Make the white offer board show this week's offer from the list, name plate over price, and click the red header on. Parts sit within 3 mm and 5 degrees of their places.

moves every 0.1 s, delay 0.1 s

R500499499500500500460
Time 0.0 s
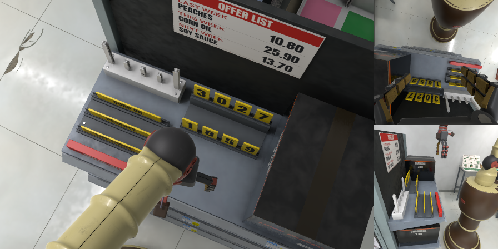C574 R497750288500600499402500519132e442642208

R501499501500503500460
R504500504500507500460
R507502508500511500500
R509504511500515500500
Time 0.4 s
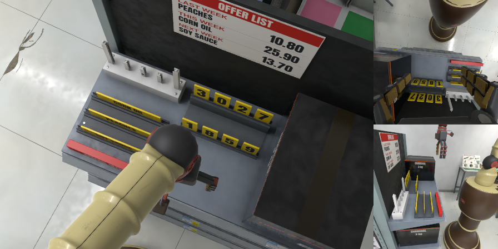C574 R499751290500600499404500529127e444643211

R511505513501518500460
R511504513501518500460
R512504513501518500460
R512504513500519500460
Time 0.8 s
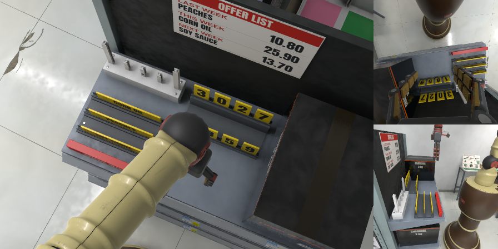C574 R504753296499600499416500554092e448644217

R512505514500519499460
R512506514501519499460
R511505514501518500460
R512505514501518500460
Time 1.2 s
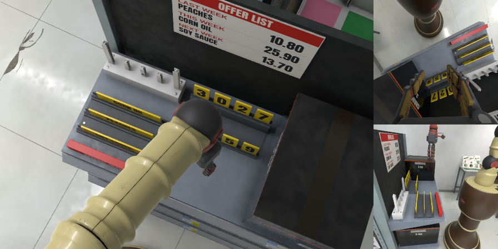C574 R510756303499600499435500576055e454646224

R512506515500519500500
R512506516500519500500
R513506516501518499500
R513506516501518499500
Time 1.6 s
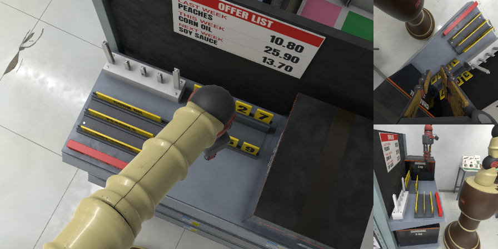C574 R515760310499600499459500591025e459649232

R513506516501519500500
R513506516501519500500
R513507517501519499500
R514508518500519499500
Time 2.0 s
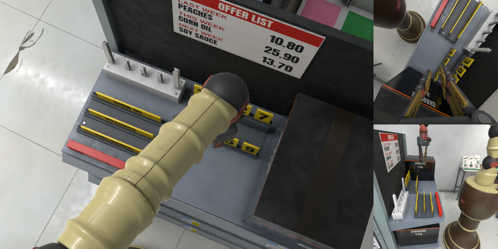C574 R522763318499600500487500599024e465653239

R514509519500518500500
R515510520501518500500
R517510521501519499500
R518511522501519499500
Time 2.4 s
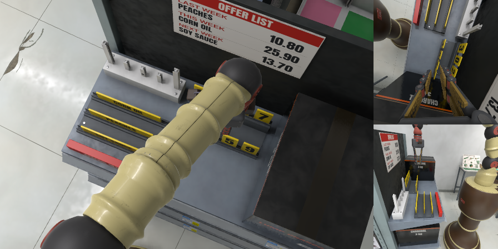C574 R529768327499600499515501599024e472659249

R520515527501517500500
R524520532501515500500
R525524532501511499500
R522526528
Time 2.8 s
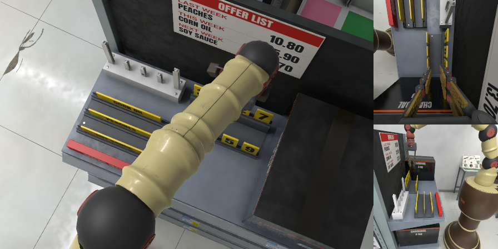C574 R540777341499600500537501593024e481671261

R514523519
R506518508
R500511501
R498506499
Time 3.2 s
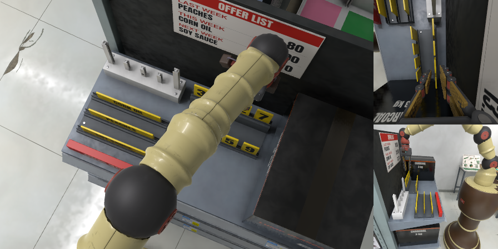C574 R544786346500600500538500593024e485678267

R498502499
R499500499500500500500
hold
hold
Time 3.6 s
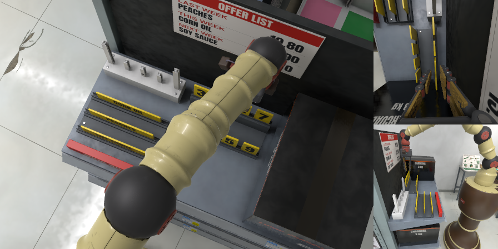C574 R544787346500600500538500593024e486678267

hold
hold
hold
R497497498
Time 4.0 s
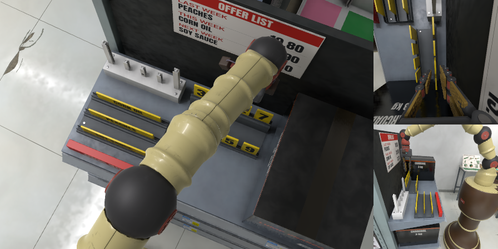C574 R544787346500600500538500593024e486678267

R497496498
hold
hold
hold
R499505499
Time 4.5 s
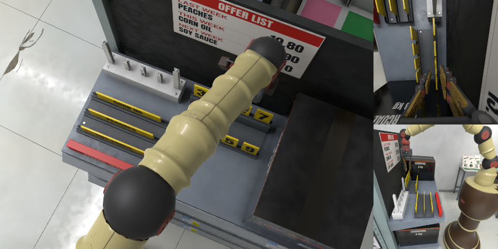C574 R544787346500600500538500593024e485678267

R500511499499500499500
R500514499
R499513500
R498513499500500500500
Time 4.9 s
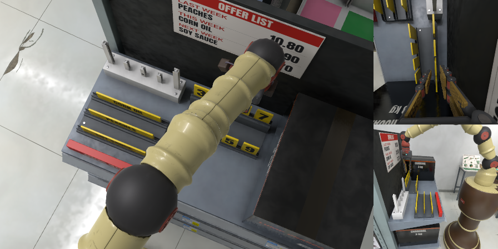C574 R544792346500600499538501593024e486680268

R498512498500500500475
R499507498
R499503499
hold
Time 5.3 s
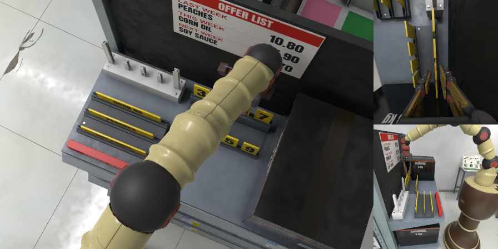C574 R544797346500600499538501593024e487682269

hold
hold
hold
hold
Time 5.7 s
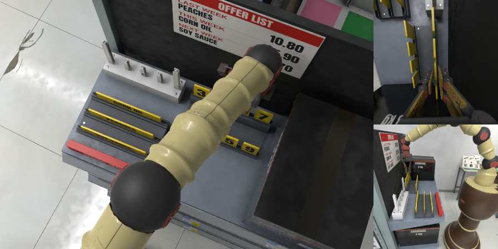C574 R544797346500600499538501593005e487682269

hold
R499488499
R498477499
R498467499
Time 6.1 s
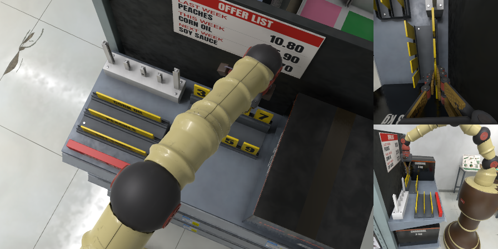C574 R544794346500600499538501593004e486680268

R498463498
R499454498
R497448499
R488450504
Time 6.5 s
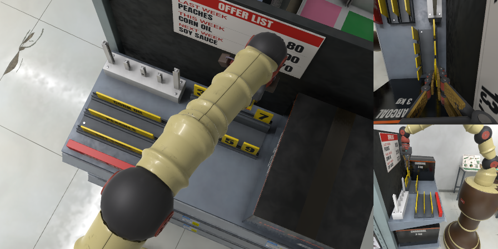C574 R544777346501600499538500593004e483674264

R477457508
R464468514
R455478518
R451485520
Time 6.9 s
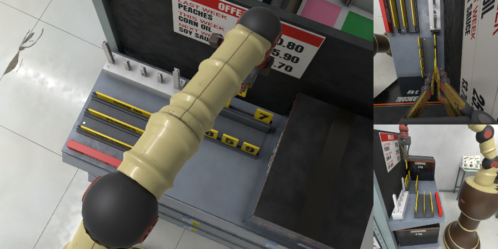C574 R533761351501600499538500593004e475669264

R450488520
R450490519
R450491519
R449493519
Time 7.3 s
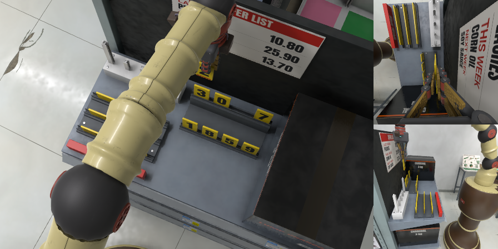C574 R511757360501600499538501593004e465667266

R449494520
R450495520
R450497520
R450498520
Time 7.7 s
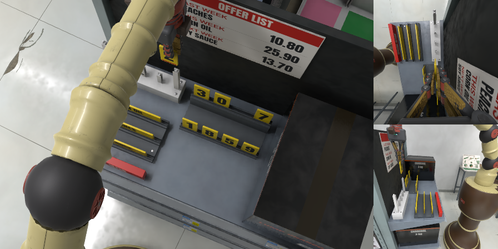C574 R489755369501600499538501593004e457668271

R450499519
R450502519
R452505518
R459509516
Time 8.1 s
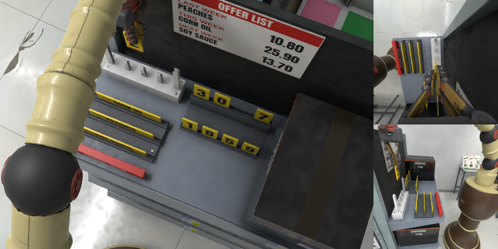C574 R467756378501600499538501593004e448671277

R469514512
R483514506501500502500
R495512501
R501506498
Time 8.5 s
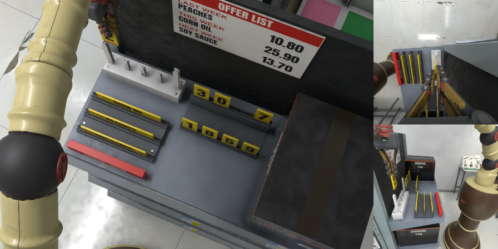C574 R455762384501600499538501593004e445674280

hold
hold
hold
hold
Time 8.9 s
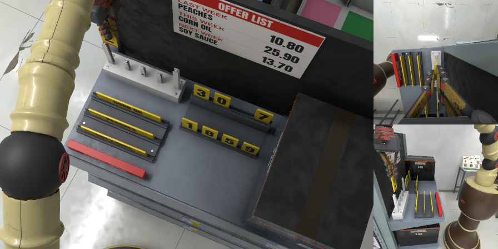C574 R455763383500600499538501593004e444674280

hold
R503499498
R504499498
hold
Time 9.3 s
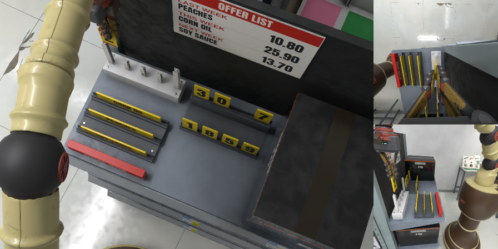C574 R456764383500600499538501593004e445674280

hold
hold
R501498498
hold
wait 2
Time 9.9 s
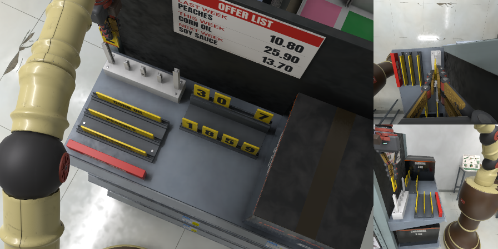C574 R456764383500600499538501593004e445674280

hold
R502502499
R502505500
R502507500499500500500
R502507499
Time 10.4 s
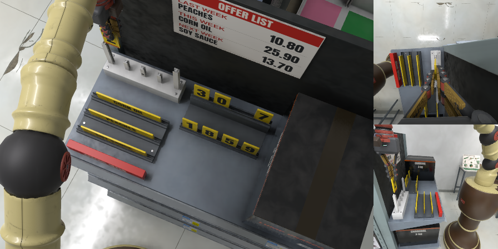C574 R456766384500600498538501593004e445676281

R502509498
R501510498
R501513498
R500517499
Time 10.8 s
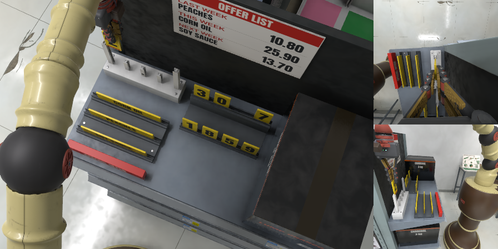C574 R457771384500600498538502593004e445677282

R500523499
R500526499
R501525498
R501520498
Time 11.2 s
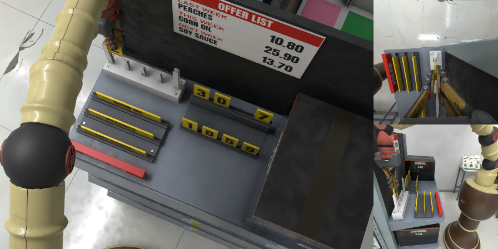C574 R456783384500600498538502593004e446680285

R501517498
R500514498
R501516499
R501520499
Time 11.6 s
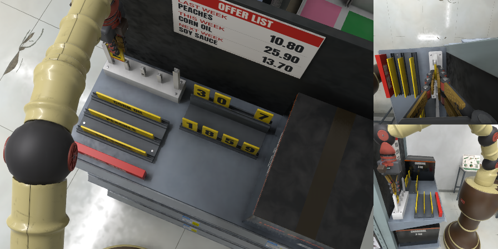C574 R456791384500600498538502593004e446683287

R501521499
R501517499
R501511498
R501507498
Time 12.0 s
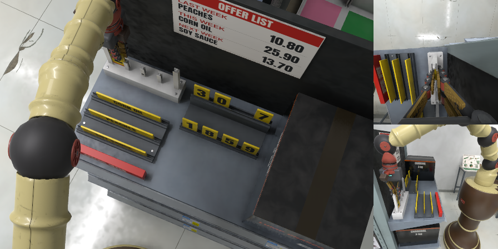C574 R456799384500600498538501593004e446686289

R501503499
hold
hold
R501500499500500500512
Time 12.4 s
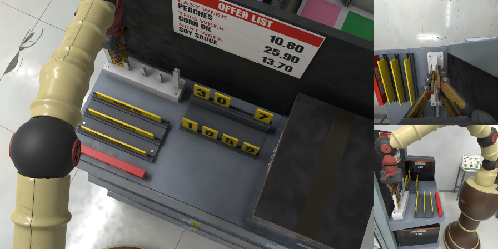C574 R456800384500600498537502593004e446687289

hold
hold
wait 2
R501499498
hold
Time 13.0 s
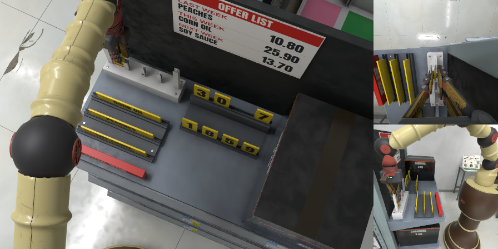C574 R456801384500600498537502593018e446687289

hold
R500492498
R501483498
R505474497500500500506
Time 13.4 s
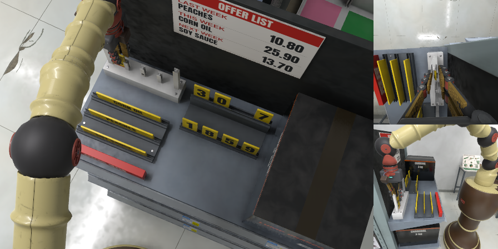C574 R456799384500600498538502593018e446685288

R513468493
R525468488
R536472482
R543477480500500500500
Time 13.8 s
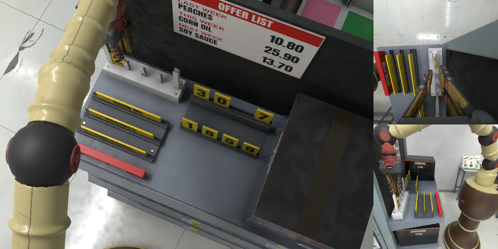C574 R464786381500600498538501593018e450679282

R546479480
R546483479
R546485479
R547487478
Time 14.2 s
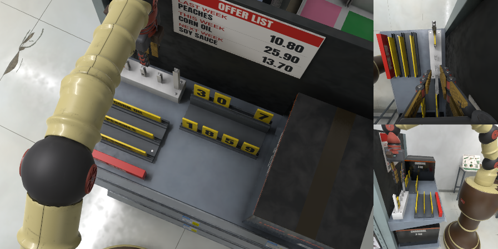C574 R483778372500600499538501593024e458674275

R547489478
R547492478
R548495478500500499500
R548499478
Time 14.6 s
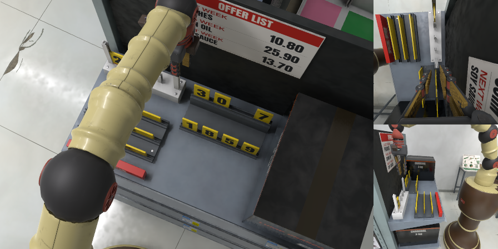C574 R504775363500600499538501593024e467672270

R546504478
R540512481
R531521485
R519523490
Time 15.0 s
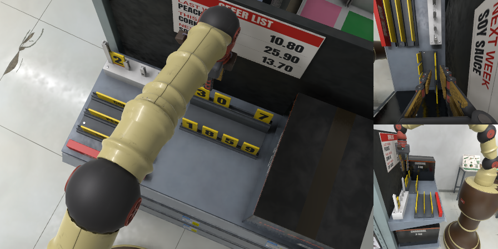C574 R523779355500600499538501593024e475674269

R507519495
R500511498
R498506499
R498501499
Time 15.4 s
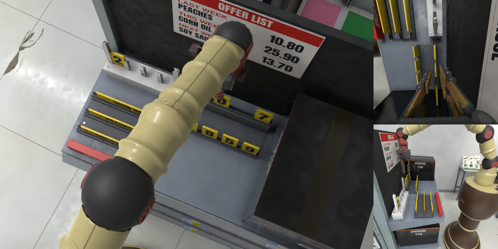C574 R527787353500600499537501593024e477677270

hold
hold
hold
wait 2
R497498500
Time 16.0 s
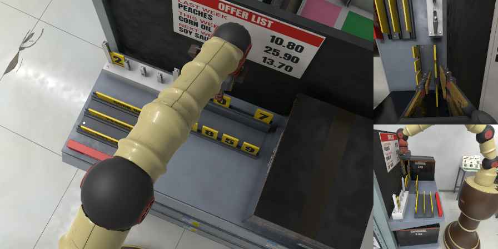C574 R527787353500600499538501593024e477677270

hold
R497498499
hold
hold
R499499499
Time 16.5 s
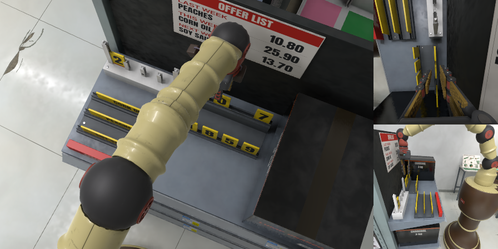C574 R526787353500600499538501593024e477676270

R499504499
R499510499
R498513499
R498513499501500500500
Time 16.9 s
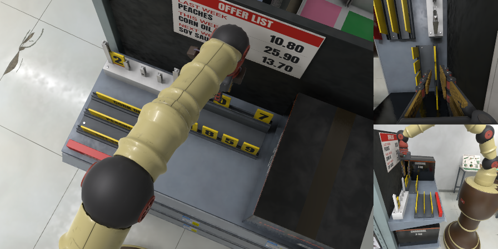C574 R526791353500600499538501593024e477678271

R499512499
R499511498500501500476
R499507498
R499503499
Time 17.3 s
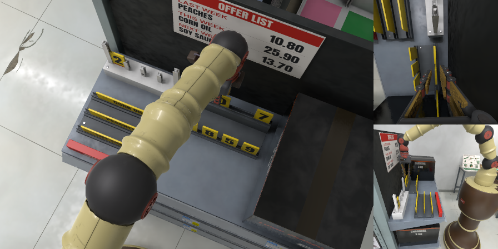C574 R526797353500600499538501592024e478680272

hold
hold
hold
hold
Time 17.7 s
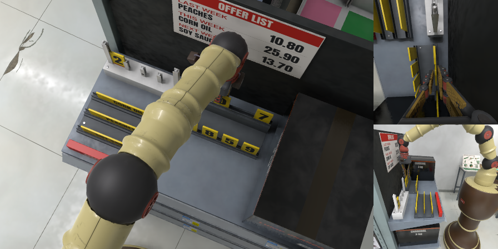C574 R526797353500600499538501592005e478680272

hold
hold
R498488499
R498478499
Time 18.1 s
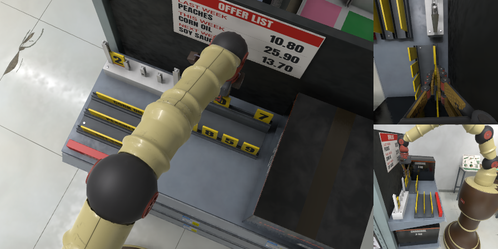C574 R526796353500600499538501592004e478679272

R498469499
R498465498
R499457499
R499450499
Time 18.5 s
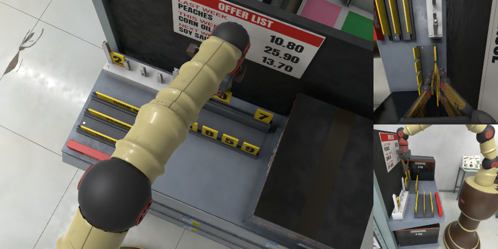C574 R526781353500600499538500592004e476674268

R494448501
R487451505
R474460511
R461471516500499500500
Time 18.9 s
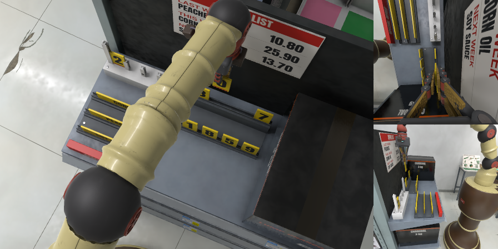C574 R521761356500600500538500592004e471669265

R454481519
R452486520
R452493520
R454500519
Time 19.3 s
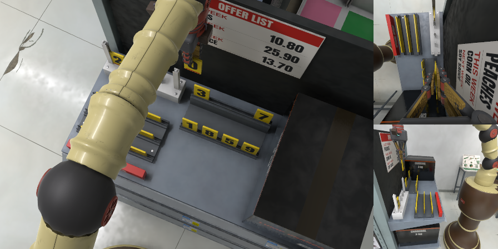C574 R500755365501600499538500593004e462667268

R463510516500500501500
R474517511
R487518505
R496512500
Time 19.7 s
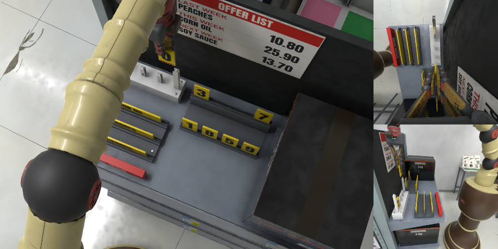C574 R488762371501600498538501593004e458670272

R500505498
R501500497
hold
hold
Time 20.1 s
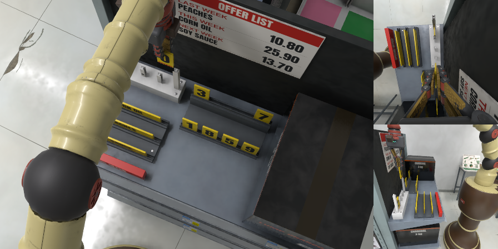C574 R488764370500600499538501593004e458670272

hold
hold
R501499499
hold
R501498498
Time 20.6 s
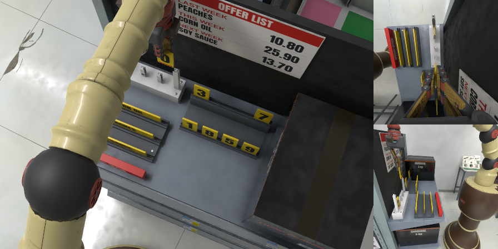C574 R488764371500600499538501593004e458670272

R501498498
hold
hold
hold
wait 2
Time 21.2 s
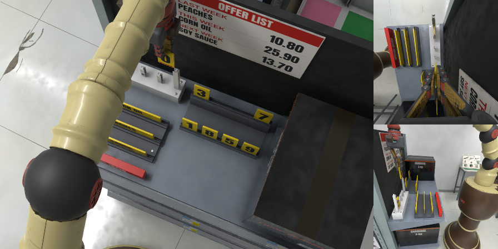C574 R489764371500600499538501593004e458670272

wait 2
R500502499
R499505499
R499508499
R500508499
R500509498
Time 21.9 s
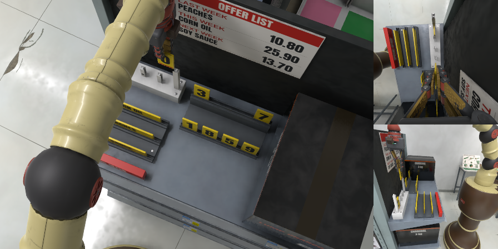C574 R488767371500600499538501593004e458671273

R500509498
R500513498
R500519499
R501524498
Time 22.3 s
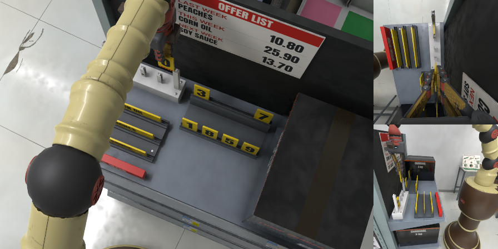C574 R488773371500600499538501593004e459673274

R501526499
R501524499500500500500
R500520498
R500516498
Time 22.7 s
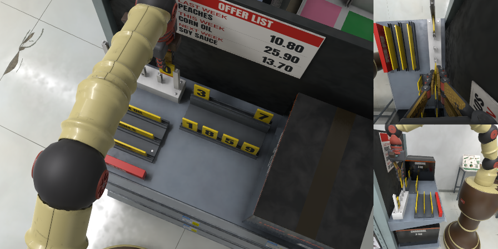C574 R488784371500600498538501593004e460676277

R500515498
R500516499
R500519499
R500519499
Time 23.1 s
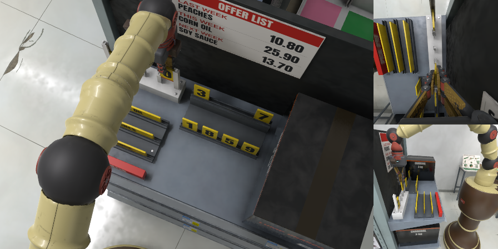C574 R488792371500600498538501593004e460680279

R500517499
R500512499
R500508499
hold
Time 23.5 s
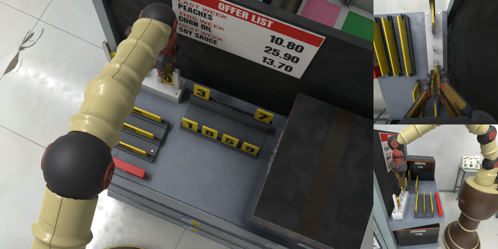C574 R488800371500600498538501593004e461682281

hold
R500500499500500500512
hold
hold
hold
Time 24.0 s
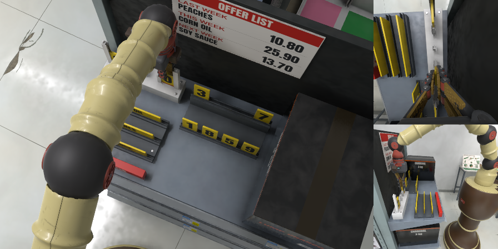C574 R488800371500600499538501593004e461682281

hold
hold
hold
hold
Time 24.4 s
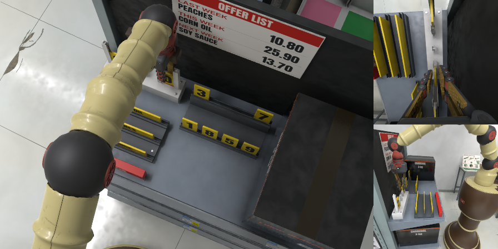C574 R488800371500600498538501593018e461682281

R500496498
R500488498
R500477499500500500506
R500465499
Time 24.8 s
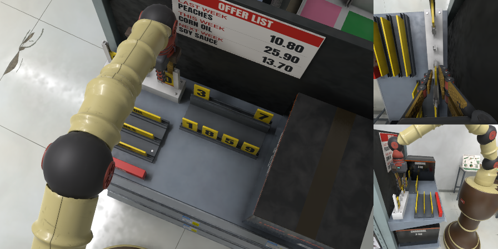C574 R488797371500600498538501593018e460680280

R500458498
R500451498
R502448497
R508450492
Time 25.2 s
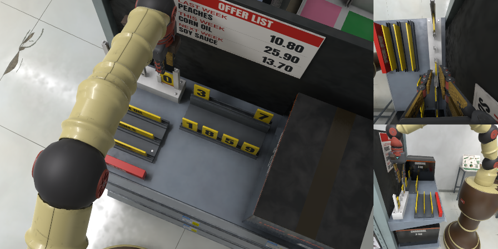C574 R488779370501600499538501593024e459673274

R516459484
R527477474
R535496466
R538510463
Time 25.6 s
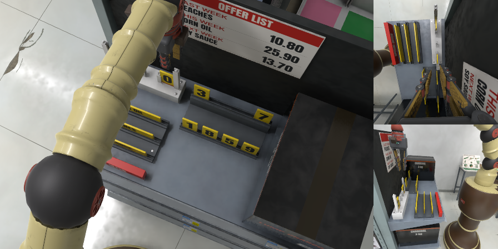C574 R497765362500600499538501593024e462667266

R538516465500500500500
R536520466
R534523466
R532525467
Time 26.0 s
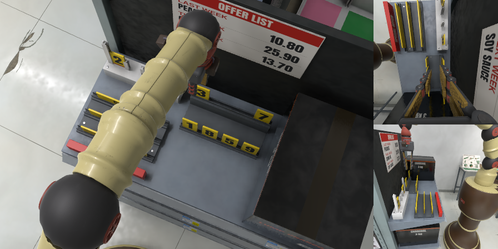C574 R513773347500600499538501593024e469665260

R531527468
R531529469
R529531471
R524532475
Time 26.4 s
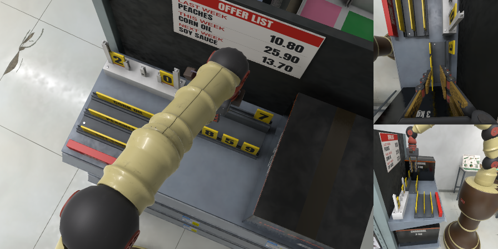C574 R527786334499600499538501593024e476668257

R518530481
R510524488
R503517495
R499510498
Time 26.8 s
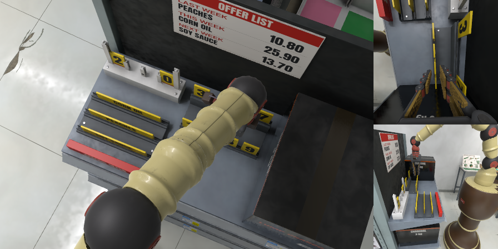C574 R535799327499600499538501593024e481672258

R498503499
R499499499
Re502499505
hold
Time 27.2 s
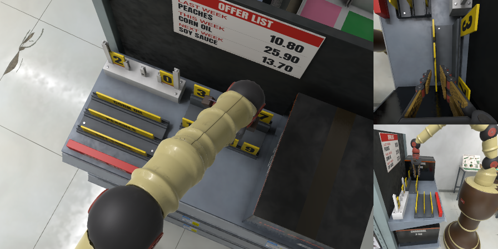C574 R534801327500600499538501593024e481672259

hold
R498505499
R497511499
R497514499
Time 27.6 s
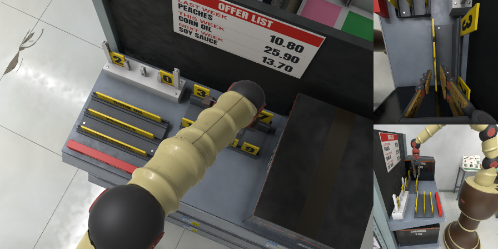C574 R534803327500600499538501593024e482673260

R498513499
R499512499
R499511499501501499476
R499507499
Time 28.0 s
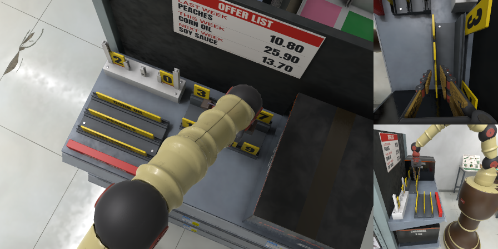C574 R534809327500600499538501593024e483676261

R498503498500500500500
hold
hold
hold
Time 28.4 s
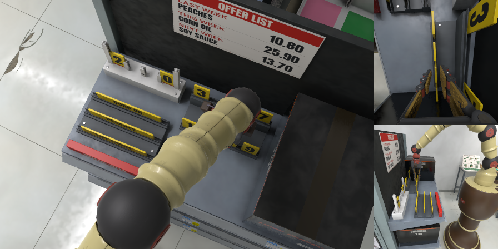C574 R534811327500600499538501592020e483676262

hold
hold
hold
hold
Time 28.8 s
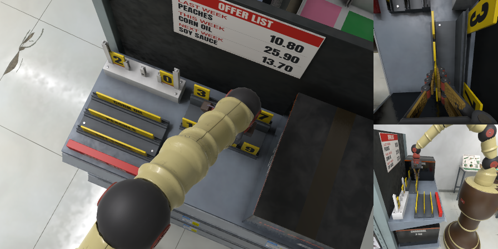C574 R534811327500600499538501592004e483676262

hold
R498498500
hold
R498498499
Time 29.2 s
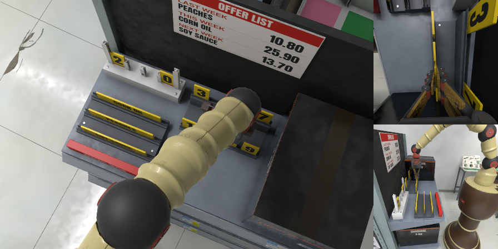C574 R534811327500600499538501592004e483676262

hold
hold
R498487499
R498476499
R499467499
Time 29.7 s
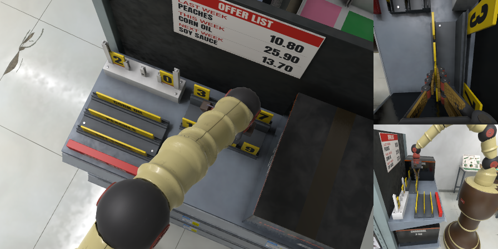C574 R534808327500600499538500592004e482674260

R499462498
R499454499
R497447501
R489449507
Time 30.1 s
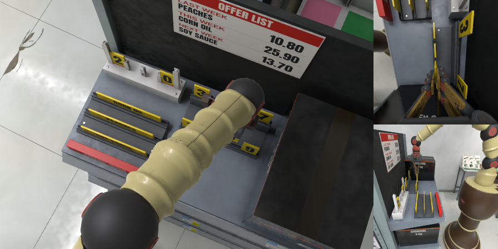C574 R534791327500600500538500592004e477666254

R479456514
R468468523
R461478530
R457485533
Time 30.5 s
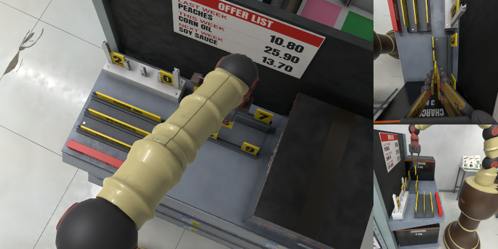C574 R524774335501600499538501592004e470662255

R456488532
R457489532
R456490531
R456492532
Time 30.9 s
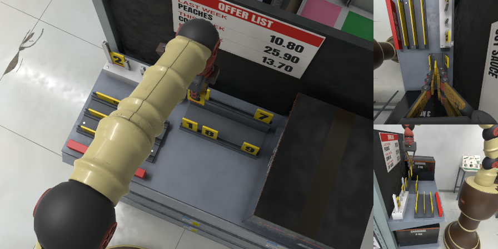C574 R505770350501600499538501592004e463663261

R456495532
R456497533
R456498532
R457500532
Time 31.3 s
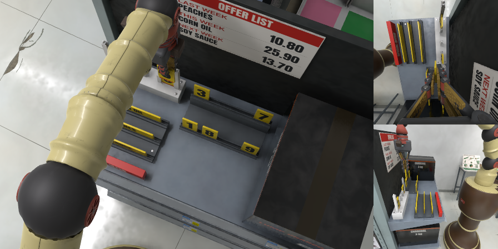C574 R486768364501600498538501592004e456668270

R458504531
R464510527
R472513521
R485514511
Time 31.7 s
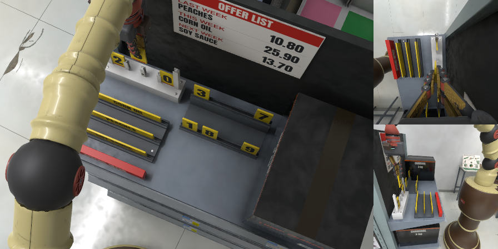C574 R469772378501600498538501592004e450674279

R496512502
R501507498
hold
hold
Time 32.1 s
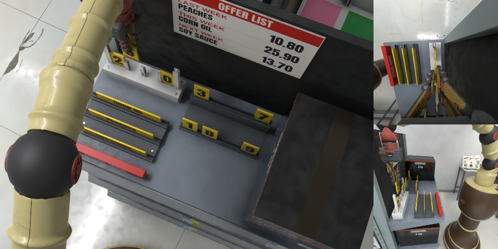C574 R466777380501600499538501592004e449676280

hold
hold
hold
R503498498
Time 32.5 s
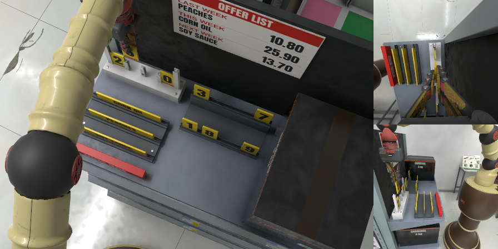C574 R466777380501600499538501592004e449676280

R504498497
hold
hold
hold
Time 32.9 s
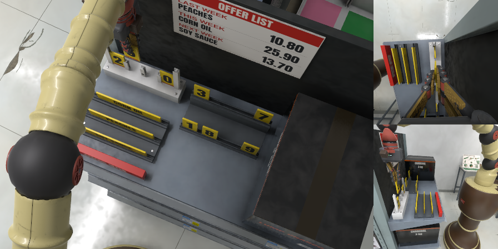C574 R467777380501600499538501592004e450676280

hold
hold
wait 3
R501504499500499501500
R501511499
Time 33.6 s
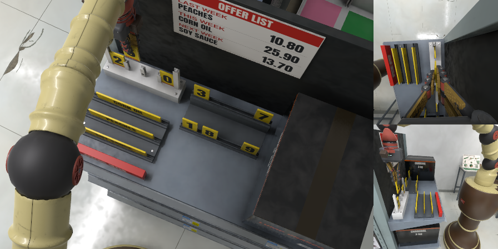C574 R467777380501600499538501593004e450676280

R501516498
R501517498
R500515498
R500511498
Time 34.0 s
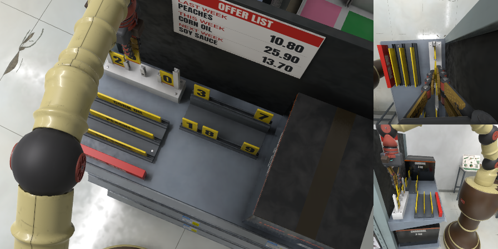C574 R467784380500600499537501593004e450679282

R501509498
R501509499
R501513499
R501517499
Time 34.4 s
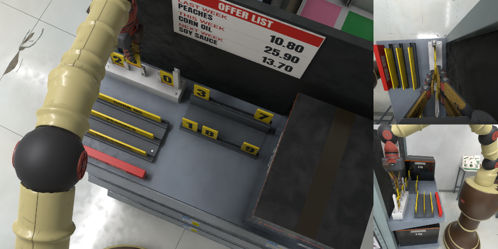C574 R467789380500600499537501593004e450681284

R501519498
R501519498
R501514498
R501508499
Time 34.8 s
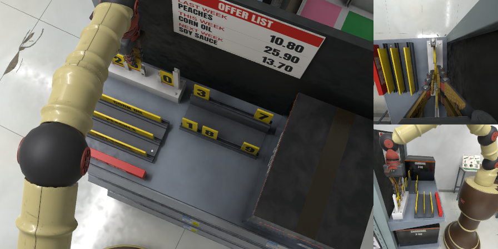C574 R467798380500600498537501593004e451684286

R500502499
hold
hold
R501499498
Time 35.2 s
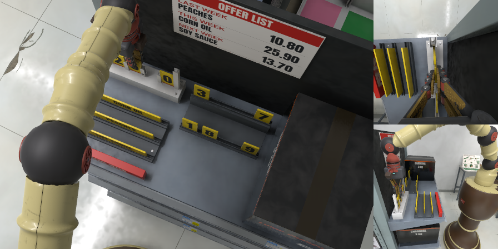C574 R467800380500600499537501593004e451685286

R501499498500500500512
hold
hold
hold
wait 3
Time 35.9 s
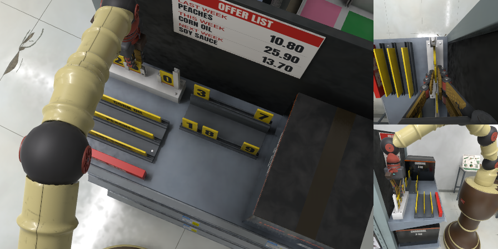C574 R467800380500600499537501593017e451685286

hold
R501496499
R501487499
R501476498500500500506
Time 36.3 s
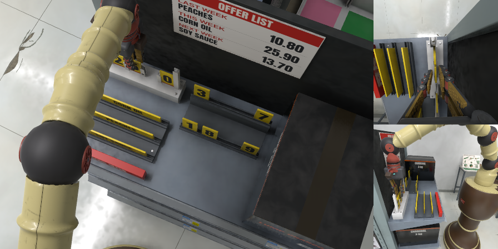C574 R467800380500600499537501593018e451684286

R504466494
R509462488
R519465478500500499500
R528471468
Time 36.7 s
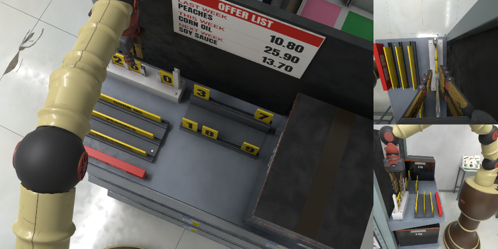C574 R469786377501600499537501593024e451675278

R534480462499500499500
R537486461
R539493462499500499500
R540497463499500498500
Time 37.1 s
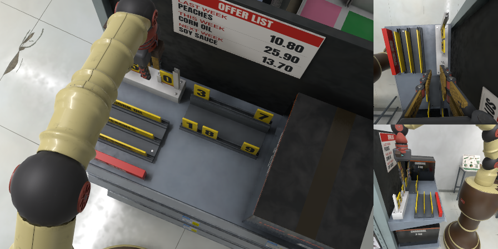C574 R484778361502600499537500593024e456666266

R541500464498500498500
R542501466
R543505467499500498500
R543507468
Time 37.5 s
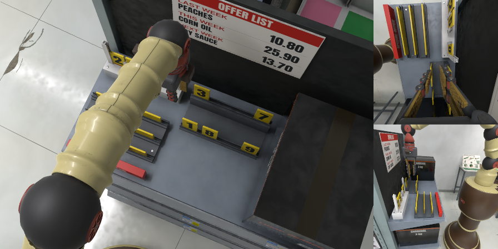C574 R502779346503600498537501593024e463663259

R544509469499501498500
R545509471499501498500
R545512474499500498500
R545514476
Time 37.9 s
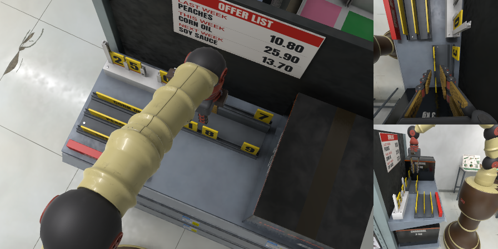C574 R521783333505600497538501593024e471664255

R544516478
R543519480
R539521483500500498500
R531522486
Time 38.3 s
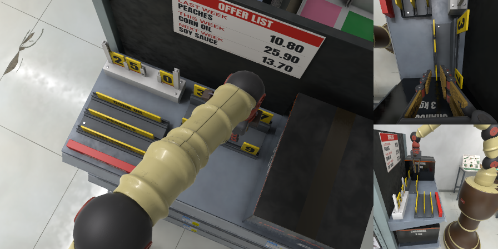C574 R541792324505600497538501593024e481670255

R518519491
R506515496
R500508499
R498504499
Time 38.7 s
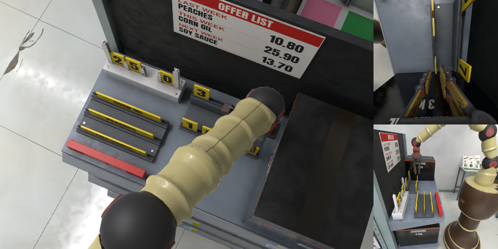C574 R548800321506600497538501593024e485673257

hold
hold
hold
hold
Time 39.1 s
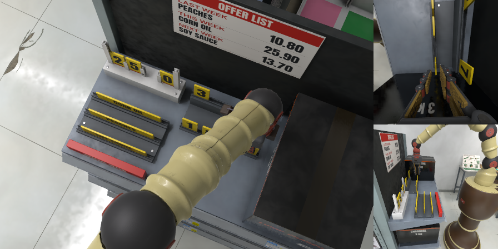C574 R548801321507600497538501593024e486674257

R498498500
R497498500
R496498500
hold
hold
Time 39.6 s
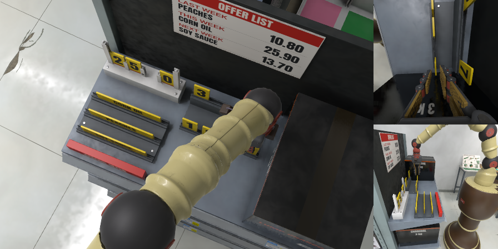C574 R548801322507600497538501593024e485673257

R499499499
R499504499
R498510499
R498513500
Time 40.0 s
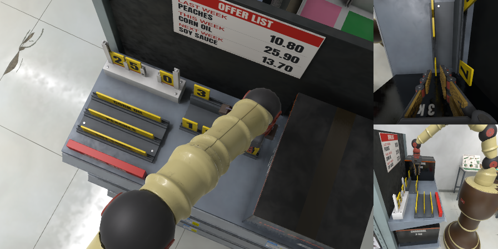C574 R547803321507600497538501593024e486675258

R499512500
R499511499500500500500
R499511498500500500476
R499507499
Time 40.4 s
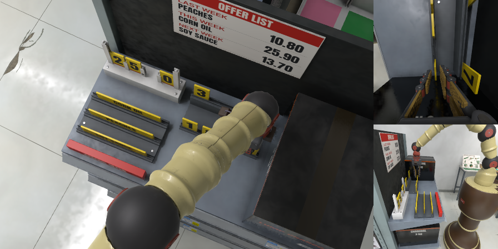C574 R547809322507600496538501593024e487678260

R498503499
hold
hold
hold
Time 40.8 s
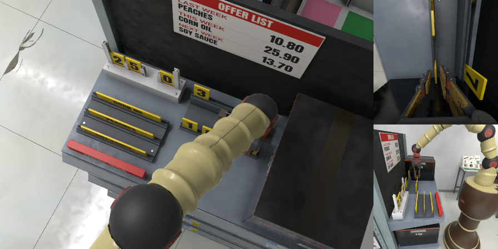C574 R547811322507600496538501593019e488678260

hold
hold
hold
R499488499
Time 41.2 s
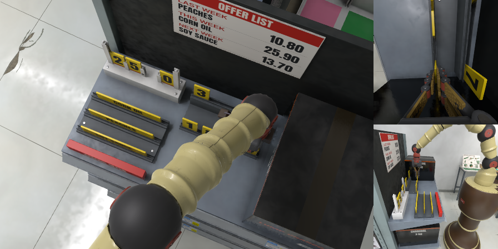C574 R547811322507600496538501593004e488678260

R498477499
R494467501
R488464503
R477462508
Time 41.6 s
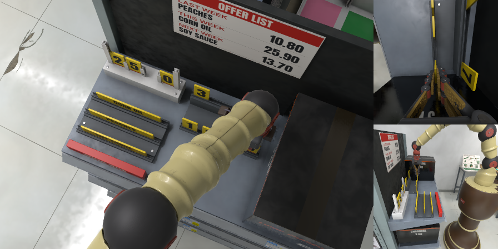C574 R546801322507600497538500593004e483672257

R466463513
R458467517
R455470519
R455474522
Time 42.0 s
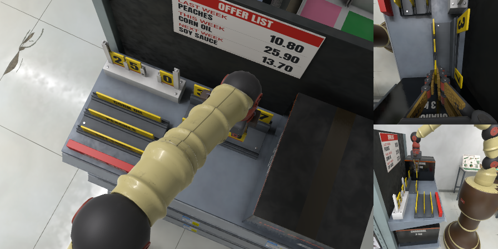C574 R531787328508600496538500593004e472665255

R456477524
R456480527
R456482529
R457484532
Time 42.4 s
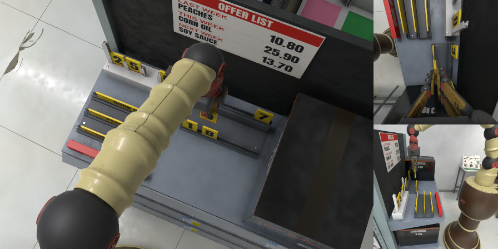C574 R512777340508600496538501593004e464663257

R458485534
R460488536
R461490537
R463493539
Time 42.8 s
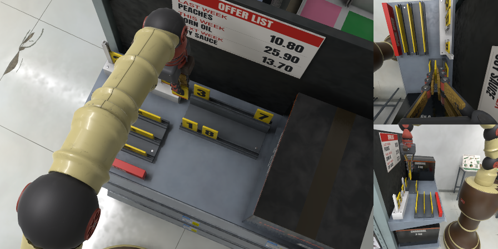C574 R494772355508600496538501593004e457666266

R465496539
R470502535501500501500
R476508528
R487512516
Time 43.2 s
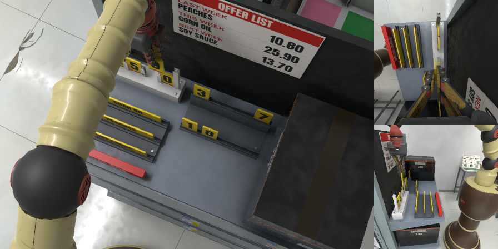C574 R480772372507600495538502592004e453673277

R497512505
R501506498
hold
R501498498
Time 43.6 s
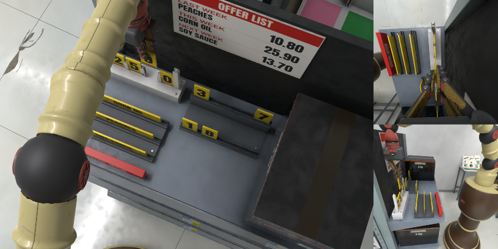C574 R478777375507600496538501593004e452675278

hold
hold
hold
R502498498
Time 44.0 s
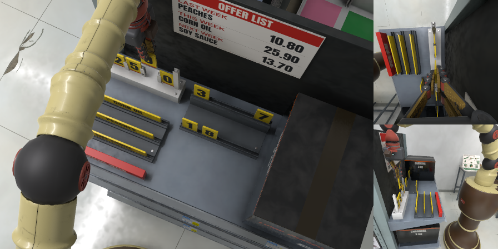C574 R478777375507600496538501593004e452675278

R503498498
hold
hold
hold
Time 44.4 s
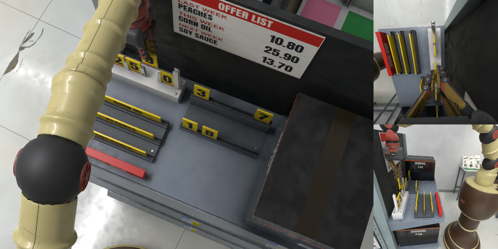C574 R478777375507600496538501593004e453675278

hold
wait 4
R500504498500499500500
R499510498
R499516498
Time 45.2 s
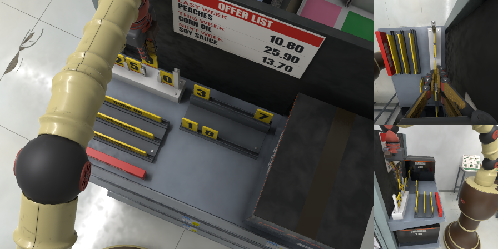C574 R478779375507600496537501593004e453676279

R500517499
R501515498
R501511498
R501509498
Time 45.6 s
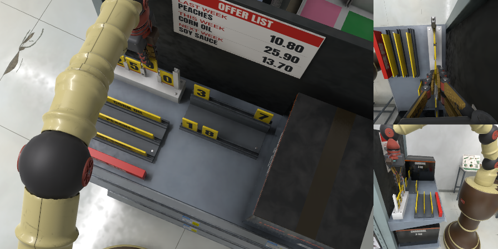C574 R478786375507600496537501593004e453678280

R500509498
R501513499
R501517499
R501520498
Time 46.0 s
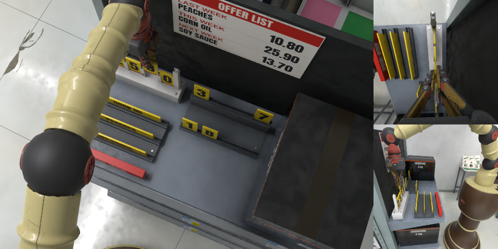C574 R478793375507600496537501593004e453681282

R500519498
R500514498
R500508499
R501502499
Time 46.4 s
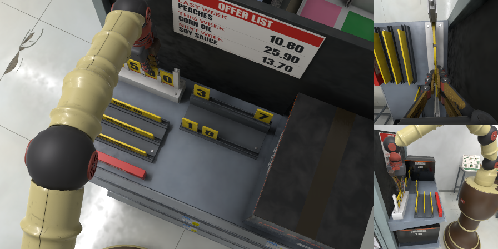C574 R478800375507600496537501593004e454683284

hold
hold
R501500498500500500512
hold
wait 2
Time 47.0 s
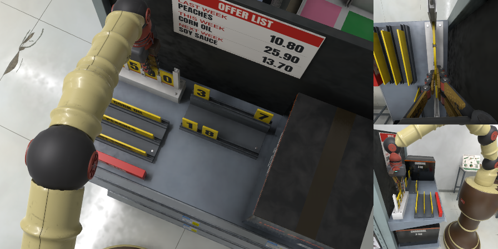C574 R478800375507600496537501593004e454684284

hold
hold
hold
hold
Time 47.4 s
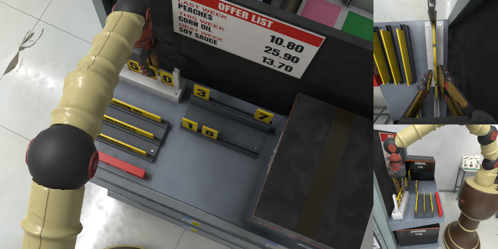C574 R478800375507600496537501593018e454684284

R500491499
R500481499
R500469498500500500506
R500460497
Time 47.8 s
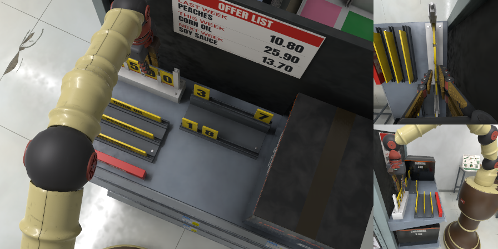C574 R478793375507600496537501593018e453681282

R493465488501500502500
R482483472501500504500
R475504460501500504500
R474519459501501504500
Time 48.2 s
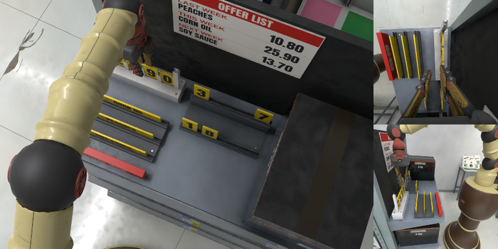C574 R471786365503600498537500593024e450671272

R477529465
R482535473500500502500
R489533482
R495524490
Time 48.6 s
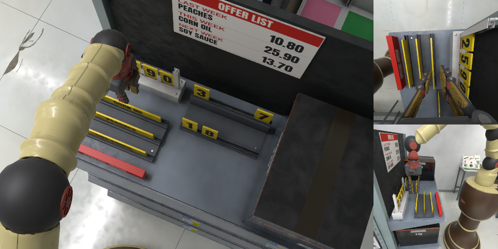C574 R463800353500600499537501593024e448670269

R499514496
R500507497
R501502497
R501500498
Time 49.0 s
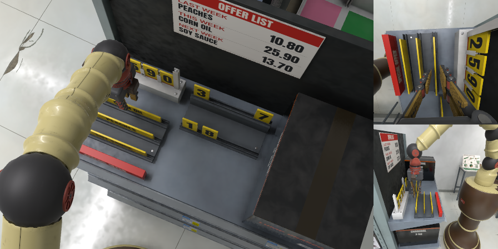C574 R462805352500600499537501593024e448671270

hold
Re501499507
hold
hold
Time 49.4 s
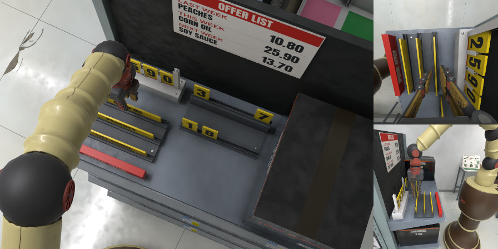C574 R462805352500600499537501593024e448671270

hold
R500504498
R500510498
R500514499500501500500
R501512500
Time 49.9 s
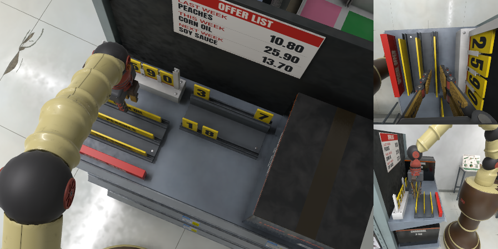C574 R462809352500600499538501593024e448673272

R501512498
R501511498501500500476
R500507498
R500502499
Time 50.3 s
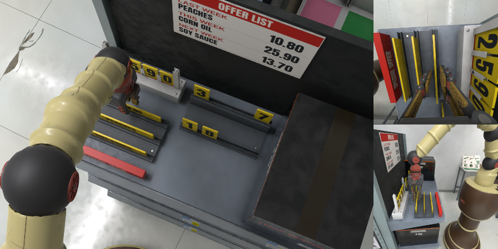C574 R462814352500600499538501592024e449675274

hold
R501499499
hold
hold
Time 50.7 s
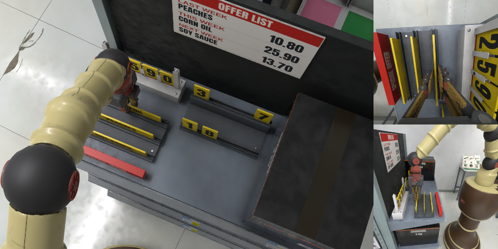C574 R462815352500600499538501592006e449675274

hold
hold
R501488498
R501477499
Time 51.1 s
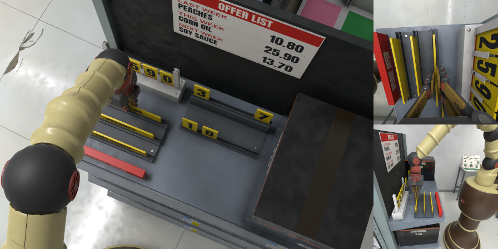C574 R462815352500600499538501592004e449674274

R502468501
R503465504
R507458513
R509453519
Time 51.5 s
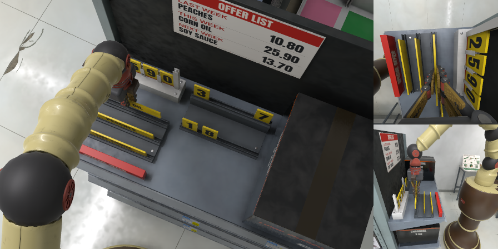C574 R463801354500600500538500592004e448669269

R511452524499499500500
R512453525
R513455527
R514457528
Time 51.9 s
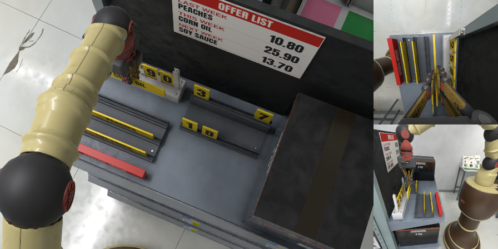C574 R467781365500600499537501593004e450669271

R513467527
R512480524
R508497515
R503507505
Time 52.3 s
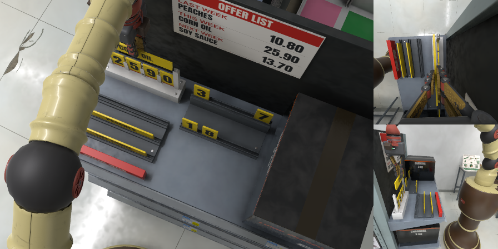C574 R472769377500600498538501593004e452673277

R500507498
hold
hold
hold
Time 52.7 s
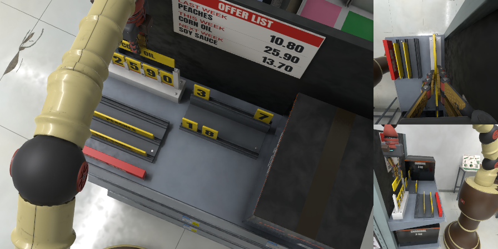C574 R472772377501600499537501593004e452673277

hold
hold
hold
R501498498
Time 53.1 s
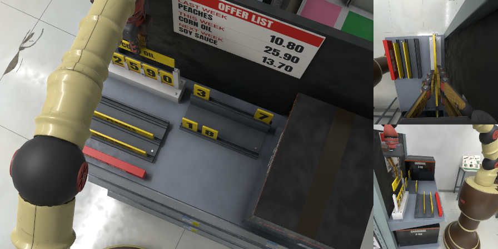C574 R472772377500600499537501593004e452674278

hold
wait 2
R501502499
R500506499501500501500
R500508499
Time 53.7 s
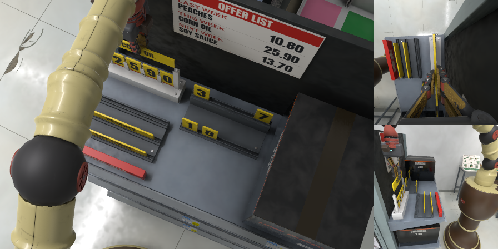C574 R473773377500600499537501593004e452674278

R501507499
R501508498
R501509498
R500512498
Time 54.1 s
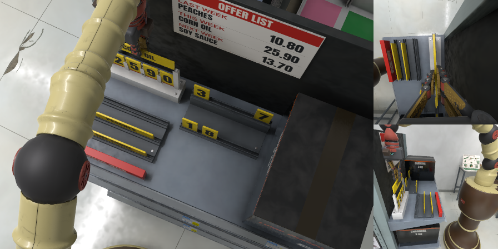C574 R472778377500600499537501593004e453675279

R500515499
R501518499
R501517499
R501513498
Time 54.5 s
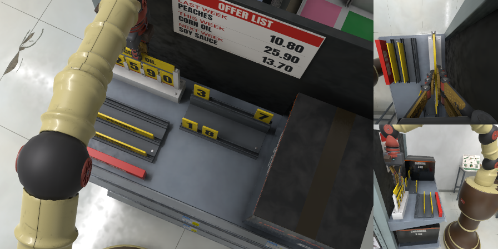C574 R472785377500600499538501593004e453678281

R501508498
R501503498
hold
hold
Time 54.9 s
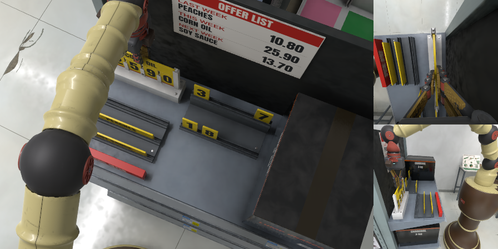C574 R472789377500600499537501593004e453679281

R500500499500500500512
hold
hold
hold
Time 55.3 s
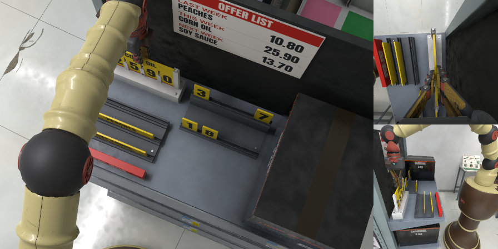C574 R472789377500600499538501593007e453679282

hold
R501497498
R501491498
R501481498
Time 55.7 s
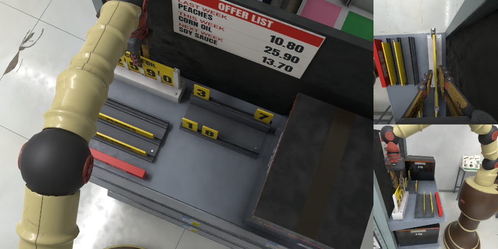C574 R472788377500600499537501593018e453679281

R500470497500500500524
R500460496
R496459487
R489466471
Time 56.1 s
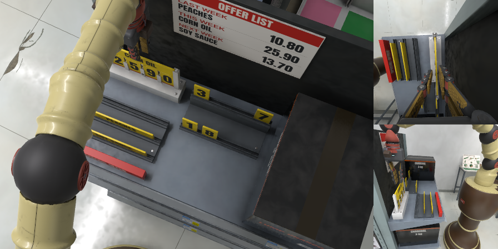C574 R472773375500600499537500593019e451672276

R484481458
R482497452
R481512451
R482521453
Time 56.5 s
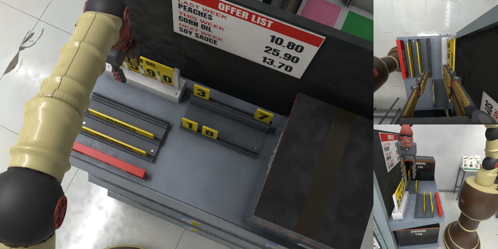C574 R464771356501600500537500593042e447660260

R483525455
R483527456
R483528457
R484530457
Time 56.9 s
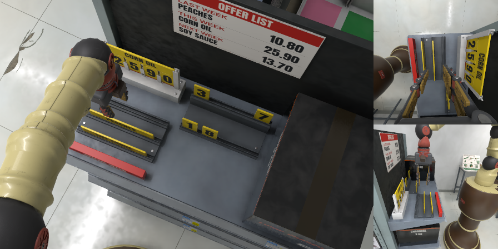C574 R456784337501600500537500593042e443656250

R485532459
R486534461e496500499
R487535465
R489535470
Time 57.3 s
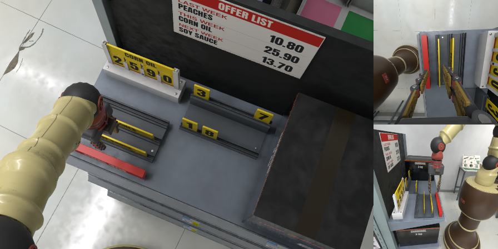C574 R449799320501600499537500593042e441655247

R492531478
R497523488
R500514495
R501507498
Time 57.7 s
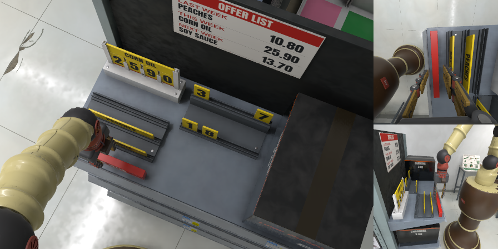C574 R447810314500600499537501593042e441659250

R501502499
hold
hold
R500506498500501500500
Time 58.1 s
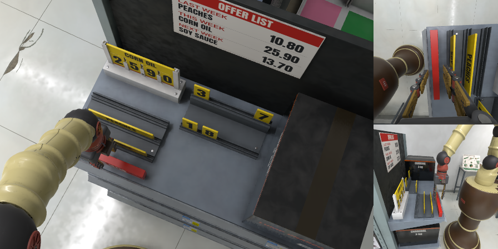C574 R447811314500600499537501593042e441659251

R500513498
R500516499
R500514500
R501514499
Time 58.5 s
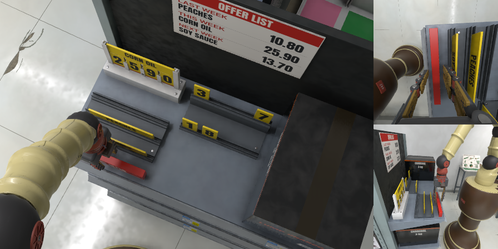C574 R446818315500600499538501592042e441663255

R501513498501500500460
R501509498500500500460
R501504499500500500460
hold
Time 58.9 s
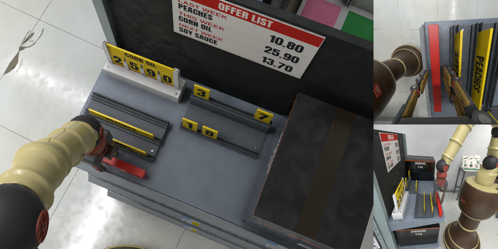C574 R447823314500600498538501592042e441665258

hold
R500498499501500500461
hold
hold
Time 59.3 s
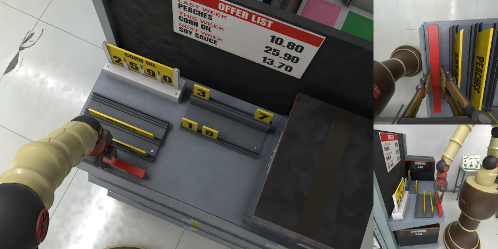C574 R446823314501600499538500592022e441665258

hold
hold
hold
R501488498
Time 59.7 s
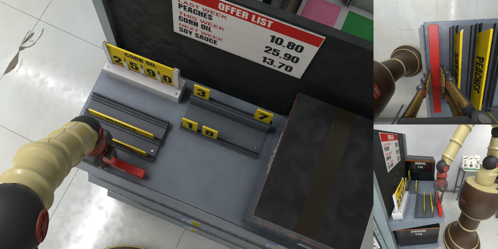C574 R446823315501600499538500592021e441665258

R501477498
R502467500
R503462502
R506456511
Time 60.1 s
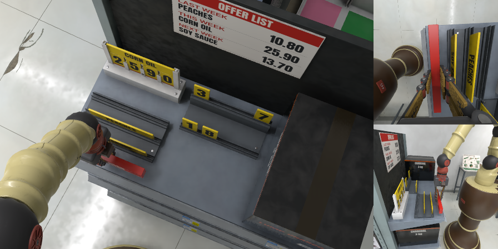C574 R447811315501600500538500592021e441659250

R510453522
R514455531
R516460536
R517463539
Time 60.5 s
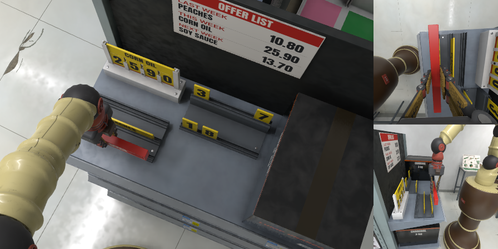C574 R452792328500600499538501592021e442655248

R518465540500500500500
R518468541
R519470542
R520472543
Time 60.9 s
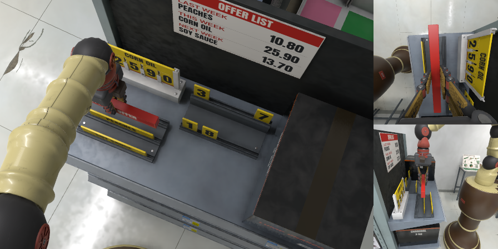C574 R460778346500600499538501592021e445658256

R520474544
R520477546
R520481546
R519491541
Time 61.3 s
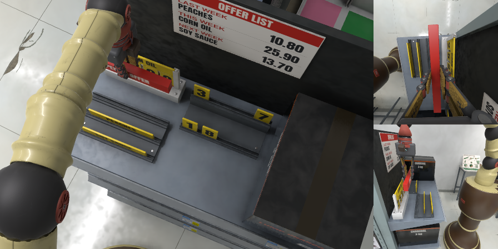C574 R468769367500600498538502592021e449666269

R516500534501499500500
R510507519
R504510506501500500500
R500506498
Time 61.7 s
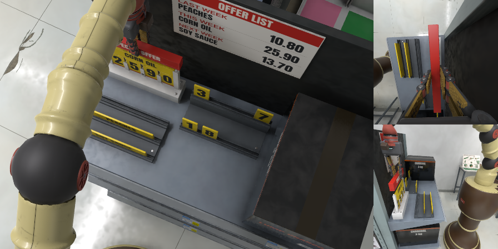C574 R473772378500600498538502593021e452673278

hold
hold
hold
hold
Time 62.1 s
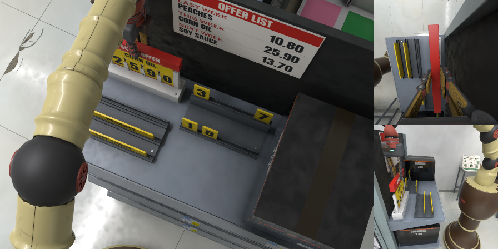C574 R472772377500600499538501593021e452673278

R501499499
R501500498
R501503498
R501505498
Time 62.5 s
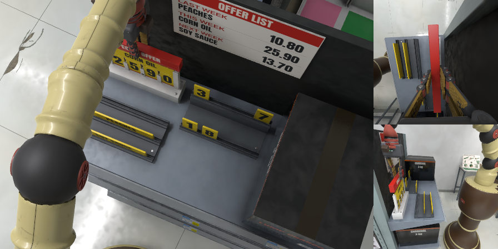C574 R473773377500600499538501593021e452674278

R501506499
R500506499
R500506498
R501506498
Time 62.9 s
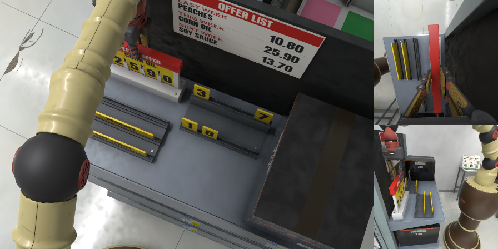C574 R472777377500600499538501593021e452675279

R501506498
R501508498
R501509499
R501512499
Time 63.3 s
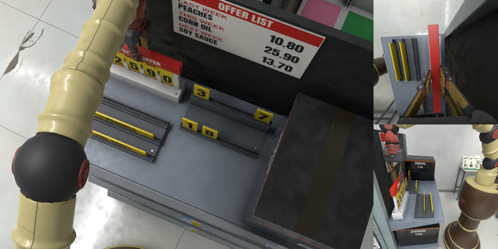C574 R472779377500600499538501593021e452675280

R501514499
R502512499
R502506499
R502500499
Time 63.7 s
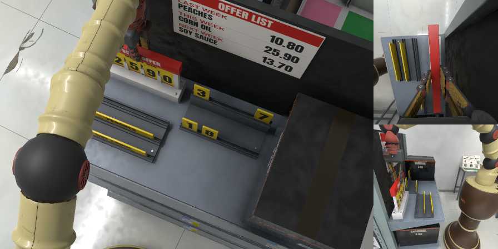C574 R472779377500600499538501593021e453676280

R502494498
R502491498
hold
hold
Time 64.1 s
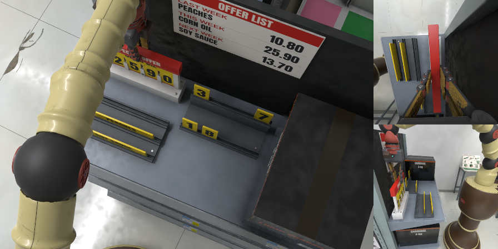C574 R472779377500600499538501593021e452675279

R502494499500500500515
R502496499
R502497499
R502495499500500500524
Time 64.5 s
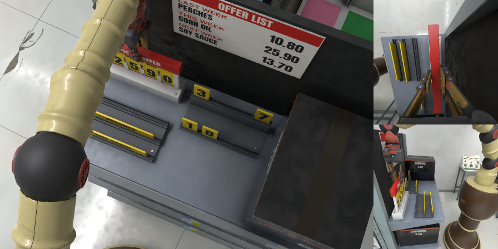C574 R473778377500600499538501593026e452675279

R500489498
R500480498
R500472498
R500469497
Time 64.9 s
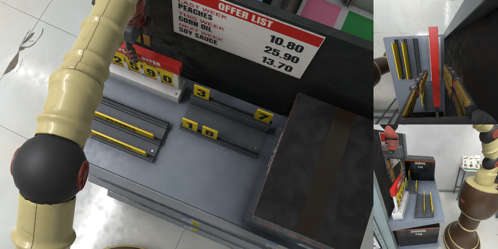C574 R473771377500600499538501593045e452673277

R498469493
R496471487
R491477475
R487483465
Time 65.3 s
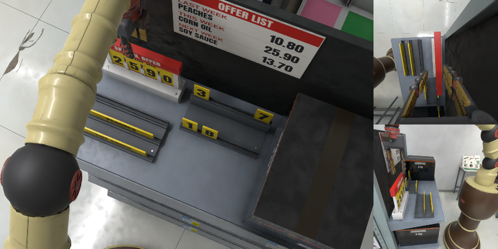C574 R470760372500600499538500593045e450666270

R485488460
R486491462
R490494470
R494496480
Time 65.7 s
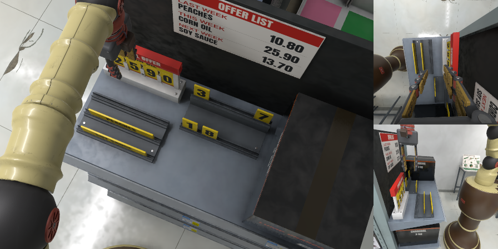C574 R464756356501600500538500593045e446657257

R497498490
hold
hold
hold
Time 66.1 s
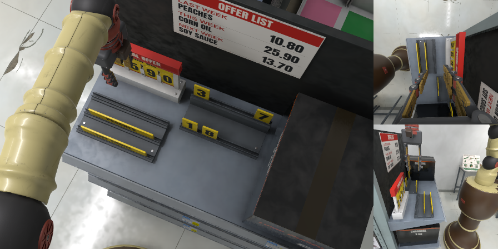C574 R463756354500600499538501593045e446656255

hold
hold
R501498498
R501498498
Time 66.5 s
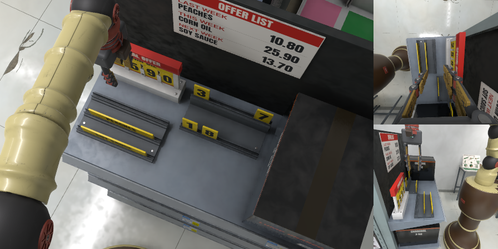C574 R463756354500600499538501593045e446656255

R501498498
hold
hold
hold
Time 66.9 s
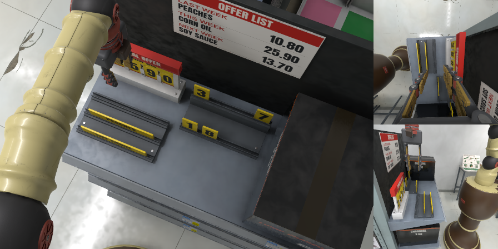C574 R463756354500600499538501593045e446655255

hold
hold
hold
hold
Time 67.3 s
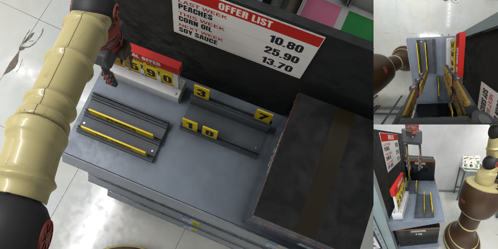C574 R463756354500600499538501593045e446655255

done
